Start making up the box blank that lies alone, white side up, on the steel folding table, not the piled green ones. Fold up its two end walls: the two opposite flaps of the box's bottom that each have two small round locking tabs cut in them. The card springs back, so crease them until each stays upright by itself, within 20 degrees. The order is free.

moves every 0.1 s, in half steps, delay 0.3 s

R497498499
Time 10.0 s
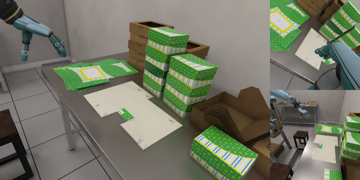C532 R427555392500600500579500561096t515488623i521606624m504606625r487607622l472604602e353471301

hold
R500500500e500494504
R500500500e500486509
Re498478514
Re497470517
Re497464521
Re496460526
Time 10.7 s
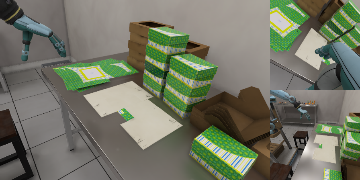C532 R427555392500600500579500562096t515488623i521606624m504606625r487607622l472604602e353469302

Re496456530
Re497454532
Re498454534
Re499456536
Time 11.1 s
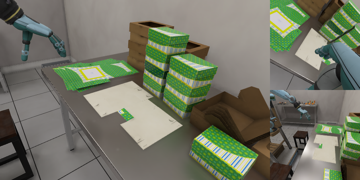C532 R427555392500600500579500562096t515488623i521606624m504606625r487607622l472604602e352462307

Re499456536
Re499458536
R497498499e502462532
Re501468526
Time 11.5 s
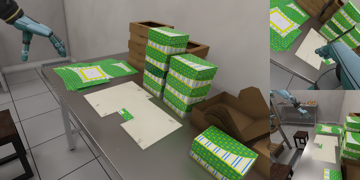C532 R427555392500600500579500561096t515488623i521606624m504606625r487607622l472604602e352454313

Re503474521
R499496498e503480516
Re501486511
hold
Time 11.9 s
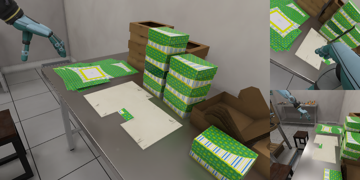C532 R427555392500600500579500562096t515488623i521606624m504606625r487607622l472604602e352448318

hold
hold
hold
Rr500499500
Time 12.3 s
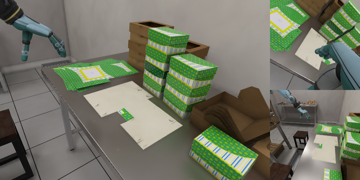C532 R427555392500600500579500562096t515488623i521606624m504606625r487607622l472604602e352447319

Ri501500500m501500500r500482501l500495503
Ri502500500r501452490l503467506
Rm502500500r502437461l507440489
Ri502500500r502455449l507442460
Rr501481459l502469454
Rl500494469
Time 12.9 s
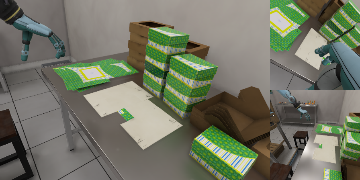C532 R427555392500600500579500562096t515488623i523605624m505606625r489547599l477556602e352447319

Rr501500496l501501489
Rr501500498l501500496
R501498502r500501496
R510496507499500498500r500501497
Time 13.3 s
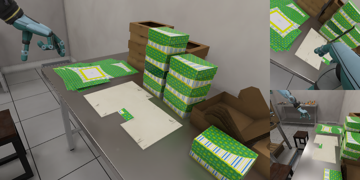C532 R427555392500600500579500562096t515488623i524605624m506606625r490540570l478539562e352447319

R522496514497500497500r500500498
R535496524495500494500r500500499
R550498532492498493500
R565500541492498493500
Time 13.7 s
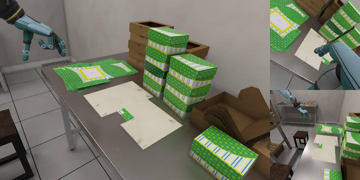C532 R430555394501600499579500561096t515488623i524605624m506606625r490540567l479539560e353447321

R579506548492498493500
R590512553490498493500
R600520556490498493500
R609530556489498494500
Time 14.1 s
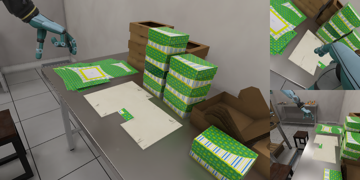C532 R442556401505600494578500562096t515488623i524605624m506606625r490540566l479539560e358451331

R616540553491498495500e593562570
R621550548493498499500
R626560539495498502500
R626568531495498504500
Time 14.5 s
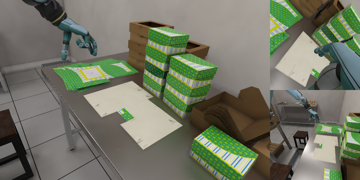C532 R462561411508599487577502563096t515488623i524605624m506606625r490540566l479539560e371460345

R625572520498500505500
R622574508501500506500
R619574496503502507500
R614574485506502508500
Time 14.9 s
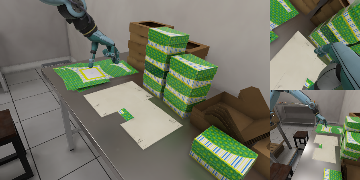C532 R484574416505599484577507564096t515488623i524605624m506606625r490540566l479539560e392475353

R604568477508504507500
R594562470510504507500
R581552470509504505500
R569544468507504506500
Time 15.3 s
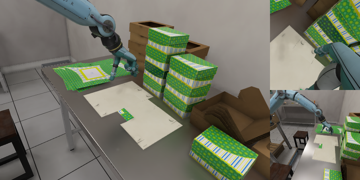C532 R504587414499599486577509563096t515488623i524605624m506606625r490540566l479539560e412492352

R555534471506504504500
R539524475
R524514485504502500500
hold
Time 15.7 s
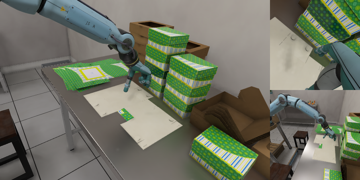C532 R516595409496599491579509561096t515488623i524605624m506606625r490540566l479539560e424504348

R503500497
hold
hold
hold
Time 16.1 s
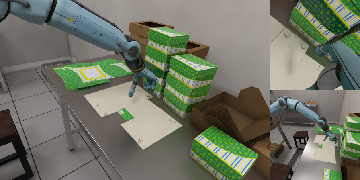C532 R519597408495600492579508561096t515488623i524605624m506606625r490540566l479539560e426506346

hold
R496496500
R496494500
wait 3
R503502501t500501500i500496501m500499500
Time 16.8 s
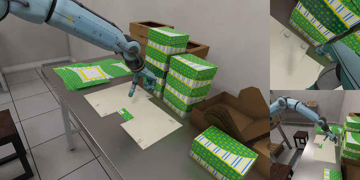C532 R518597408496600492579508561096t515488623i524605624m506606625r490540566l479539560e426506346

R506508504t500504501i500492501m500495500
R513518509t500508501i500490501m500492500
R517524512t500510501i500490500m500490500
R520528515t500511501i500490500m500489500
R520532515t500511500i500496500m500489500
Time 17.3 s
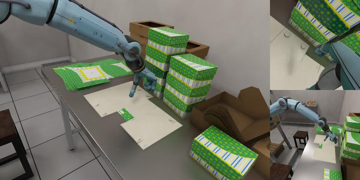C532 R520599409495600492579508561089t515494624i524596626m506600625r490540566l479539560e427508347

R521532517500500500500t500505500i500496500m500495500
R520530515t500504500i500496500m500495500
R517528512t500501500i500501500m500499500
R510526508t500511500i500497500m500494500r500500499l500501499
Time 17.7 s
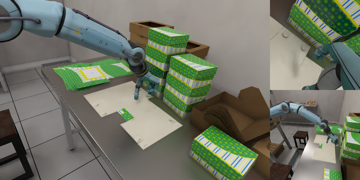C532 R524605412495600492579509561069t515504624i524588626m506589625r490540566l479539560e430518349

R504524505t500500499i500499500m500499500r500499500l500501500
R500522500t500500499i500500499r500499500
R493516499t500498500i500499500m501500500r500500501
R485510496m500499500r500501500
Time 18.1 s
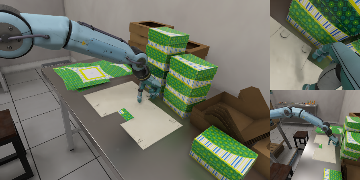C532 R526610413495600492579509561061t515509624i524586626m506586625r490540566l478539559e431526350

R470502487m500499500
R456502476
R443502462
R437502454
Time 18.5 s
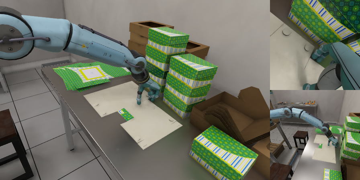C532 R523612412496600492579508561063t515508624i524587625m506586625r490540566l478540560e431524350

R436502450499500503500i500497500
R434502451
R436502450
R436502452i500497500
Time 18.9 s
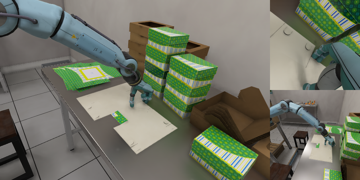C532 R514612406496600493579508561063t515508624i524587625m506586625r490540566l478540560e427509346

R447502460i500497500
R460502470
R474502481i500497500
hold
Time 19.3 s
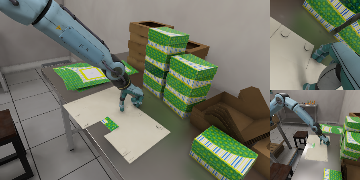C532 R503612397496600493579508561062t515508624i524586625m506586625r490540566l478540560e424498342

R494502496
hold
hold
R497490499t500503500i500495500m500497500
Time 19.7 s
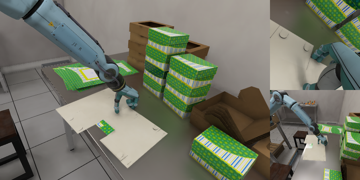C532 R501612396495600493579508561062t515508624i524585625m506586625r490540566l478540560e423496341

R497476499t500507500i500492500m500493500
R492458497501500497500t500510500i500490500m500490500
R483448492506498493500t500511500i500490500m500489500
R462458480514496483500t500509500i500495500m500495500
R445474466521496475500t500503500i500496500m500495500
R428486458526496471500t500503500i500497500m500496500
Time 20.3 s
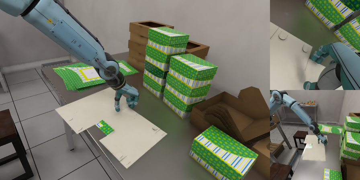C532 R500606395497600493579507561043t515518625i524575625m506576625r490540566l478540560e421491339

R420492455527494468500t500507499i499496500m500495499r500500499l501500499
R418494454529494467500t500501500i500500501m500499500r500499500l501500500e503472428
R417496452531494466500t500505499i500498500m500497499e509486439
R417498452532492468500t500498500i500501500m500501500
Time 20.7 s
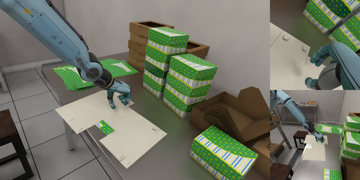C532 R490603389514599508577485563031t515523624i524570625m506570625r490541566l479540560e419482327

R417498452532492468500
R419500453532492468500i500501500r500501500
R419500453532494468500
R419500453532494468500
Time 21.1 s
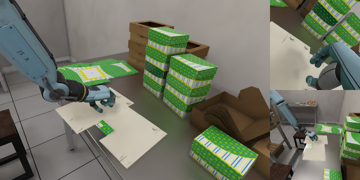C532 R476602381533591526568458560030t515525624i523570625m506570625r490540566l479539560e421480317

R419500453532492468500
R422504454532492468500
R426508454531494471500
R439520462527494477500
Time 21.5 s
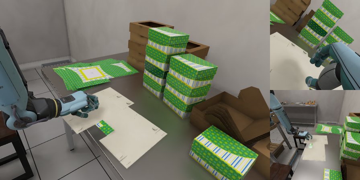C532 R462602374548576544555435553031t515524624i524570625m506570625r490540566l479540560e428488312

R453534469519496483500
R472548482511498491500
R485554491
R495550498e527568483
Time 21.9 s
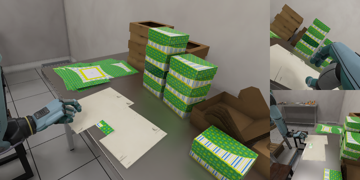C532 R452603368556561556543421543031t515524624i524570625m506570625r490540566l479540560e439505310

R501540502e523556468
R508526507e515536471
R513514514
R518502520
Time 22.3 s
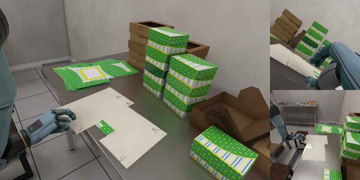C532 R450612366557558558541418541031t515524624i524570625m506570625r490540566l479540560e444518308

R520498520
R516496517
R510496513
hold
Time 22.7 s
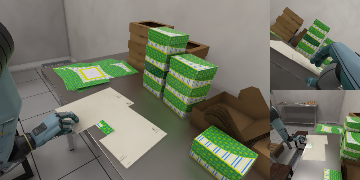C532 R453614369557558558541418541031t515524624i524570625m506570625r490540566l479540560e445520307

R502498504
hold
R498498501
hold
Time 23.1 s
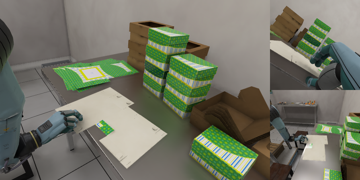C532 R455614371557558558541419541031t515524624i524570625m506570625r490540566l479540560e444519308

Rt500501500i500498500m500499500
R497498499t500504500i500495500m500496500
R497500497
R496500495t500504500i500495500m500496500
R494500496t500503500i500495500m500496500
R494498496t500503500i500495500m500496500
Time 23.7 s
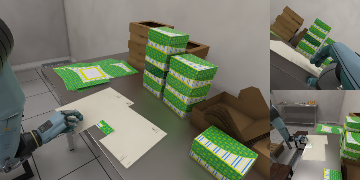C532 R455614371557558558541419541027t515526624i524567625m506568625r490540566l479540560e444519308

R494498496t500503500i500495500m500496500
Rt500503500i500495500m500496500
R496496495t500504500i500495500m500496500
R497490497i500494500m500496500
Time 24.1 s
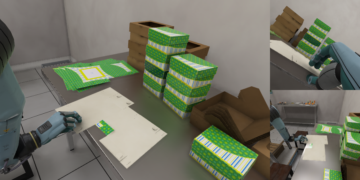C532 R454615371557558558541418541017t515530624i524561625m506563625r490540566l479540560e445520308

R497484497t499504500i500494500m500496500
R498478501498500501500t499504500i500494499m500496500
R501474502495500504500t499500500m500496500
R502470505488498512500t500499500i500499499m500496500
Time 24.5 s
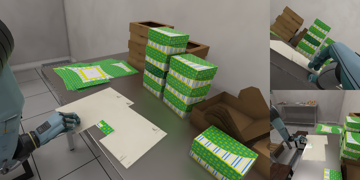C532 R454614370557558558541419541007t515534624i524554626m506558625r490540566l479540560e444519307

R505466506481500517500m500496500
R509468509476500524500t501504499i499499500m500500499
R510470513473500528500t501511497i499496499m500498498r500500498l500500498
R511470515469500529500t501516495i498493498m500496497r500500497
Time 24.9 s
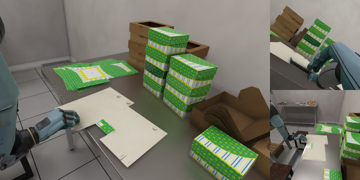C532 R454609371553565555545424546004t515533625i524552625m506553625r490540566l479540560e440508307

R512470517469500529500t501516495i498492497m500495498l500500497
R513472514471500528500t501513496i497491496r500500497
R512474512472500526500m499495498r500500497l501500498
R507480510480500518500r500500497l501501498
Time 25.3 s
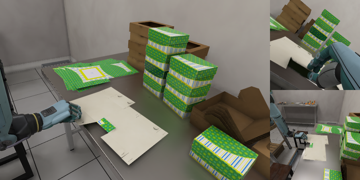C532 R456605373541581542557442558000t515538623i524552626m506552624r490540564l479540558e429488309

R502488505r500500497l501501498
R497500497502500499500i499492497r500500497l500500498
R491508491511500491500l500500498
R484518485518500481500r500501497l500500498
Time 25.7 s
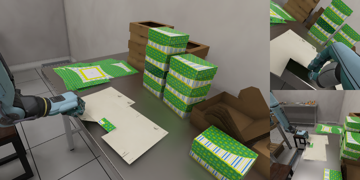C532 R458602374531590531563456564000t515538624i523551625m506551624r490540560l479540555e420477310

R483524481522500477500
R478532481520500480500l500501498
R481534482512500488500
R486526489506500493500t501512496r499501499
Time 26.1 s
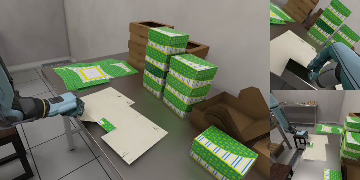C532 R456604373537585537560447561000t515538624i524551625m506551624r491541558l479540553e427485309

hold
R497506497500500500500
R497502499
hold
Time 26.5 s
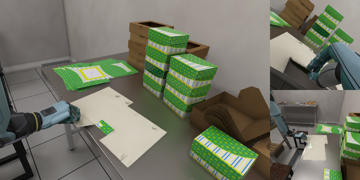C532 R454609371543579544555438556000t515537624i524551625m506552624r490542556l479541551e433495309

Rt500511496i498494497m500496498r500501500
Rt500504499i499498499m500499499
Rt500499500i500501500m500501500r500499500
Rr500499500
Ri500501500
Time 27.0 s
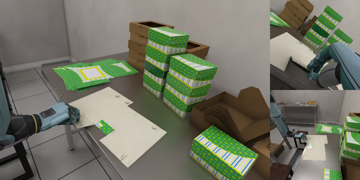C532 R454609370544578544555438556001t515536624i524552625m506553624r490542556l478541551e434495309

Rt500500499m500502501
Rt500498499i500503499m500503500
Rt500494499i500509499m500509500r500499502l500499501
Rt500490500i501516500m500511501r500499504l500499503
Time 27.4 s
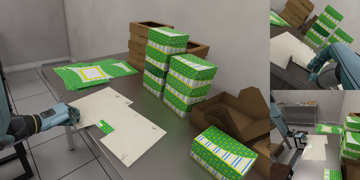C532 R454610370543579544555439556005t515533624i524554626m506554624r490541556l478541551e434495309

Rt500488500i499517500m500513501r500501505l500499503
Rt500492501i499510501r500500506l501499506
Rt500497500i499503500
Rr500498503l500500503
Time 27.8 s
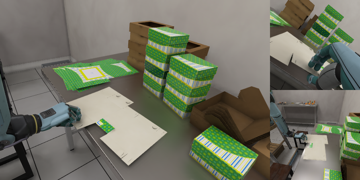C532 R454610370543579544555439556027t515524624i525568625m506565625r490541560l478540554e433495309

Ri500499500r500500502l500500502
R498496501r500500502
hold
R498494501
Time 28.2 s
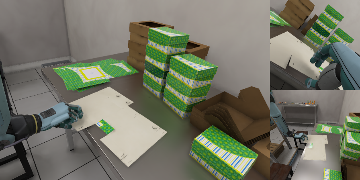C532 R454610370543579544555439556034t515521624i524571625m506570625r490540565l478540558e433495309

hold
hold
hold
Rt500497500i500503500m501504500
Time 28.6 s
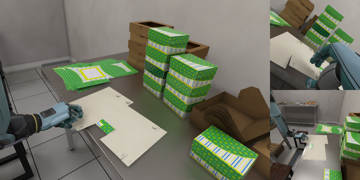C532 R454609371543579544555439556034t515521624i524571625m506570625r490540566l479539559e433494309

Rt500494500i500506500m501507500
hold
Rm500503500
hold
hold
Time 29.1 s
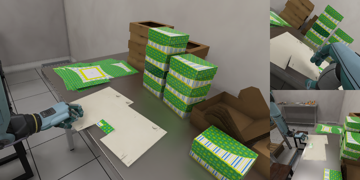C532 R454609371543579544555439556044t515516624i524576625m507576625r490540566l479539559e433494309

hold
Rt500501500
Rt500502500
hold
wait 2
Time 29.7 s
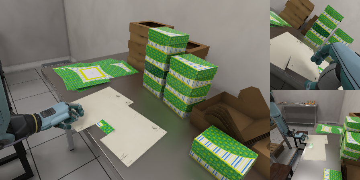C532 R454609371543579544555439556046t515516624i524577625m507576625r490540566l479539559e433494309

R497502497503500497500t500502500i500497500m500498500
R494506496507500492500t500505500i500495500m500495500
R493514494515498484500i500495500e536564488
R491520495521498479500t500504500i500496500m500496500
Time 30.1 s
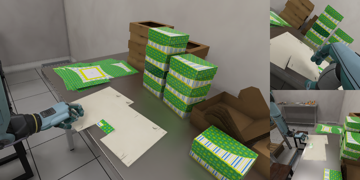C532 R454609371543579544555439556045t515517624i524577625m507576625r490540566l479539559e433495309

R494524496525498478500t500503500
R496522502525498478500
R500516504520500482500t501507499i500496499m500496499r500500498l500500499
R502508504514500487500t500501500i500499500m500499500r500500501l500500501
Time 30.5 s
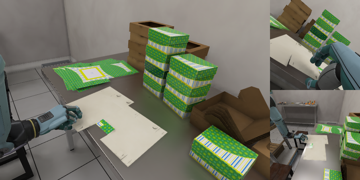C532 R453612370550570551549429551035t515521624i524571625m506571625r490540566l479539559e440508307

R501502502507500492500t500502500i500498500m500499500r499500500l501500500
R501500502t500498501i500502501m500502501r500500501l500500501
Ri500501500
hold
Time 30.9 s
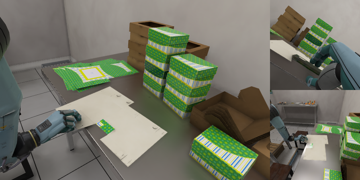C532 R454614371556558559540419542029t515525624i524569625m506569625r490540566l479539559e444519307

hold
R497494499t500502500i500498500m500498500
R496490500t500506500i500496500m500495500
R496486500i500496500m500495500
R498486501t500505500i500495500m500495500
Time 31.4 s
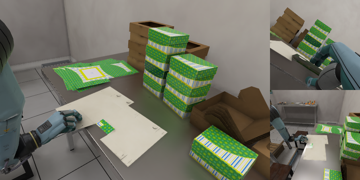C532 R454614371557558559540418541029t515525625i524569625m506569625r490540566l478539560e444519307

R501488502498500501500t500505500i500495500m500495500
R501490502496500502500i500495500m500495500
R498490501497500503500t500505500i500495500m500494500
R498492501495500504500t500505500i500495500m500494500
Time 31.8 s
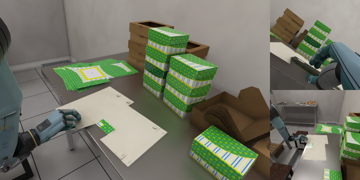C532 R454612371556558559540418542018t515531625i524563625m506564626r490540566l478539560e444517307

R498492501494500505500t500505500i500495500m500494500
R498488501493500508500t499505500i500495500m500494500
R501484502489500509500t499505500i500495500m500494500
R503478503486500513500t500505500i500495500
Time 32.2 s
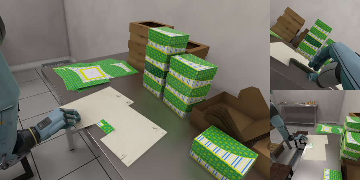C532 R454611371555562557542421544004t516537625i524557625m506556626r490540566l478539560e442513307

R505472506480500518500t501505498i499499499m500497498
R507470510476500524500t501511496i499497498m499495496r500500498l501500498
R510466513473500528500t502516493i498495497m499492495r500500497
R514466516469502529500i499494498l501500497
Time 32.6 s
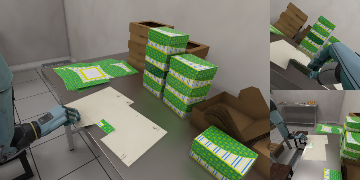C532 R455609372550569552548428550000t515539625i524553626m507553627r490540566l478539560e438503308

R516470515468502530500i499493497m499491496r500500497
R514474516468500530500r500500497l501500498
R514478516468500530500i498494498r500500497l500500498
R515480518469500529500t502515494i498495498m499492496r500500497l500500498
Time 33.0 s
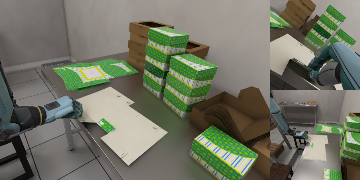C532 R457604374537585538559447561000t515540624i524553625m507553625r490540563l479539557e425484310

R512482517473500528500
R509486511478500523500r500501497l500501498
R505490506484500514500
hold
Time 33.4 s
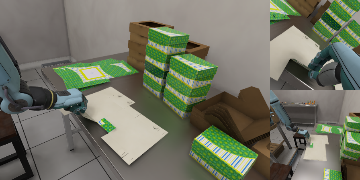C532 R459602376520595522566470569000t515540624i523552625m506552625r490540560l479540554e415473312

Rr499501498l500501498
hold
hold
Rr500502499
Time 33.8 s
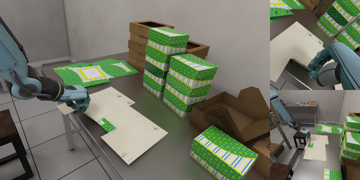C532 R459601377515598515568479571000t515540624i523552625m506552625r490541557l478541552e412470313

hold
R499500498
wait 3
R501496502493500508500
R502496505485500516500
R507494510477500522500
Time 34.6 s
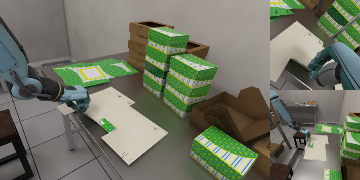C532 R460601377515598515568479570000t515540624i523552625m506552625r490543556l478541551e412470313

R509494511474500525500
R508492507479500521500
R502492505486500513500
R497498497500502500500t501516495i499496499
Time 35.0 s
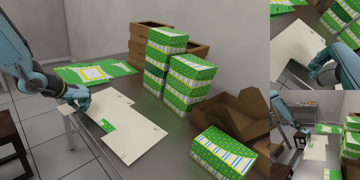C532 R460601378504600504569494572000t515540624i523552625m506552625r490543556l478541551e409469316

R492502493512502488500
R487506486521500479500
R484508485527500472500
R484510483529500472500e537524466
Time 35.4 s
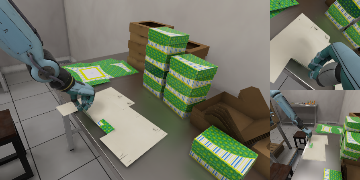C532 R461600378501600502570498572000t515540624i523553625m506553625r490543556l478541551e409469317

R484510483531500471500
R484510485531500471500
R483510486532500470500
R482514484532500470500
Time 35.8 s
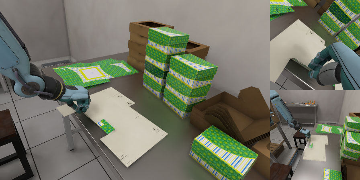C532 R459602376518597519567474569000t515540624i523553625m506553625r490543556l478541551e414472312

R480518480531500471500
R477528479526500475500
R477536478520500480500
R482530484512500488500
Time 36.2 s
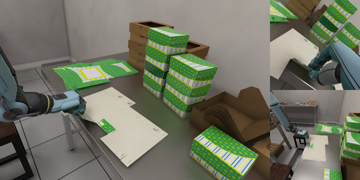C532 R457604374533588535561452563000t515541624i523553625m506553625r490543556l478541551e425483308

hold
hold
hold
R497502499
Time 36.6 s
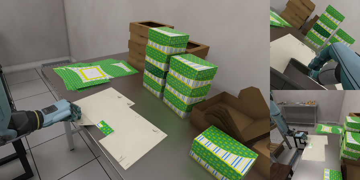C532 R454608371543579544555438556000t515540624i523554626m506554626r490543556l478541551e433494307

Rt500511496i499495498m500492497
Rt500504499i500498499m500497499
R497502499t500499500i500501500m500501500
hold
Ri500501500m500501500
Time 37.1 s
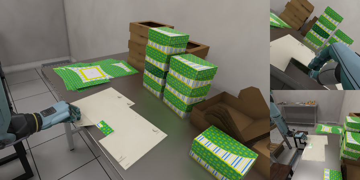C532 R454608371543578545555438556000t515540624i523554626m506554626r490543556l478541551e433495307

Rt500500499i500501500m500501500
Rt500498500i500503500m500503500
Rt500494499i500507499m500507499r500498502l500499501
Rt500489499i500510499m500510499r500499504l500499503
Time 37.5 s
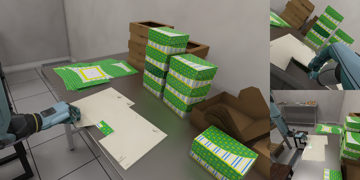C532 R454609371543579544555439557004t515538625i523556626m506556626r490543556l478541551e433495307

Rt500489500i500511500m500510500r500497505l501497504
Rt500490500i500509500m500509500r500499506l501499505
Rm500505500
Rr500500504l500500503
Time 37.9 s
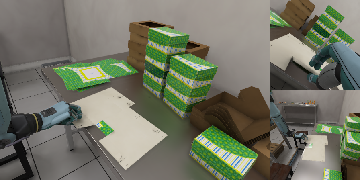C532 R454609371542579544555439557022t515528624i523566625m506566625r490541559l478540554e433494307

hold
Rr500500502l500500502
hold
Rr500500501
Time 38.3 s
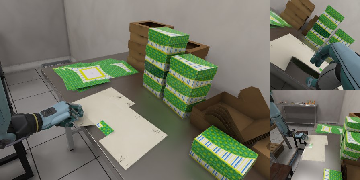C532 R454609371542579544555439557033t514523624i523571625m506571625r490540565l478539559e433494307

Rt501500500
R497500499
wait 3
R497492497t500501500m500499500
R494488496t500504500i500497500m500495500
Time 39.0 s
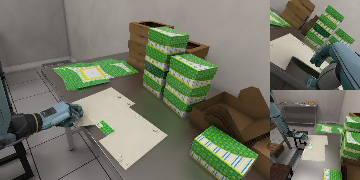C532 R454609371542579544555439557033t515523624i523571625m506571625r490540566l478539559e433495307

hold
Rt500504500m500495500
R497496499t500503500i500497500m500495500
Rt500503500m500495500
Rt500503500i500497500m500495500
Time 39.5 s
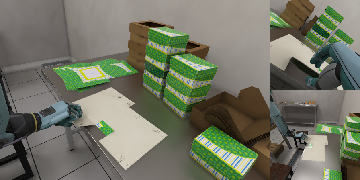C532 R453608371542579544555439557026t515526624i523568625m506566625r490540566l478539559e433493307

Rt499503500i500497500m500495500
Rt499503500i500497500m500495500
R500496500t500503500i500497500m500495500
Rt500504500i500497500m500495500
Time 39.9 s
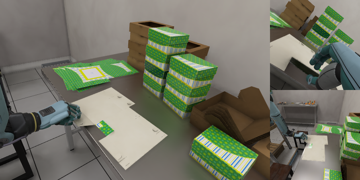C532 R453608371542579544555439557017t515530624i523565625m506560625r490540566l478539559e433493307

R501494502498500501500t500504500i500497500m500495500
R509480511489500509500i500497501m500495500
R518466520479500521500t500504501i500497501
R521462521471500528500t500502500i500496500m500499500
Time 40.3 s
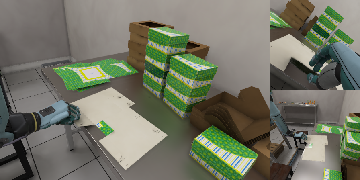C532 R454608371542579544555439557010t515533624i523562625m506554625r490540566l478539559e432493307

R517470519468500532500t500499500i500494500
R516478515467500533500i500494499m500500499
R514480516468500530500i500494500
R509484511475500522500t500507498i500499499m500498499
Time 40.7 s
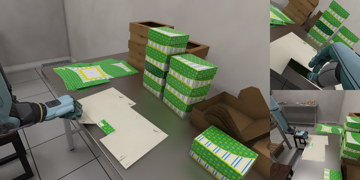C532 R457603374530590531563457565004t515535625i523557626m506552626r490540566l478539559e421478309

R503488507484500514500t501514496i499497498m500495498r500500498l501500498
R497496499498500501500t502519494i499495497m500492497r500500497
R493502494509500491500m499491496l501500497
R488508488520500480500t501514496i499494498m499490495r500500497
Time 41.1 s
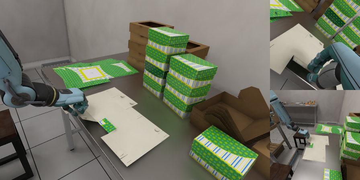C532 R458601375516597516568477570002t515536624i523553625m506552626r490540565l479539559e412471312

R485510487527500472500t501513496r500500497l501500498
R484512483532500470500l500500498
R482516484534500469500t501513495r500500497l500500498
R480522480531500471500
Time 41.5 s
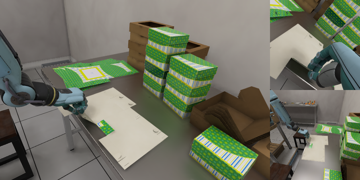C532 R457602374525594525565465568000t516538624i523551624m507551626r490540562l479539556e417474310

R478526481524500476500i499496498r500501497l500501498e570588484
R483520486515500484500
R490510492
R494504496504500498500r499501499l500501498
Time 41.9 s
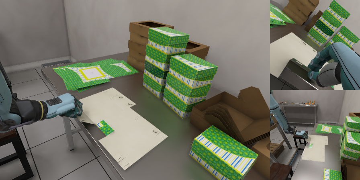C532 R455605372540582541556442559000t516538624i523551624m507551625r490540559l479540554e429488308

hold
hold
R498498501i499497499r500501499l500501499
Rt500508497i499498499m499495497
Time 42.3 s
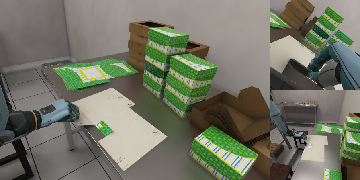C532 R454607371543579544555438557000t516538624i523551624m507551625r490541557l478541552e432492307

Rt500501500i500499500m500499500r500500501l500500501
Rt500499500i500501500m500501500r500499501l500499501
hold
Rt500500499i500501500m500501500
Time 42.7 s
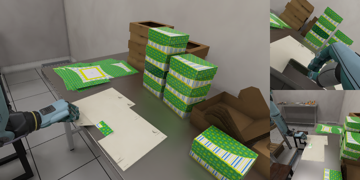C532 R454607371543579544555438557000t515537624i523551624m507551625r490542556l478542551e432492307

Rt500499500i500502500m500502500
Rt500496500i500505500m500505500
Rt500492500i501509500m500511499r500500502l501500501
Rt500490500i501512501m500514500r500498503l501500503
Ri500510501r500499506l501499503
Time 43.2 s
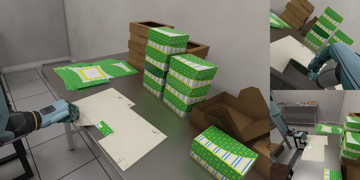C532 R454607371542579544555439557003t515535624i523553624m507553625r490541557l478541552e432492307

Rt500497500l501497504
Ri500503500l501498503
Rr500500502l500499503
Rr500500502l500500502
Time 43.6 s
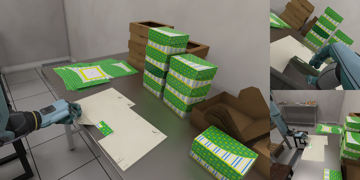C532 R454607371542579544555439557025t515526624i524565625m507567625r490540562l479540555e432492307

hold
R500496500l500500501
Rr500501501l500501501
hold
R498496501
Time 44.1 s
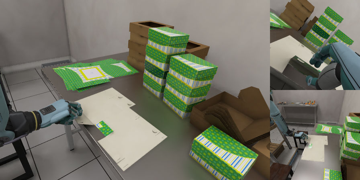C532 R454607371542579544555439557027t515526624i524567625m507568625r490540565l479538558e432492307

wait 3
Rt500502500i500498500m499497500
R497496499t500504500i500496500m499495500
Rm500495500
Rt500504500i500496500m500495500
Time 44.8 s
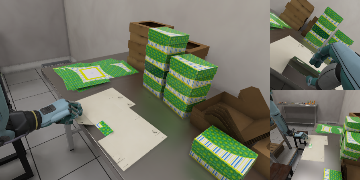C532 R454606371542579544555439557025t515527624i524566625m506566625r490541566l478539559e432492307

R497498499t499503500i500496500m500495500
Rt499503500i500496500m500495500
Rt500503500i500496500m500494499
Rt500504500i500496500m500494499
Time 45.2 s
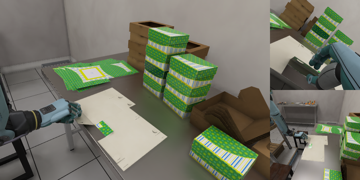C532 R454606371542579544555439557015t515531624i524562625m506561626r490541566l478539559e432492307

Rt500504500i500496500m500495500
Rt500504500i500496500m500496500
Rt500504500i500496500m500496500
Rt500504500i500495500
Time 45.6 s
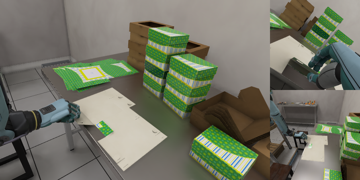C532 R454606371542579544555439557004t515536624i524556625m506554625r490541566l478539559e432492307

Rt500501500i500498500m500499500
Rt501506498i499498499m500497498r500500499
Rt501512496i498497498m499494497r500500497l501500497
Rt502515494i498495497m499493496
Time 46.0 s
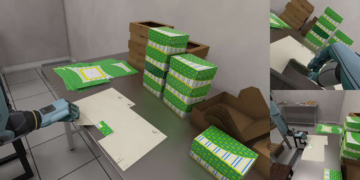C532 R454606371542579544555439557000t515537625i524553626m506552626r490541566l478539559e432492307

Rt501514495r500500497
Ri499494498m499492496r500500497l501500498
Rl500500498
Ri499495498r500500497l500500498
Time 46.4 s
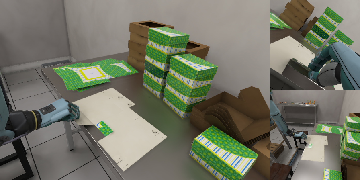C532 R454606371543579544555439557000t515540624i523552624m506552625r490541563l479539556e432492307

R500496500m500492496r500500497l500500498
hold
Rt501514495r500501497l500501498
hold
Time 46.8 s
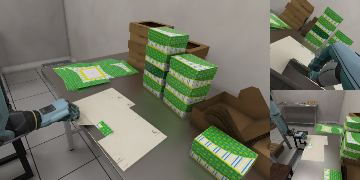C532 R454606371543579544555439557000t515539624i523552624m505551625r490540560l479539554e432492307

R502494504495500504500
R506488508484500514500
R513482514474500525500i499496499r499501499l500501499
R515478518468500530500
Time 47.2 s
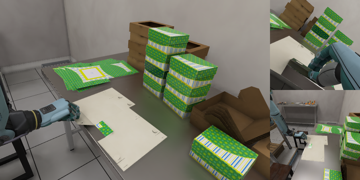C532 R454606371541580543556440558000t515539624i523552624m505551625r490541557l479540552e431491307

R516478517467502533500
R516478517467502533500
R516480517467500533500
R516484517467500533500
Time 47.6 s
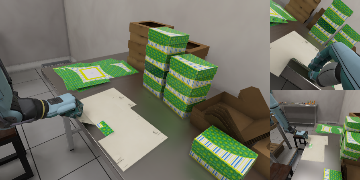C532 R457603374526593527564463567000t515539624i523552625m505551625r490542556l478541551e420477310

R516488517467500533500
R517490519465500534500
R517492519465500534500
R517494519465500534500
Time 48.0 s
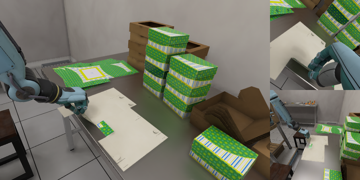C532 R459601376509599510569486571000t515539624i523552625m505551625r490542556l478541551e411469313

R515496518466500531500
R514496516471500528500
R509498511477500522500t500515494i500497499r500501499
R504498505
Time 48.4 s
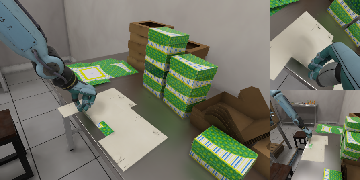C532 R462600378489599490569515571000t515538624i523551625m505551625r490542556l478541551e407469322

R497500499498500501500
R491500491512500488500
R484502485522500477500
R481502482531500471500
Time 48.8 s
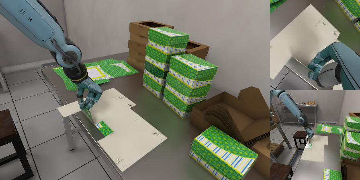C532 R463599380481596481567527569000t514538624i523552625m506551625r490543556l478541551e408471327

R480504480532500468500
R480504480533500467500
R481506482533500467500
R479506483533500467500
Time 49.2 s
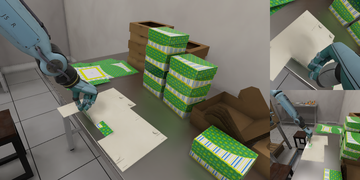C532 R461600377499600499570502572000t514538624i523552625m505551625r490543556l478541551e408468319

R479508483533500467500
R479508483535498466500
R481512482535498466500
R480512485535500466500
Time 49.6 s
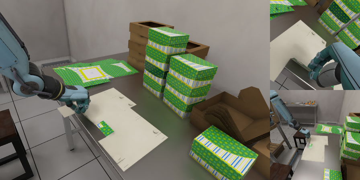C532 R458601375519596519567474569000t514539624i523552625m505551625r490543556l478541551e413471312

R480512485532500470500e570576475
R483510486530500473500
R486506489523500478500
R491502495516500486500
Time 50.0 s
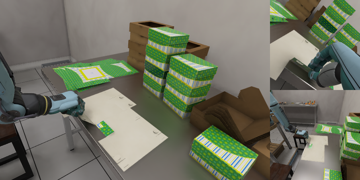C532 R456603373536586537559448562000t514539623i523552625m505550625r490543556l478541551e424481308

hold
R497498499
hold
hold
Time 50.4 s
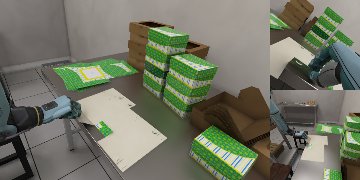C532 R455604372543579544555439557000t514540623i523552625m505550625r490543556l478541551e431490305

Rt500508497i499498499m500496498
Rt500501500i500499500m500499500
Rt500499500i500501500m500501500
hold
Rt500500499i500501500m500501500
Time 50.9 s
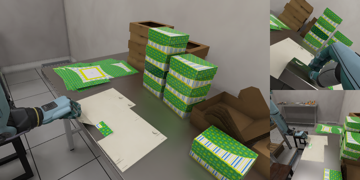C532 R455604372543579544555438557000t514538624i523552625m506551625r490543556l478541551e431490305

Rt500499500i500502500m500501500
Rt500496500i500504500m500505500
Rt500491500i500509500m500511500r500498503l501498502
Rt500489500i500512500m500514500r500498506l501498505
Rr500499505l501498505
Rt501496501i500506501r500500503
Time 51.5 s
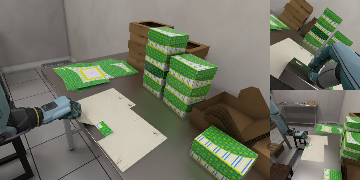C532 R455604372543579544555439557005t514535624i523555625m506555625r490543556l478541551e431490305

Rm501502501r500500502l500500502
Rr500500502l500500502
Rt500501500r500500502
R500496500r500500502l500500502
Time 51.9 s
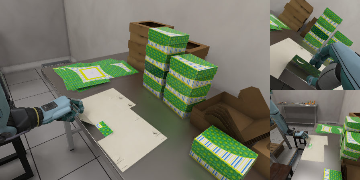C532 R455604372543579544555439557027t515526625i523567626m506568626r490541563l478539557e431490305

Rr500500502
hold
R498496501r500500501l501500501
Rr500499501
hold
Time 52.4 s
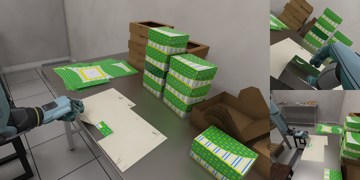C532 R455604372543579544555439557026t515526624i523567626m507568626r490540566l479539560e431490305

R498498501
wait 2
Rt500503500i500496500m500496500
Rt500505500i500493500m500494500
Rt500505500m500494500
Rt500505500i500493499m500494499
Rt500504500i500493500m500494500
Rt500504500i500494500m500494500
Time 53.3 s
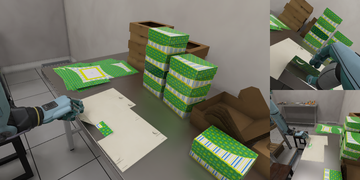C532 R455604373543579544555439557017t515530624i523561626m507562626r490540566l479539560e430490305

Rt500505500i500494500m500495500
Rt500505500i500494500m500494500
Rt500505500m500495500
Rt500505500
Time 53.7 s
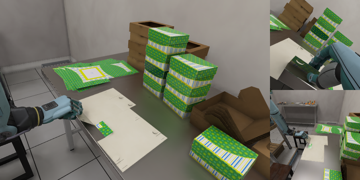C532 R455604373543579544555439557005t515535624i524554626m507555626r490540566l479539560e430490305

Rt500504498i499496498m499498498
Rt501510496i498494497m499496497r500501498l500501498
Rt501515494i498491497m499494496r500500497l501500497
Rt502516494i498492497
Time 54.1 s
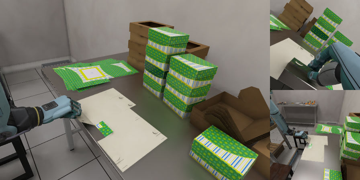C532 R455604373543579544555438557000t515538625i524552626m506551626r490540566l479539560e430490305

Rr500500497l501500497
R500496500i497492496r500500497
Rl500500498
Ri498494497m500496498r500500497l500500498
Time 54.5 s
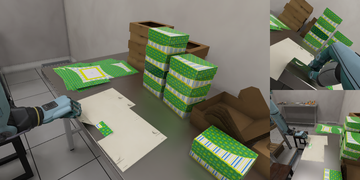C532 R455604373543579544555438557000t515539624i524550626m506550624r490540563l479539557e430490305

R498496501498500501500
R499496503495500504500t502516494r500501497l500501498
R502494504491500509500
R508492507481500517500
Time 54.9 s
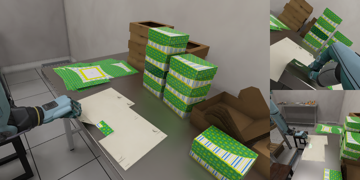C532 R456603373542579544555439557000t515538624i523549625m506550624r490540559l479539554e430489305

R512488512474500525500r500501498l500501499
R513486514469500529500
R513486514468500530500
R513486514466500531500r499501499l500501499
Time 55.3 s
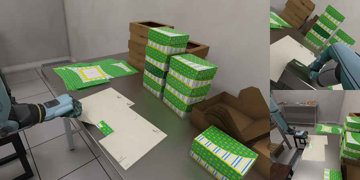C532 R457603373537585538559447561000t515538624i523549625m506550624r490541558l479540552e424482307

R513486514466500531500
R513486514466500531500
R513488514467500533500
R514490516467500533500
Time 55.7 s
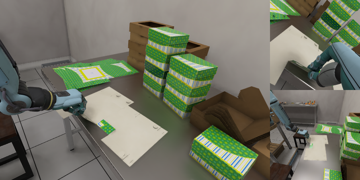C532 R459601376517597518567475569000t515538624i523549625m506550624r490542556l478542551e414472310

R516494517467500533500t502517494i499495498m500497499r500501500
R517496519468500530500
R516498517468500530500
R516498517466498531500
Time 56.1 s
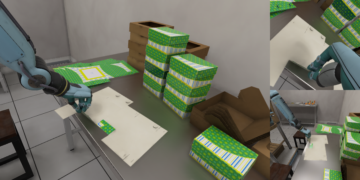C532 R461600378498600499570503572000t515537624i523548625m506550624r490542556l478542551e409469317

R516500517466498531500
R516500515468500530500
R512500512474500525500
R508498507483500516500
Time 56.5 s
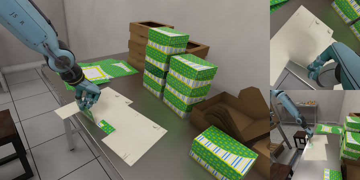C532 R464599380479596479566529569000t515537625i523548625m507550625r490543556l478542551e408472328

R501498502494500505500
R493496494507500492500
R489496490518500481500
R484496485526500475500
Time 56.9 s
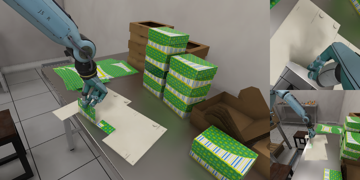C532 R465599381469590469562544565000t515537624i523548625m507550625r490543556l478542551e410477334

R482498484529500472500
R481498482532500470500
R481498482532500468500
R481500482532500468500t503518493i499496498
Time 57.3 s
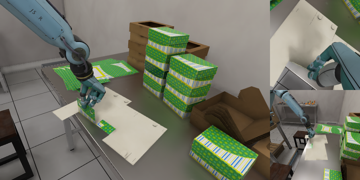C532 R464599380479596479566530569000t515537624i523548625m507550625r490543556l478542551e408471328

R479502483532500468500
R481504482532500470500
R482502484531500471500
R483502486528500474500
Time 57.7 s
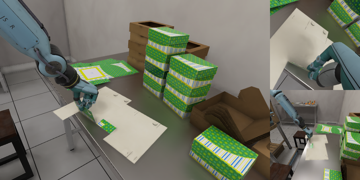C532 R462600378499600498570502572000t515538624i524548625m507550625r490543556l478542551e409469317

R487500491521500479500
hold
hold
R497498499
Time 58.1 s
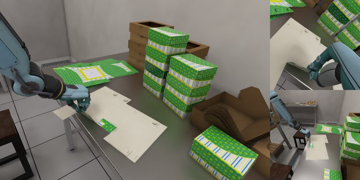C532 R459600376517597517568476569000t515538624i524548625m507550625r490543556l478542551e414471309

hold
hold
Rt503516494i499497499
R497498499502500499500t501507498i499499500m500498500
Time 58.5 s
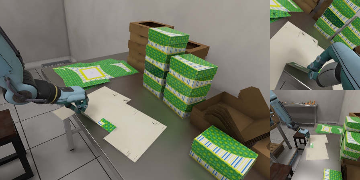C532 R459600376519596519567473569000t515538624i524548625m507550625r490543556l478542551e415472309

Rt500499500i500501500m500501500
R497500499
R497500499501498497500t500499500
R497500497503498497500i500501501m500501500
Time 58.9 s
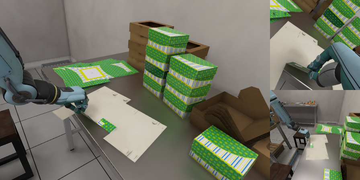C532 R459600376519596520567472569000t515537624i524549625m507551626r490543556l478542551e415472309

R497498497503500497500t500499500i500502501m500502500
Rt500495499i500506501m500507500r500499501l500499501
R497498499502500499500t501491499i500513501m500510500r500499502l500500503
R497498499t501489500i500514501m500512501r500498506l500499504
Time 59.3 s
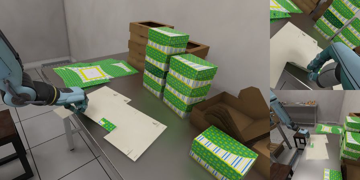C532 R459601376521595521566470569002t514535625i524551626m507553625r490543556l478542551e416473308

Rt500489500i500517500m500512500r500499504l501497504
Rt500489501i500512499m499512500r500497504l501498505
Rr500498503l500500503
Rt500496500i500504499r500499503l500501503
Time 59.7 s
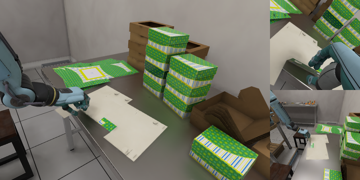C532 R459601376521595522566470569029t515523624i524568627m507567625r490541561l478539555e416473308

Rt500500499m500502500l501500502
R497498499503500497500t500508500i500495500m500497500r500501503
R497500499507498492500t500507500m500495500
R497502499514494487500t500505500
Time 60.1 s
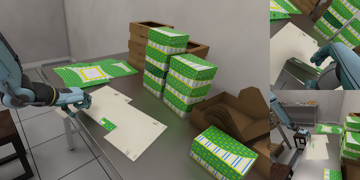C532 R459601376521595522566470569041t515518624i524574625m506573625r490539564l478540559e416473308

R499504498519492483500t500505500i500494500m500495500e541538470
R499504498521490479500i500494500m500495500
R497502499522492481500t500504500i500494500m500495500
R498500501516494486500t500504500i500494500m500495500
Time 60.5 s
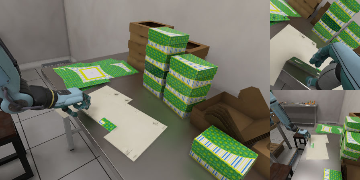C532 R459601376528591531561459568026t515526624i524566626m506567625r490540566l479539560e420477305

R498498501506496495500t500504500i500494500m500495500
R501498502497498503500t500504500i500493500m500495500
R501496502491500509500t500505500i500493500m500495500
R502496504489500509500t500505500i500493499m500495500
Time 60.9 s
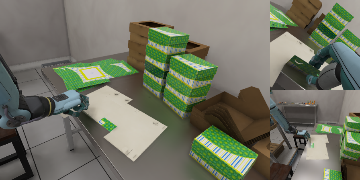C532 R459601376532586539555449566014t515530624i524559626m506561625r490540566l479539560e426483302

R500494504489500509500t500505500m500495500
R502494505485500511500t500505500m500495500
R507494510477500517500t500505500m500495500
R510492513471500524500i499500500
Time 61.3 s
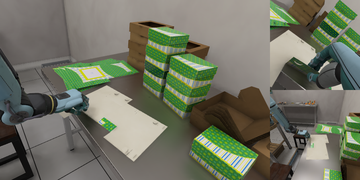C532 R460601376528590534558456569003t515535624i524552625m506556625r490540566l479539560e423479303

R512490517467500528500t500505498i499498499m500499499r500500499
R512488517465500529500t501510496i498494498m500497497r500500497l500500497
R513488518465500529500t501515494i498492497m500494496
R512490517467500528500r500500497
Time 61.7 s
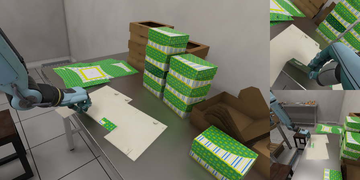C532 R461601378516597519562475574000t515538625i524552625m506552626r490540566l479539560e417474307

R513492518467500528500i498492497r500500497l501501498
R513494518464500527500l501501498
R514494520464500527500r500500497l501501498
R514496520465500529500t502515494r500500497l500500498
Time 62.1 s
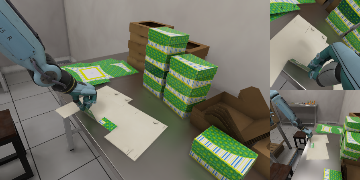C532 R463600381496600496564506577000t515539624i524550625m507551624r490540562l479540556e412471315

R515498519467500528500
R515502519465500529500m499496498r500501497l500500498
R514502520464498527500
R513502518466498527500
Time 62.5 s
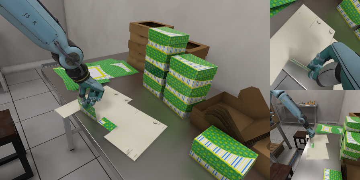C532 R466600384478595476561532573000t515539624i524550625m507551624r490540559l479540554e412474326

R510500513472500521500r500501499l500501499
R506500508482500515500
R501498502494500505500
R494496496505500496500r499501499l500501499
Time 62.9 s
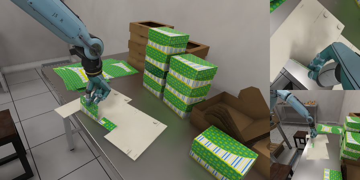C532 R467600386466585460554553565000t515538624i524550625m506551624r490541557l479541552e416483336

R489494490518500485500
R486494484527500477500
R485494481531500472500
R483494481533500472500
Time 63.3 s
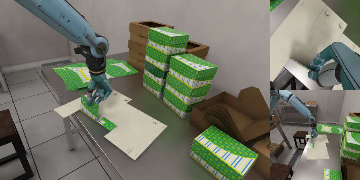C532 R467600385468587463556549567000t515538624i524550625m506551624r490542556l478542551e415482336

R483494481533500472500
R482494480533500472500
R483496481533500472500
R483500481533500472500
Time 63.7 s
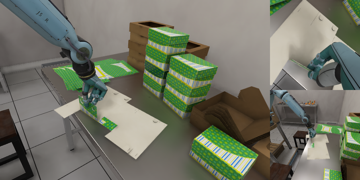C532 R465600383482596479562527574000t515539624i524550625m506551624r490542556l478542551e411474326

R483500481533500472500
R482502480535500471500
R483502481535500471500
R485502482534500473500t501515495m500497499r500501500
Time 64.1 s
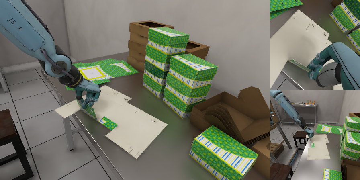C532 R463600381502600502564497577000t515539624i524550625m506551624r490542556l478542551e412471316

R486500484529500478500
R488500488523500483500e529524463
R492500493513500490500
hold
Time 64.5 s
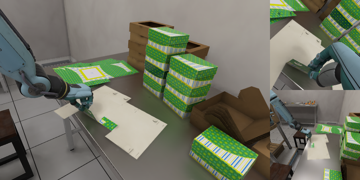C532 R461600379516597519562475574000t515539624i524550625m506552625r490542556l478542551e417473307

hold
hold
Rt501508497i499495498m500497499
Rt500501500i500499500m500499500
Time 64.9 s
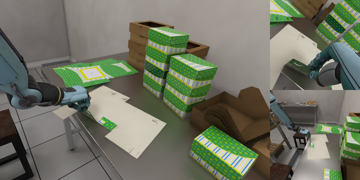C532 R461600378520595525561468573000t515540624i524550625m506552625r490543556l478542551e419475304

Rt500499500i500501500m500501500
hold
Rt500500499i500501500m500502500
Rt500500499i500502500
Rt500496500i500505500m500504500
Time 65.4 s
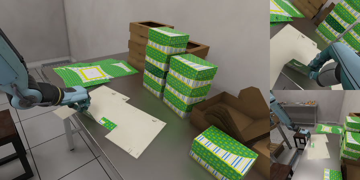C532 R461600378520595525561468573000t515537624i524551625m507553625r490543556l478542551e419475304

Rt500492500i500511500m500508500r500498503l500500502
Rt500489500i500513500m500511500r500498506l501498505
Rt500491500i500511500m500510500r500498506l501496505
Rt500495500r500500503l501498505
Rr500500502l500500503
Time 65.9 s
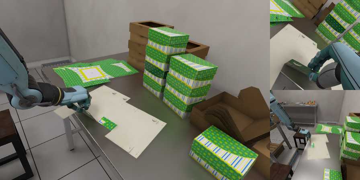C532 R461600378520595525561468573015t515531624i524561625m507561625r490541559l478542553e419475304

Rr500500502l500500503
hold
Rr500500502
Rr500500502
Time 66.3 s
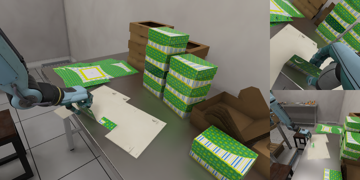C532 R461600378520595525561468573026t515526624i524567625m507567625r490540563l478539559e419475304

Rr500500502
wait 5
R499496503501500497500t500502500i500498500m500498500
R500496504503500497500t500504500i500495500m500495500
R500496504500500500500
R501496502497500503500t500503500i500495500m500495500
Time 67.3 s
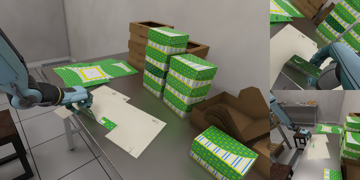C532 R461600378521595525561467573025t515526624i524566625m507566625r490540566l478539559e419475304

R501494502494500505500t500503500i500495500m500495500
R501496502492500506500t500503500i500495500m500495500
R499496503490500507500t500503500i500495500m500495500
R499498503491500509500t500503500i500495500m500495500
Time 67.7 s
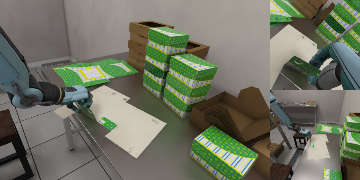C532 R461600378520595524561469573015t515530624i524561625m507560625r490540566l478539559e418475304

R500496504491500509500t500503500i500495500m500495500
R502496504491500509500t500504500i500494500m500495500
R506494508482498515500t500504500
R509492511474498521500t500504501
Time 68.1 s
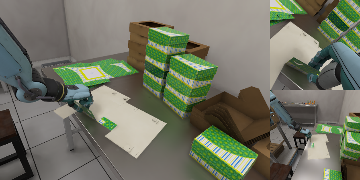C532 R462600379515597518563477574006t515534624i524555626m507554625r490540566l478539559e416473306

R517488508469494523500t500504501
R520488495471488522500t500503499i499497499m499497499
R528490479472478520500t501509496i498494498m499495497r500500498l501500498
R534494463475472518500t501514494i497492497m499492496r500500497
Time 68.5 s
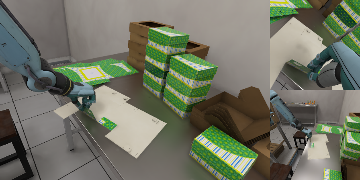C532 R463599380502600503562497578000t515537625i524551626m507552626r490540566l478539559e413471311

R536496457476466515500t502515494l501501497
R534498458477466513500t502515494i498492497m499493497r500500497
R532498464476464511500r500500497l501500498
R530498469476464511500l500500498
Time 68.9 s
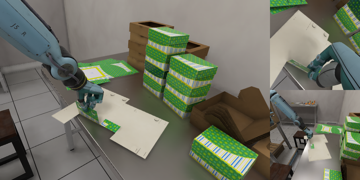C532 R468599374493599488550514586000t515538624i523549625m506550625r490540564l479539557e418475305

R526500471474464510500t502516494i498494497r500500497l500500498
R521500477473464508500
R518500481472464506500m500495498r500501497l500501498
R515500484473464503500
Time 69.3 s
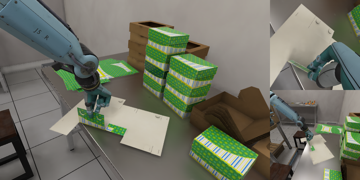C532 R474599368491596472528529591000t515537624i524548625m505549624r490540561l479540555e424481301

R512500488473466503500
R507502492472466502500t501517494i499496498r500501498l500501498
R503504497473464499500
R500504500473464499500
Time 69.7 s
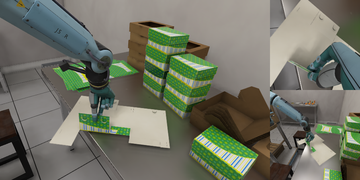C532 R478599364497588453505547588000t515536624i523547624m506548625r490541558l479541553e427485305

R496506500475462498500i498497499r499501499
R495506502479462497500
R491502500485460496500
R492500497492458497500
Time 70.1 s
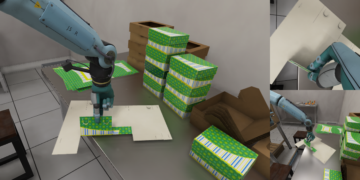C532 R478600363510580441486560579000t515536624i523548625m506548625r490542556l478542551e428488312

R494498492497458499500i499494498r500501500
R496498491505460502500
R499496487515464509500
R504492485524470513500
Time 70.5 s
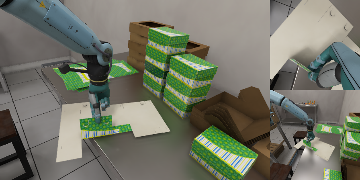C532 R478600362524577441470564571000t515536624i523548625m506548625r490542556l478542551e428488314

R508490483528474518500
R509490485530478522500
R509492485530478523500
R510494484530478523500
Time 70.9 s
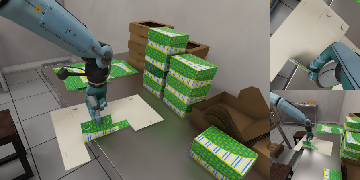C532 R479600361528587459450550571000t515536624i524548625m506548625r490543556l478542551e431490303

R513494485529478524500
R515494489529478526500
R515494489528478529500
R515496489528478529500
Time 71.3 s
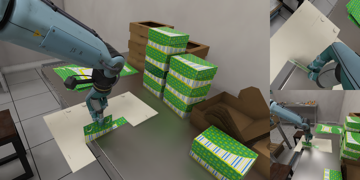C532 R481599359521595477436531570000t515537624i524548625m506548625r490543556l478542551e436498290

R516498493526478528500
R517500494524480529500
R514500498519482527500
R512500497515484524500
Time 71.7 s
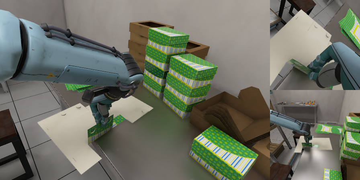C532 R484599358503600498422504563000t515537624i524548625m506548625r490543556l478542551e442512283

hold
R502498499505496506500
hold
hold
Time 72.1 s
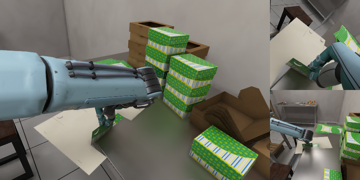C532 R485599358491599506418489556000t515537624i524548625m506548625r490543556l478542551e446523284

hold
hold
hold
R497496503
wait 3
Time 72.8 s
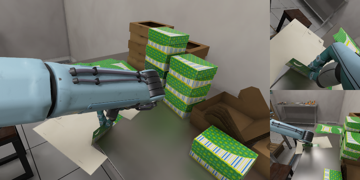C532 R485599358490599507418488556000t515537624i524548625m506549625r490543556l478542551e446524284

Rt501513496i498496498m500496498
Rt500504499i499499500m500499500
R496498500499500498500t500499500i500501500m500501500
hold
R496498502498500496500t500499499
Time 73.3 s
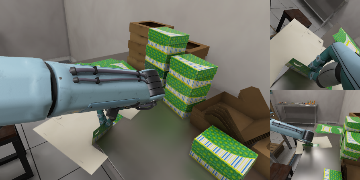C532 R485599358490599507418488556000t515537624i524549625m506549625r490543556l478542551e446524285

R496496502497500497500t500499500i500501501m500501500
R495496502497500497500t500497500i500503501m500503500
R495496502498500496500t500493500i500508500m500509500r500499502l500499502
Rt500491500i500513500m500513500r501497504l500499503
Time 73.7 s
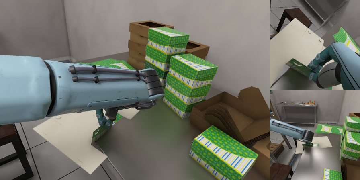C532 R485599359491599506418490556000t515535624i524550625m506550625r490543556l478542551e446523285

Rt500490500i500515500m500514500r500498506l501497504
Rt500494500i500511500r500499504l501499505
Rt501498500
Rt501501500r500500502l500500503
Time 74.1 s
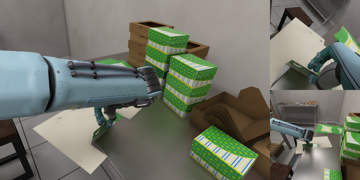C532 R485599359493600505417491556017t514528624i524559626m506560625r490541559l478541553e445522285

R497494499t501500500i500502500m500502500r500500502
R499484498t500499500i500503500m500503500r500500502l500500502
R497472499t500499500i500502500r500500502e498492496
R493454503497500497500r500500502e492476497
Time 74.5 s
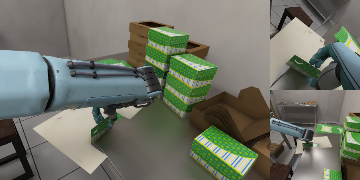C532 R485599359493600505417491556028t515524624i524567626m506567625r490540563l478539558e445522285

R482444508495500494500
R456450524489500485500
R431466540484500474500
R409482555479498468500
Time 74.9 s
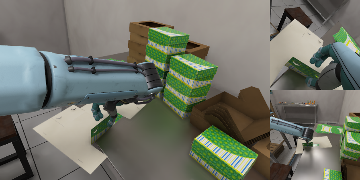C532 R485594359494600504417493556031t515524624i524570626m506570625r490540565l478539559e444518284

R398492560476498462500
R392508562474500461500
R392522562474500461500
R391536565476500462500
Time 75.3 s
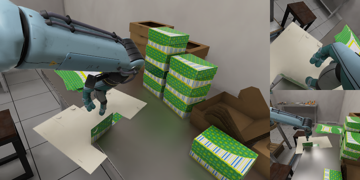C532 R473589366509599494417511555031t515524624i524570626m506570625r490540566l478539559e437501288

R393544564476498462500
R392546562476498462500e441446630
R396548561476498462500e438460638
R411552551481500469500
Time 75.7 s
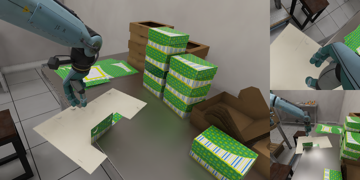C532 R453595378535591476424542550031t515524624i524570626m506570625r490540566l478539559e427486305

R431556540487500475500
R456558524
R477556513
R493550503
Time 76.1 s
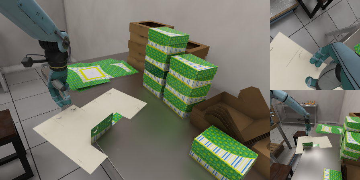C532 R438604387552578465435562543031t515524624i524570626m506570625r490540566l478539559e418481328

R501540497500500500500
R508526494
R517514488
R521504484
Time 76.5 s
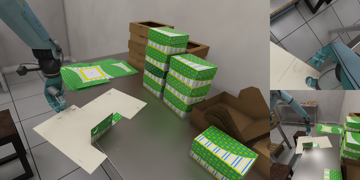C532 R435613389554577464436564542031t515524624i524570626m506570625r490540566l478539559e418485335

R523498483
R519496485
R515496489
R507498492
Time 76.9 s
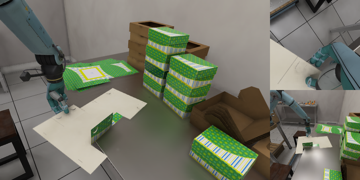C532 R438615387553577464436564542031t515524624i524570626m506570625r490540566l478539559e420487334

hold
hold
hold
hold
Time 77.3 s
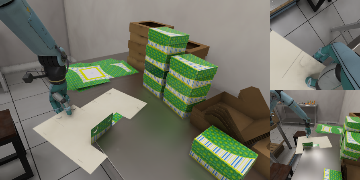C532 R441615385553577464436564542031t515524624i524570626m506570625r490540566l478539559e421487332

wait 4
R499498498t500503500i500496500m500496500
R501498497t500504500i500494500m500495500
R499498498t500504500i500494500m500495500
R496498502t500504500i500494500m500495500
R493498503t500503500i500494500m500495500
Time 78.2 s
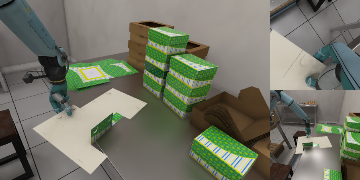C532 R441615385553577464436564542024t515526624i524565626m506566625r490540566l478539559e421487332

R493498503t500503500i500494500m500495500
R493496503t500503501i500494500m500495500
R495492502t500499500i500499499m500495500
R495488502m500495500
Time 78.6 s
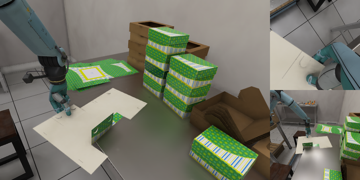C532 R441615385553577464436564542015t515529624i524559626m506560625r490540566l478539559e420487333

R496484500m500495500
R497478499m500495500
R497474499t500502500m500499499
R499470498t500508498i499497499m500498498r500500499l501500499
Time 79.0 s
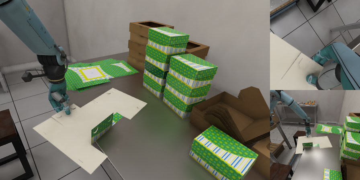C532 R440614386554577464436564542013t515528624i524559625m506554626r490540566l478539559e420486333

R503470497501500502500t500502500i499500500m500498500r500500501l501500500
R507472492508500512500t500503501i500497501
R513474490516500526500t500502501r500500501
R516476486522500534500t500504500i500496500
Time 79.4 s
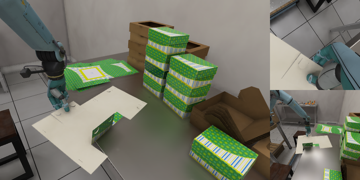C532 R440609386553577465435564542007t515533624i523558625m506552625r490540566l479539559e419483331

R517476488526500537500t500502500
R517476488526500537500t500508498i499496498m500497498r500500499
R517478488526500537500t501514496i498493498m500494497r500500497l500500497
R515480489522500534500t502518494i498492497m500492496
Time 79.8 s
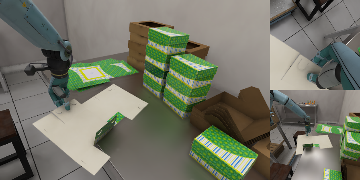C532 R442606384539588474426547548006t515533625i524556626m506551626r490540566l479539559e427487316

R512484492519500527500t502515494r500500497
R506488495512500517500t502514495i499492497m499491496r500500497l501500498
R503494497506500508500r500500497l501501498
Ri499494498m498491495r500500497l500501498
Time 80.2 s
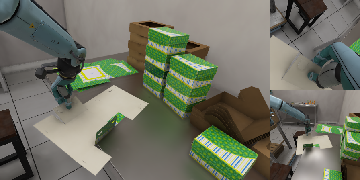C532 R444602383519598488419522554000t515537623i523553625m507550625r490540563l479540557e435496301

Rr500500497l500500498
Rl500500498
Rr500501497l500500498
R498498501501500502500
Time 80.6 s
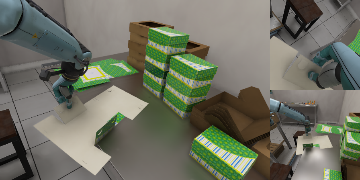C532 R445602383517598489418520554000t515537623i523553625m507550625r490540559l479540554e436498298

R498498501502500505500
R501496497508500512500i499495498r499501499l500501499
R505496496514500520500
R507496492517500527500e531568448
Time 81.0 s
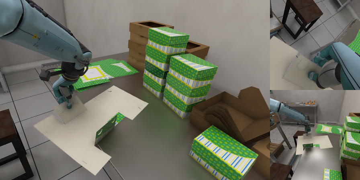C532 R445602383516598490418519554000t515537623i523553625m507550625r490541557l479540552e436498298

R506496495517500527500r500502499l500501499
R503496497513500518500
R496498500503500503500
R491502504492500486500
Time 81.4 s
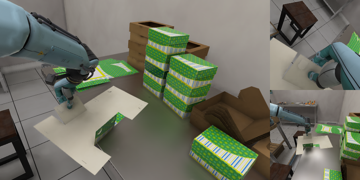C532 R445602382500600499416501555000t515537623i524554625m507550625r490542556l478542551e441507291

R486508508482500475500
R483510510479500468500
R483510510478500466500
R481510511478500466500
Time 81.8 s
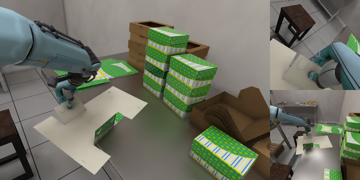C532 R444603383509599493417511554000t515537623i524554625m507550625r490543556l478542551e439505294

R481510511478500466500
R483512510478500466500
R483516510478500466500
R481524511477500464500i499496499m499490494
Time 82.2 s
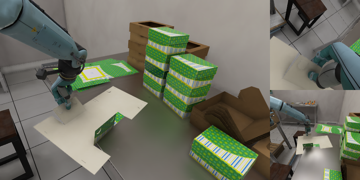C532 R443605384527594481421533552000t515537623i524553624m507550625r490543556l478542551e432493307

R481528511481500467500
R483526510482500471500
R487518506488500479500
R491508504
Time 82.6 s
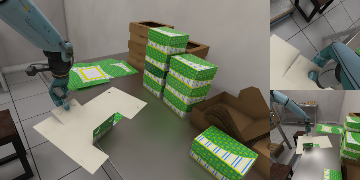C532 R440609385546583469430556545000t516537623i523552624m508549625r490543556l478542551e423485324

hold
hold
hold
R499498498500500500500t501507498i500499500m498494497
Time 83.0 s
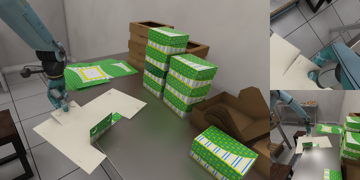C532 R439611386553577464436564542000t516537623i523551624m508549625r490543556l478542551e418484333

R499500498t499500500i500499500m500499500
Rt500499500i500501500m500501500
hold
Rt500500499i500501499m500501499
Rt500499500i500501500m500501500
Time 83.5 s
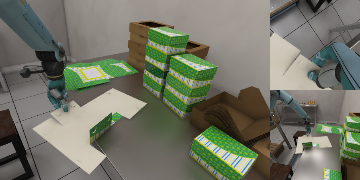C532 R439611386554576464436564542001t515536624i524552625m508550626r490543556l478542551e418484333

Rt500495500i500505500m500505499
Rt500490500i500511500m500512499r500500503l500499501
Rt500486500i500514500m500516500r500498506l500498503
Ri500512501m499515501r500496506l501498506
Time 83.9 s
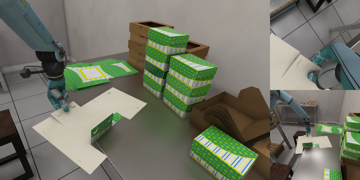C532 R439611386553577464436564542005t515534624i524555625m509552625r490543556l478542551e418484333

Rt500494501m498509501r500498505l501499504
Rt500499500r500501503l501498503
Rt500502501m499501500r500501503l501499503
R501500497t500503500r500500502
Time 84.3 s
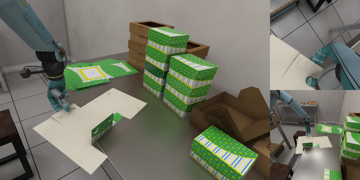C532 R439611386553577464436564542032t515521624i524569625m508569625r490540562l478540555e418484333

hold
R503502497r500499501l500500501
R503502497l500500501
R503502497
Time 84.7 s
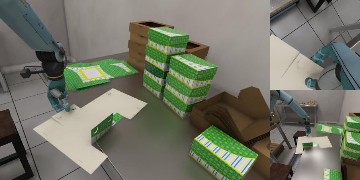C532 R440612386553577464436564542033t515523624i524570626m507571625r490541565l479539558e418484333

R503502497
R503502497
hold
hold
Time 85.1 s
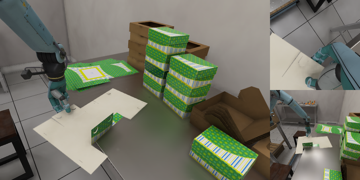C532 R440612386553577464436564542032t515523624i524570626m507571625r490540566l479539559e419485332

R499498498
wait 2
R496496502t500503500i500496500m500496500
R493492503t500504500i500494500m500495500
R491490504t500504500i500494500m500495500
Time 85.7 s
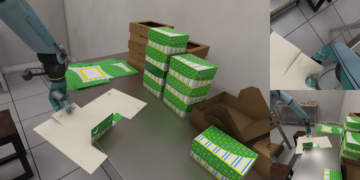C532 R441613385553577464436564542032t515523624i524570626m507571625r490540566l479539559e419485332

R491490504t499504500i500494500m500495500
Rt499504500i500494500m500495500
R496494500t500504500i500494500m500495500
Rt500504500i500494500m500495500
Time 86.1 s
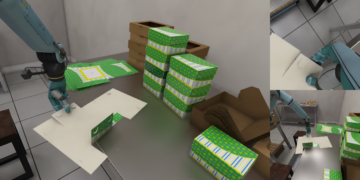C532 R440612386553577464436564542022t515527624i524563626m507565625r490540566l479539559e418484333

R499494498t500504500i500494500m500495500
Rt500504500i500494500m500494500
R502494499501500502500t500504500i500494499m500494500
R506482495508500512500t500504500m500494500
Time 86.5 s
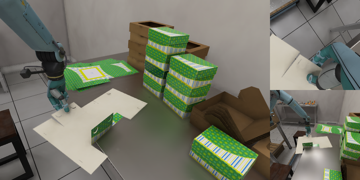C532 R439611386553577464436564542010t515532624i524556626m507559626r490540566l479539559e418484333

R513468490516500526500t500505500i500498499
R519462485524500533500t500505498i499497499m499498498
R519464485526500537500t501510496i498494498m499497497r500500497l500501498
R520470486526500539500t502514494i497491497m499494496l501500497
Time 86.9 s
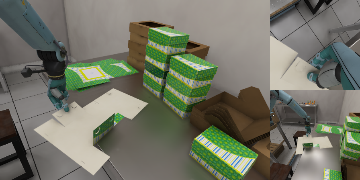C532 R441608385546583469430556546001t515536625i524552626m507552626r490540566l479539559e421484327

R518478487526500539500m500495497r500500497l501500497
R518482487526500539500i498491497m500494498r500500497l501501497e558574401
R516484486526500539500t501512496r500500497l501500498
R516486486525500539500m499495497r500500497l500500498
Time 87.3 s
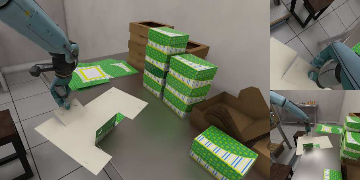C532 R443604384528594481421534552000t515538623i523551625m506551624r490540563l479539557e431491308

R517488488525500539500i497491496r500500497l500500498
R517490488523500536500
R513490490521500532500r500501498l500501498
hold
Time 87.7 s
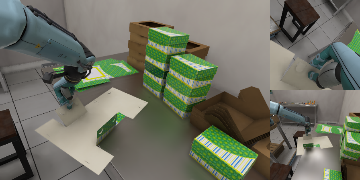C532 R446602382502600498417503555000t515537623i524551626m506551624r490540559l479540554e439505293

R499498498502500505500
R491504504492500486500r499501499l500501499
R484506509484500474500
R481508511478498466500
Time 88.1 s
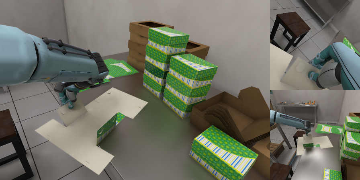C532 R447601381493600504417492555000t515538623i523552626m506551624r490541558l479540552e443513286

R479508512475498465500r500501499l500501499
R481508511474500463500
R481508511476500462500
R481510511475500461500
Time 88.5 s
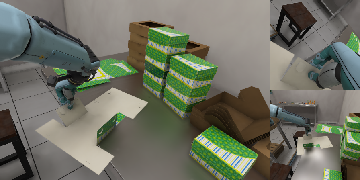C532 R445603382513599491417516554000t515538623i523551625m506551624r490542557l478542551e438502295

R479514512476500462500
R477520513476500462500
R480524514476500462500
R482524513478500466500
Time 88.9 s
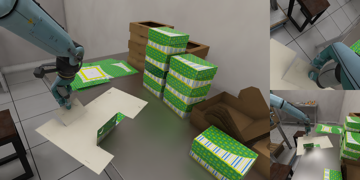C532 R443605384533592478423540551000t515538623i523550625m506551624r490542556l478542551e429489311

R483520510480500472500
hold
R493502503496500491500
R497498499m500496498r500501499
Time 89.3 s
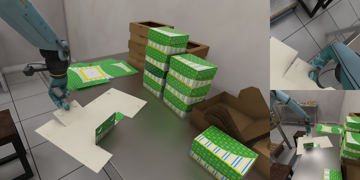C532 R440609386552578465435563543000t515538623i523550625m506551624r490542556l478542551e419483329

hold
hold
Rt501509497i499494498m500497499
Rt500503499i500498499m500499499
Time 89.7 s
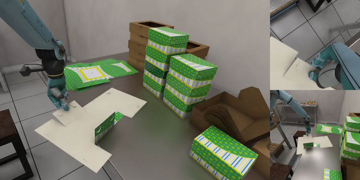C532 R440609386554576464436565542000t515538623i524550625m506551624r490543556l478542551e417483332

Rt500499500i499500500m499500500
Ri499501500m500501500
Rt500499500m500501500
Ri500501500m500501500
Rt500497500i500503500m500503500
Rt500492500i501513501m500509500r500498502l500499502
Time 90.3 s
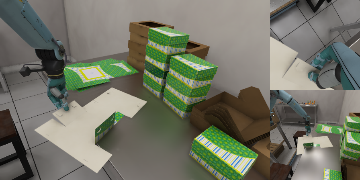C532 R440609386554576464436565542001t514536623i523552625m506553625r490543556l478542551e417483332

Rt501488500i501517500m500513500r500498506l500499503
Rt501491501i500512500r500500505l501498506
Rt500496501m500506501r500499503l501499503
Rm501503501r500500502
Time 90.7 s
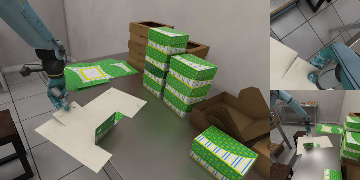C532 R440609386554576464436564542021t515527624i524565626m506563625r490541559l478541553e417483332

Rt500501500r500500502l500500502
Ri501500500r500500502
Rr500500502
R497500499r500500502l500500502
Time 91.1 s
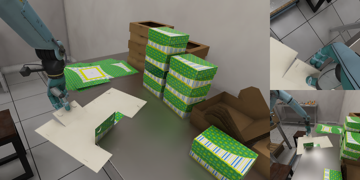C532 R440609386554576464436564542027t515525624i523567626m506567625r490541562l479540556e417483332

Rr500500502
Rr500500502
Rl501499501
Rr500499501
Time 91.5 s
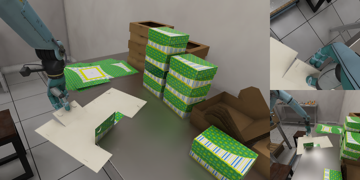C532 R440610386554576464436564542026t515526624i524567626m507567625r490541565l478540559e417483332

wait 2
R503494497t500503500i500495500m500496500
R505492496t500504500i500494500m500495500
R508490494t500504500i500494500m500494500
R508490494t500504500i500494500m500494500
Rt500504500i500494500m500494500
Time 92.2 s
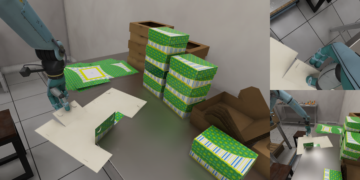C532 R440609385554576464436564542023t515527624i524565626m507566626r490540566l479539560e417483332

R501494497i500494499m500494499
R499494498t500504500i499493499m500494499
R501494497501500502500t500504500i500494500m500495500
R506488495508500514500t500504500m500495500
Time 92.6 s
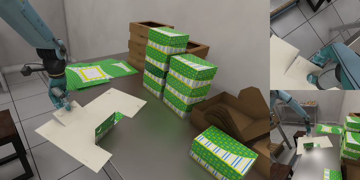C532 R442608385554576464436564542011t515532624i524558626m507558626r490540566l479539560e417482330

R511482491516500526500t500504500i500497500
R517476488523500536500t500504500
R518474487526500539500t500503499i499497499e564544390
R518476487526500539500t501509497i498494498m499496498r500501498l500500498e564556390
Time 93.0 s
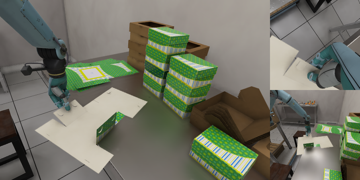C532 R442607384550580466433560544001t515536624i524552626m507552625r490540566l479539560e421483325

R518478487526500539500t501515494i497491496m499493496r500500497e558562397
R518482487526500539500t502516494r500500497l501500497
R520484486526500539500i498491497m499493497r500500497
R520488486526500539500i498492498r500500497l501501497
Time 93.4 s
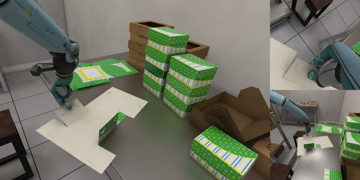C532 R445604383530593480422536551000t515537624i524551626m506551625r490540565l479539559e432492306

R520490486526500539500r500500497
R518492487526500539500r500500497l500500498
R518492487525500539500t502517494m500495497r500500497l500500498
R517494488524500538500
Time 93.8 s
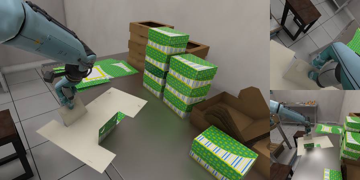C532 R448601381505600497417505555000t515537624i524550626m506549625r490540561l479540555e439505292

R515494489521500532500
Rr499501498l500501498
R499500498502498505500
R489502505491498489500
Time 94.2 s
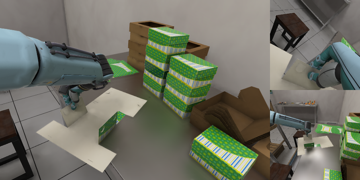C532 R451600379483598512419479554000t515536624i523550626m507549625r491540558l479540553e444519283

R483504510482498475500r500502499l500501499
R477506513478500466500
R477506513476500462500
R477508513476500462500
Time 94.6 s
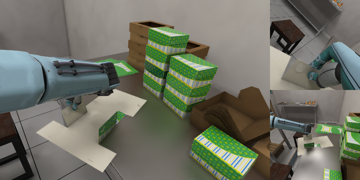C532 R450600380486599509418484554000t515536624i523550626m507549625r490541557l478541551e444517285

R479506512476500462500
R479508512476500462500
R479508512474500461500
R477510513474500461500
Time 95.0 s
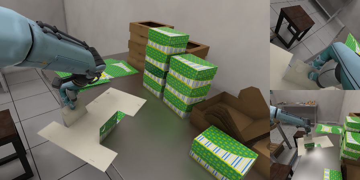C532 R447602381509599494417511555000t514536624i523549625m507549625r490542556l478542551e438502295

R479512512474500461500t503517494i499495498r500501500
R480514509476498462500
R480514509476498462500
R482512508478500466500
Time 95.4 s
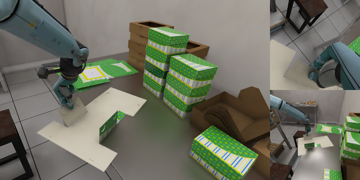C532 R445603383530593480422536551000t514537624i523548625m507549625r490542556l478542551e429489310

R484510509483500473500
R491506504490500483500t504518494
R495500502
hold
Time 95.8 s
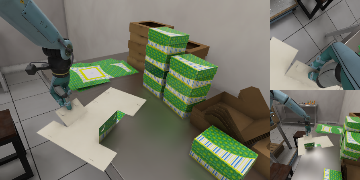C532 R443606384551579466434561544000t514537624i523548625m507549624r490543556l478542551e419482326

hold
R499498498
hold
hold
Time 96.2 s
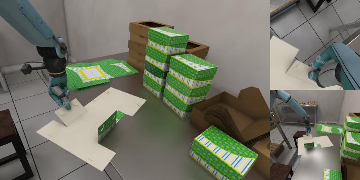C532 R442606384554577465436564542000t514537624i524548625m507549625r490543556l478542551e417481329

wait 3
Rt502509497i499498499m499497498
R499500498t500499500i500501500m500499500
Rm500501500e505504498
hold
Rt501501500i500502501m500502500
R497496499499500498500t501500499i500503501m500502500
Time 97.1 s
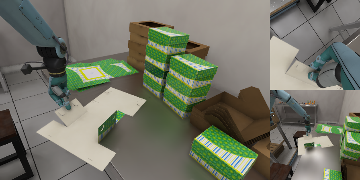C532 R443606384554577465436564542000t514534625i523548625m507549625r490543556l478542551e417481329

Rt501497499i500507501m500506500
Rt501492499i502516499m500511500r500500503l500499501
R499498498t500489500i501520500m500513501r500498506l501498505
Ri500516500m500512501r500499504l500498504
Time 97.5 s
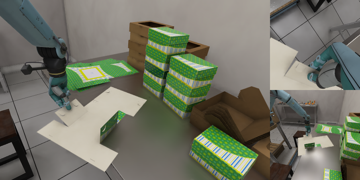C532 R443606384554576464436565542002t515534624i523549625m507552624r490543556l478542551e417481329

Rt500496501i500507500r500498506l500499503
Rt500501500l500499505
Rr500498503
Rt500503500r500500502
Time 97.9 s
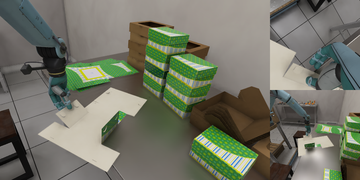C532 R443606384554576464436565542029t515523624i524568626m507567625r490541563l478539555e417481329

R498498501
Rr500500501
hold
hold
R497500499
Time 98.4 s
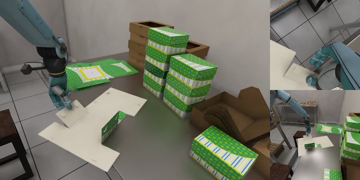C532 R443606384554576464436565542026t515526624i524567625m507568625r490540566l478539559e417481329

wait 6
R498496501
hold
hold
hold
R502498495500498500500t500502500i500498500m500498500
R507498492500496500500t500505500i500495500m500495500
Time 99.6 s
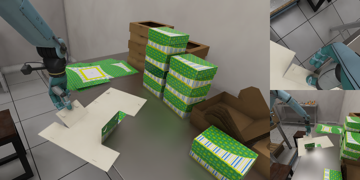C532 R443607384554576464436565542026t515526624i524567625m507568625r490540566l478539559e417481329

R512498488500494500500t500505500i500495500m500495500
R515498489500492500500t500505500i500494500m500495500
R515498489500492500500t500505500i500494500m500494500
R513498490500492500500t500505500i500494500m500495500
R509496491t500505500i500494500m500494500
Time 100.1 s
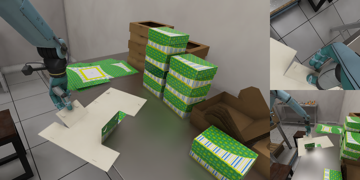C532 R444607383555576466435565540017t515531624i524563626m507563625r490540566l478539559e418481328

R506494495501498502500t500505500i500494500m500494500
R507490497507500515500t500505500i500494500m500494500
R511488495514500526500t500505500m500495500
R516486493520502535500t500501499m500498499
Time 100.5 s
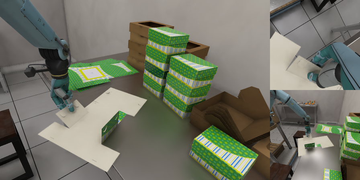C532 R447606381556577468433564538003t515537625i524555626m507555626r490540566l478539559e419482326

R516484493524502538500t501507497i498496498m499497498r500500499l500501499
R516484493524502538500t501513495i498493497m499495497r500500497l501500497
R518484492522502538500t502517493i498493496m499494496l501501497
R516486493522502538500t502516494i498493497r500500497
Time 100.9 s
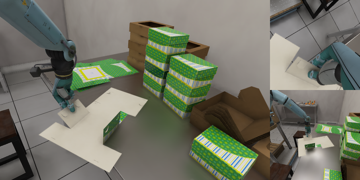C532 R448605381543587475425550543000t515538625i524552626m507552626r490540566l478539559e427487313

R518486492522502538500m499493496r500500497l501501498
R518488492524502538500i498492497l500500498
R520490491524502538500t502514495r500500497l500500498
R520494491524502538500
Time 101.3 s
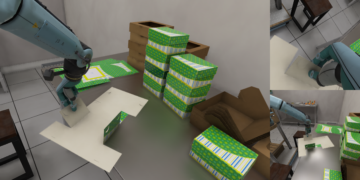C532 R451603380521597487416525549000t515541624i524552625m506553625r490540562l479540556e436498300

R520494491523502540500r500500497l500501498
R519494489523502540500
R519496489524500538500
R519496489524500538500i497492497r499501499l500501498
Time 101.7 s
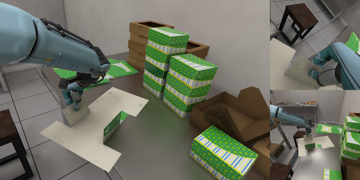C532 R454601379495600503415494552000t515540624i524551625m505553625r491540559l479540554e442512290

R516498493522502534500e520586480
R511498495514502526500e512568483
Rr500501499e506536495
R495498502496500495500
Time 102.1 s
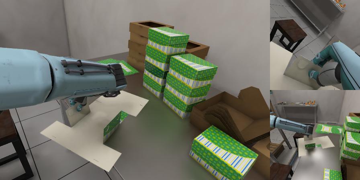C532 R457601378473595517419468550000t515540624i524552626m505553625r490541557l478541552e446527285

R488502508489500481500
R483500512482500471500t501515495r500502499
R480500514478502466500
R480500514477502464500
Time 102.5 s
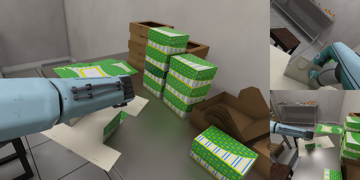C532 R458601378470594518420465550000t515540624i524552626m505553625r490541556l478542551e447528285

R479500512476502462500
R480502514476502462500
R480502514476502462500
R482504513476500462500
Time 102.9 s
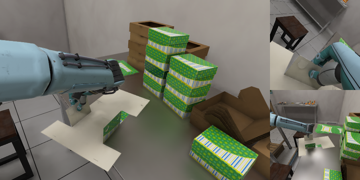C532 R455602380493600503416492554000t514541624i524552626m505553625r490543556l478542551e443514290

R481506511476500462500
R483508510477500464500
R483508510477500464500
R483508510476500462500
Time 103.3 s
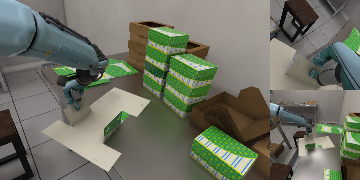C532 R453603382516598488418520553000t514541624i523552626m505553625r490543556l478542551e437499300

R481508511476500462500
R484506509480500465500
R488504508483500473500
R492500506490500483500
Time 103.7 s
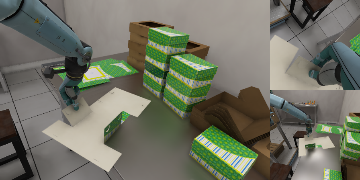C532 R451605383538589474425546548000t514541624i523552626m505553625r490543556l478542551e428489315

hold
hold
hold
R497498499
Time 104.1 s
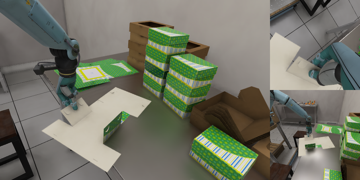C532 R450605384549581468432558544000t514541624i523552626m505553625r490543556l478542551e422484323

hold
Rt501507497i499495498m500496498
Rt500501500i500499500m500499500
Rt500499500i500501500m500501500
hold
Rt500500499i500501500m500501500
Rt500499500i500502500m500501500
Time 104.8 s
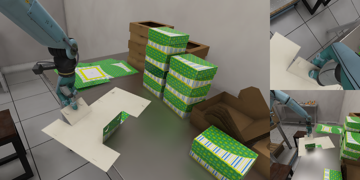C532 R450605384549581468432558544000t514539624i524553626m505554625r490543556l478542551e422484324

Rt500495500i500506500m500505500
Rt500491500i500510499m500508499r500499502l501498503
Rt501489500i500512500m500511500r500498506l500498505
Rt501491500i500509500m501509500r500498504l500499504
Rr500499506l500499502
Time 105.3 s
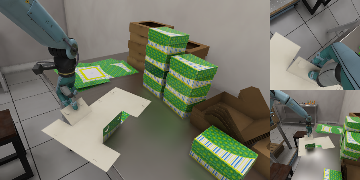C532 R450605384549581468432558544008t514535624i524558626m505558625r490543556l478541551e422484324

Rr500499505l500500502
hold
hold
Rr500500501l501500502
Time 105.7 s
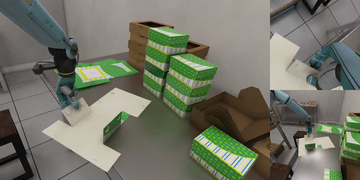C532 R450605384549581468432558544025t515527624i524567626m506567625r490541562l478539555e422484324

hold
hold
Rl500500501
Rl500500501
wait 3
R503496497501500502500t500503500i500496500m500497500
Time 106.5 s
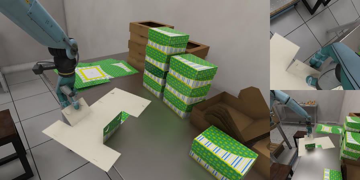C532 R450605384549581468432558544026t515526624i524567626m506567625r490540566l479539559e422484324

R506494495t500504500i500494500m500495500
R509492491502498504500t500504500m500495500
R507492492503498503500t500504500i500494500m500495500
R506494493505498506500t500504500i500494500m500495500
R505494496507498510500i500494500m500495500
R503494497508500514500t500504500i500494500m500495500
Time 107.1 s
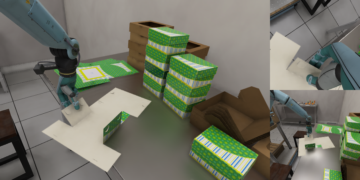C532 R451605383547582469431557544017t515530624i524561626m506562625r490540566l479539559e423485321

R505492496509500516500t500504500i500494500m500495500
R506490495514500522500t500504500m500495500
R512490492520502530500t500504500m500495500
R516488491525502535500t500504500i500498499
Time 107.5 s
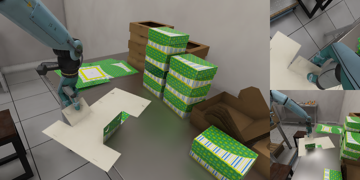C532 R452604383542586473427550546006t515534624i524555626m506556625r490540566l479539559e427487316

R516488491524502538500t500504500
R516488491525502539500t500505498i499496498m500497498
R516490491525502539500t501510496i498493498m499494497r500500497l500500498
R515490489526502539500t502515494i497491497m499492495e540584433
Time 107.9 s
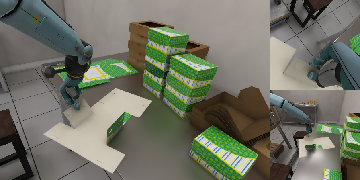C532 R454603382526595483420530552000t515537625i524551626m506552626r490540566l479539559e434496304

R515490489526502537500m499493496r500500497l501500497e536586440
R515494489526502537500t502516494i497491496r500500497
R515498489526502539500i498492497r500500497l501501498
R516500491526502539500r500500497l500500498
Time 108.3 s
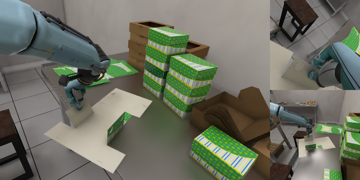C532 R456601381499600500417499555000t515538624i523550626m506551625r490540563l479539557e442510292

R517502488526502539500
R517504488526502539500i497489496r500501497l500500498
R515506489524500538500
R513506490522500534500
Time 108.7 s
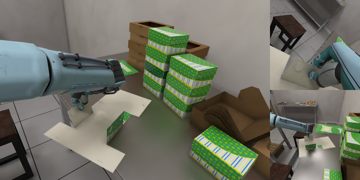C532 R458600379477596516421472554000t515538624i524552626m506551625r490540560l479540555e446525285

R509506491520500528500t503515495r499501498l500501498
R501506497509500516500
R493504503501500502500
R484502509489500485500
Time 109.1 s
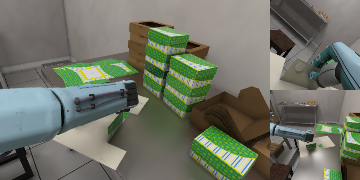C532 R461600378460587528428451549000t514538624i524552626m506552625r490541558l479540553e448539282

R479502512479502472500m499492496r500502499l500501499
R474502516473502466500
R473502517472502462500
R474504516472502462500
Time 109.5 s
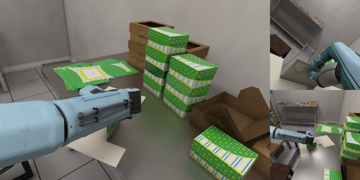C532 R460600378463589526427454551000t514539624i523550626m506552625r490542556l478541551e448535282

R474504516472502462500
R474506516474502461500
R476506515474500461500
R477508513472500462500
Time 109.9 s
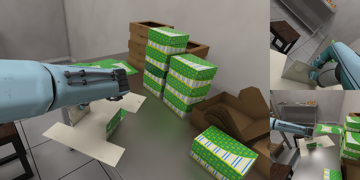C532 R457600380484598511420481557000t514539624i523549625m505552625r490543556l478542551e444519286

R478508514472500462500
R478508514473502464500
R480508514474502463500
R481506511476500467500
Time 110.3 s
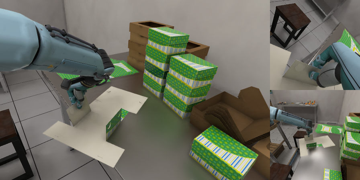C532 R454601382504600497419506559000t513539624i523549625m505551625r490543556l478542551e439503296

R484504507481500473500
R489500505488500483500t506515495
hold
hold
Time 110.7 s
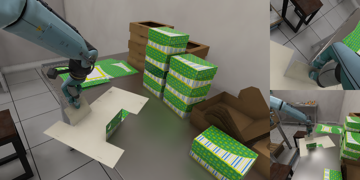C532 R452603384525595481423532556000t513539624i523549625m505551625r490543556l478542551e431492309

hold
hold
hold
Rt502507498i499496499m500496498
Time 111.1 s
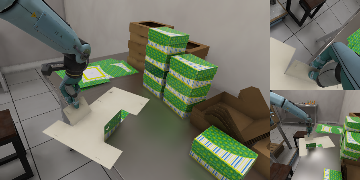C532 R451603384530593478425538555000t514539624i523549625m505551625r490543556l478542551e430490311

Rt499500500i500501500m500499500
Rt500499500m500501500
hold
Rt501500500i500503501m500502500
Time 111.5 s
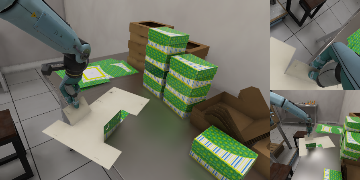C532 R451603384530593478425538555000t514538624i523549625m505551625r490543556l478542551e430490311

Rm500502500
Rt501497499i501509501m500506500
Rt501491499i501515499m500510500r500499502l500499501
Rt501488500i500514498m501512500r500498506l501498505
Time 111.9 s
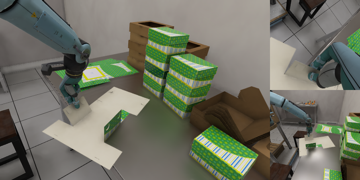C532 R451603384530593478425537555001t514536624i523550626m505553625r490543556l478542551e430490311

Ri500514499m501510500r500498504l500498504
Rt500496501i500508500r500498507l501498506
Rt500501500i501503501
Rr500499505l501500504
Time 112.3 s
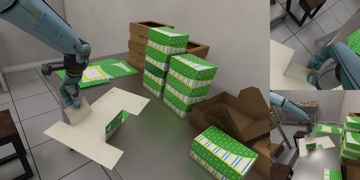C532 R451603384530593478425537555024t515525624i523564625m506565625r490541560l478540554e430490311

Rr500500502
hold
Rr500500501
hold
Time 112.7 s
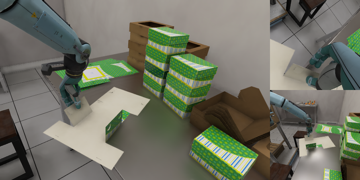C532 R451603384530593478425537555026t515526624i524567626m506567625r490540566l479539559e430490311

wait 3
R501498497500496500500t500502500i500496500m500497500
R505498496500492500500t500504500i500494500m500495500
R510496493500490500500i500494500
R513496490500488500500t500504500i500494499m500495500
R513496490500488500500t500503500i500494499m500495500
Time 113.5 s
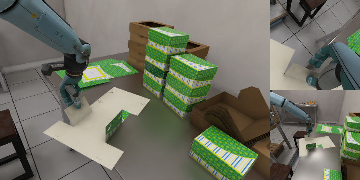C532 R452603384530593478424537553022t515528624i524564626m506565625r490540566l479539559e430490311

R512496492500488500500t500503500i500495500m500495500
R510494493504492509500t500503500i500496500m500495500
R510492493511496519500t500504500i500496500m500495500
R511492491518500529500t500504500i500495500m500495500
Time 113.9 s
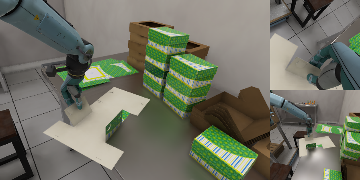C532 R454603383532593481420537548011t515532624i524557625m506559625r490540566l479539559e431492309

R515492489521502537500t500504500i500495500m500495500
R517492490524502538500t500504500m500496500
R519492489525502539500t500504500
R517492490525502539500t500502499i499499499m500498499
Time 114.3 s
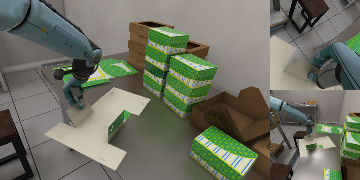C532 R456602382517598489415520549001t515536624i524552626m506553625r490540566l479539559e437500301

R519494489523502540500t501508497i498496498m500496497r500501498l500500499
R517496490522502538500t501513495i498493497m499493496r500500497l500500497
R517498488524502538500t502515495m499493496l501500497
R517500488525502539500i498493497r500500497
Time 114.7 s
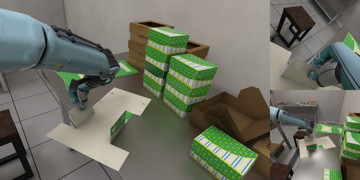C532 R459601380493600504414492551000t515537624i524551625m506552626r490540566l479539559e443514293

R517502488525502539500r500500497l501501498
R517506488525502539500l500500498
R515506489524502538500t502513495m500492496r500500497l500500498
R513508490520502535500l500500498
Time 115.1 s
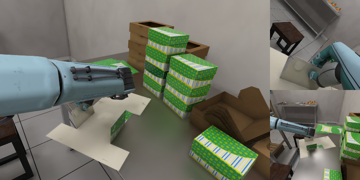C532 R462600379467592520421462548000t515539624i524551625m506552625r490540562l479540556e447529288

R510508493518502529500
R503506497509500516500i498492497r500501497l500501498
R495504502500500500500
R484500507488500483500t502511496m498490494l500501498
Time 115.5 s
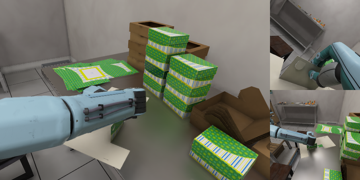C532 R464600377451581532432441543000t515540623i524551625m507552626r490540559l479540553e449543287

R477498513480502472500
R472496515475502465500r499501499l500501499e489418494
R470496516474502463500
R472498515474502461500
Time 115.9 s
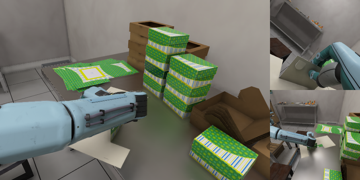C532 R463600378457586528428449546000t515540623i524551625m507553626r490541557l478541551e449539286

R474498514475502461500r500502499
R474498514475502461500
R474498514476502462500
R474500514474502463500
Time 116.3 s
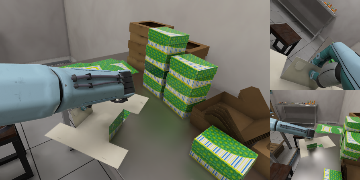C532 R459601380482598512419478554000t514540623i524550625m507552625r490542556l478542551e446523288

R475500513474502463500
R479500512478500466500
R483498510483500473500
R489498505490500483500
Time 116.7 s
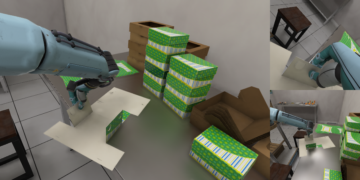C532 R455601382504600496417506556000t514540623i524550625m506552625r490543556l478542551e441507295

hold
hold
hold
hold
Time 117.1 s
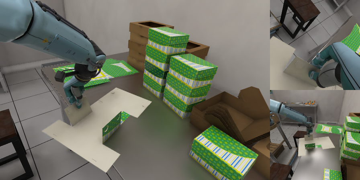C532 R454601383514598490418517555000t515540623i524550625m506551625r490543556l478542551e437499300

hold
R496498502
Rt503511497m499492496
R496498502
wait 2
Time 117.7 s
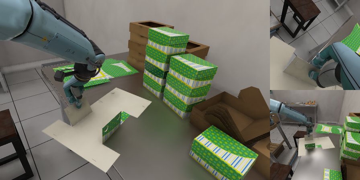C532 R454602383514599490418517555000t515539623i524550625m506551625r490543556l478542551e437499301

Rt502509497i498495498m499494497
Rt501503499i499498499m500498499
Rt500499500i500501500m501500500
Rm500501500
Rt500499500i500501500
Rt500499500i500501500m499501500
Rt500497500i500503500m500503500
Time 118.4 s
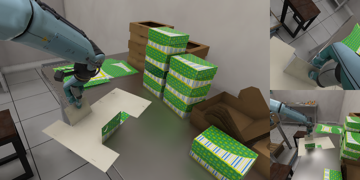C532 R454602383514599490418517555000t515538624i524552625m506553626r490543556l478542551e437499301

Rt500493500i500509500m500509500r500498502l500499502
Rt501490500i500512500m500512499r500499504l501498503
Rt501490500i500512500m500511500r500498507l501498506
Rl500499504
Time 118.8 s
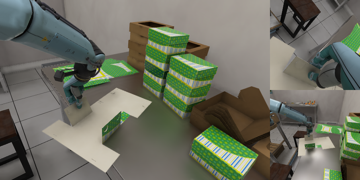C532 R454602383514599490418517555006t514535624i524555625m506556625r490543556l478542551e437499301

Rt500498500r500500504
Rr500500502l500500502
Rr500500502
Rr500500502
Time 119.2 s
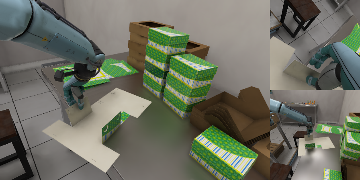C532 R454602383514599490418517555026t515526624i524567625m506567625r490541564l478540557e437499301

Rr500500502l501500501
Rr500499501l501500501
Rr500499501
Rl500500501
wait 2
R501496497494496492500t500502500i500497500m500496500
R505496496488494483500t500504500i500496500m500495500
R506496495486492478500i500496500m500495500
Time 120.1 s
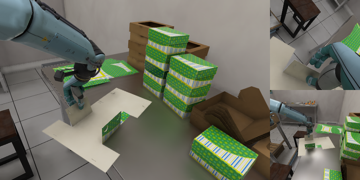C532 R454602383514598490418517555026t515526624i524567625m506567625r490540566l479540559e437499301

R508496494488492479500i500496500m500495500
R506496495495494489500t500503500i500496500m500495500
R505496496500496500500i500496500m500495500
R503498497504498509500t500503500i500496500m500495500
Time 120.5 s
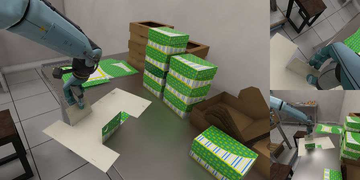C532 R456601382525596484419530550017t515530624i524563625m506561625r490540566l479540559e434495306

R501496497508500512500t500503500i500495500m500495500
R501496497508500514500t500503500i500495500m500495499
R503494497509500516500t500503501i500495500m500495500
R506488495513500523500t500503501i500495500
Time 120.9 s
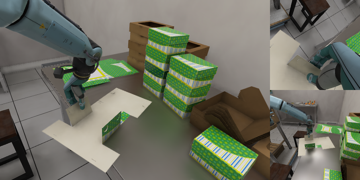C532 R457601382522597487417526549007t515533624i524557625m506554626r490540566l479540559e435496304

R514478492518502529500t500504500i500496500
R517474490522504534500t500506500
R519474494522508534500t499507500
R521482503520518528500t500506498i499497499m500496498r500500499
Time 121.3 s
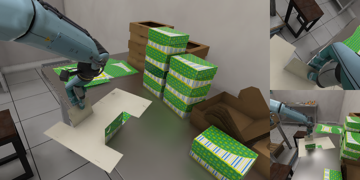C532 R458600381510599493415512551000t516536625i524552626m506551626r490540566l479540559e439502298

R525490511517530523500t501511496i498494498m500492496r500500497l500500498
R529496515515538519500t502515493i497491496m499489494l501500497
R531498515515540518500i498493497r500500497
R530498513516540517500t502517494i498492497m499490495r500500497l501501498
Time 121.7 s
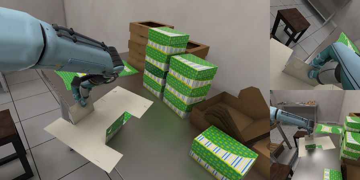C532 R461596382492599506420490559000t515539625i524550625m507551626r490540565l479540559e442512291

R531498510517540514500r500500497l500500498
R530498508519540513500t502516494r500500497l500500498
R530500508519540513500
R529500506521540512500m497490495r500501497l500501498
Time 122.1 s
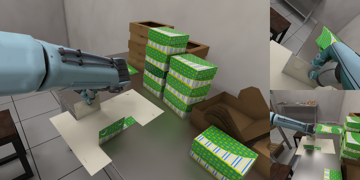C532 R467596385484597520441474577000t515539625i523550625m508550626r490540561l479540555e444517285

R530500504522540510500
R529498502521540508500
R529500500523540507500t502517494i498493497m497490494r500501498l500501498
R526500499522540505500
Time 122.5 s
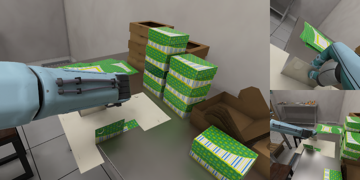C532 R472596387483593534461462584000t515539624i523549625m508550626r490540558l478541553e444524275

R525504497524540504500
R523504498523540503500t503517494r499501499
R523506498522542501500
R522508499518542501500
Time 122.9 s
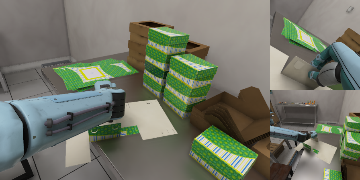C532 R478597387490587549483450585000t515538624i523550625m505550626r490541557l478542552e443532264

R519510502515544500500
R516512506510544498500
R511512510504546498500
R508510514502546499500
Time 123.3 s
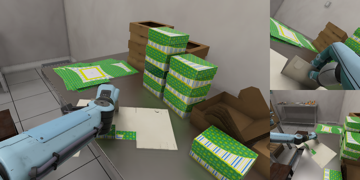C532 R483598388504580560505440580000t515538624i523550625m505550626r490542556l478542551e441544255

R506510519502546499500
R504510523502546499500
R502510528500546500500
R501506535500548500500
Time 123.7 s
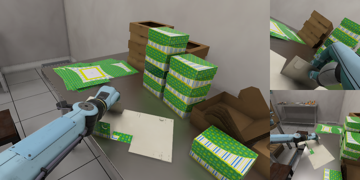C532 R486600390520579558527439574000t515539624i523550625m505550626r490542556l478542551e440553251

R504504542500546500500t502514495i498491497m501488494r500501500e518552558
R510502550495544502500e526528576
R518502558490540507500e532500600
R525498564484536514500m496487493e535462611
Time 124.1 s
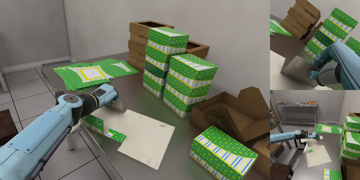C532 R487601396537579549549439562000t515540624i524551626m508551626r490542556l478542551e442561257

R533498564479530521500e532434619
R546498567475522527500e526414624
R561498571472512530500t505515495i498494497m496487492e517410629
R573498574472506535500e508414637
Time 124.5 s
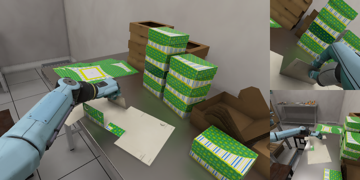C532 R492600404539586534565448556000t514539624i524549625m508551627r490543556l478542551e447556274

R581498577472502535500e497430644
R583498576473502537500t507518494e488458653
R580496574474500534500e482492662
R567496564478500530500t508519493i499497498m497490494
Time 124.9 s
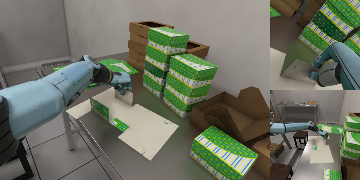C532 R503601415521596516576474559000t512537625i523547625m508549625r490543556l478542551e449541298

R550496552483498525500
R528496531
R511496515496500506500
hold
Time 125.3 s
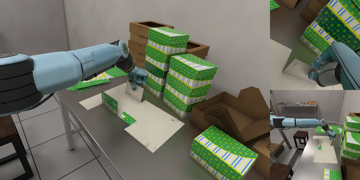C532 R515601427499600499579501561000t514537625i523547625m508549625r490543556l478542551e445541325

Rt508519494
hold
hold
hold
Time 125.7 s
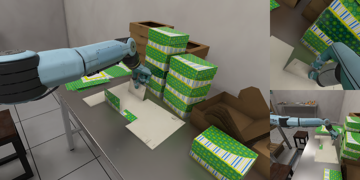C532 R516601428498600498579503561000t514537625i523547625m508549625r490543556l478542551e443542330

hold
R501496497
hold
Rt508519493i499498499m497490495
hold
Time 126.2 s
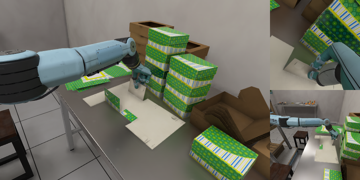C532 R516601428498600499579502561000t515537625i523547625m508549625r490543556l478542551e444542330

hold
Rt503510497i500499500m498495497
Rt499500500i501500500m500500499
R497496499502500499500t499499500m500501500
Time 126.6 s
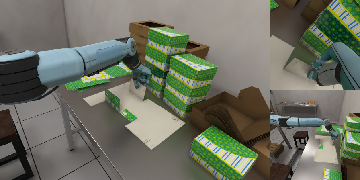C532 R517601428498600499579502561000t516537625i523548625m508548625r490543556l478542551e444542330

Rt499499500i499500500
R497496499503500497500i500501501m500501500
R497496499t500500499i500502501m500502500
R497496497503500497500t500496499i500506500m501505499
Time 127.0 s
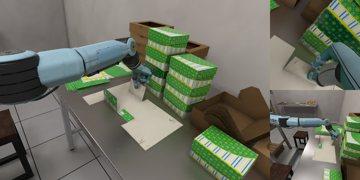C532 R516601428498600499579502561000t515534626i523548625m508550625r490543556l478542551e444542329

R495496498503500497500t500493499i500513500m500510500r500498504l500500503
Rt500492499i500515501m500513500r500499504l501498505
R497498499t500491500i501514500m499513501r500498507l500499503
Rt500495500m498508500l501498505
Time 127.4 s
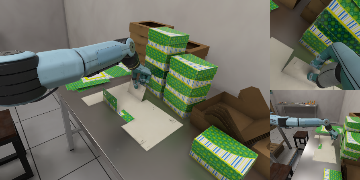C532 R516600427500600501579499561008t515532625i523554625m508555624r490542557l478542552e444542327

Rt500499500r500499505l501498503
Rt500502500i500501500m499501500r500500502l501499503
R498496501t500501500i500501500m500502500r500500502l500500502
R498488501t500497500i500504500m500505500
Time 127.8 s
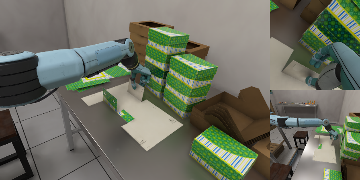C532 R516601427501600501579499561028t515524624i524567625m507567625r490540564l479539558e445542327

R498476501t500492500i500508500m500508500
R500458500t500490500i500510500m500510500
R497444499t500492500i500508500
R488432492
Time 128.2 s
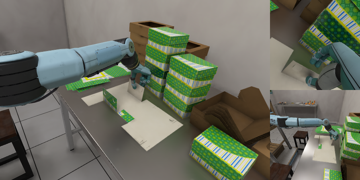C532 R516598427501600501579499561037t515521624i524573625m506573625r490540566l478539560e444541327

R476424482
R464418470
R457422464
R459436468
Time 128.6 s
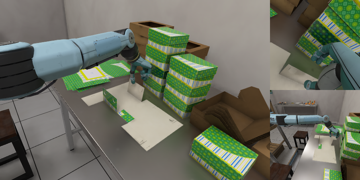C532 R515588426501600501579498561049t515515624i524579625m507579625r490540566l478539560e444535325

R470454477
R481472487
hold
hold
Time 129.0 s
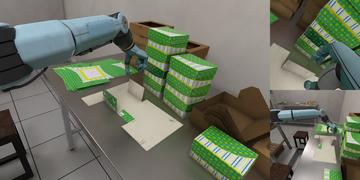C532 R508576421501600501579498561049t515515624i524579625m507579625r490540566l478539560e445525315

hold
hold
hold
hold
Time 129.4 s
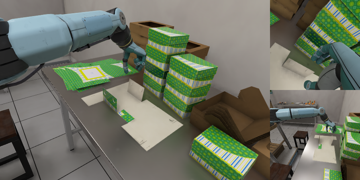C532 R507576420501600501579499561049t515515624i524579625m507579625r490540566l478539560e445524314

hold
hold
hold
hold
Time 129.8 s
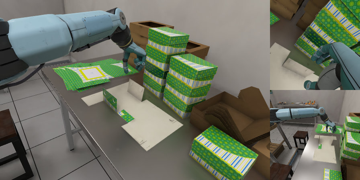C532 R507576420501600501579499561049t515515624i524579625m507579625r490540566l478539560e445524314

hold
hold
hold
hold
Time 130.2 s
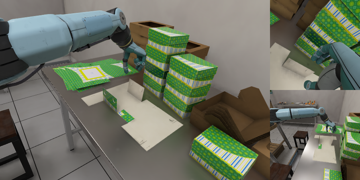C532 R507576420501600501579499561049t515515624i524579625m507579625r490540566l478539560e445524314

done
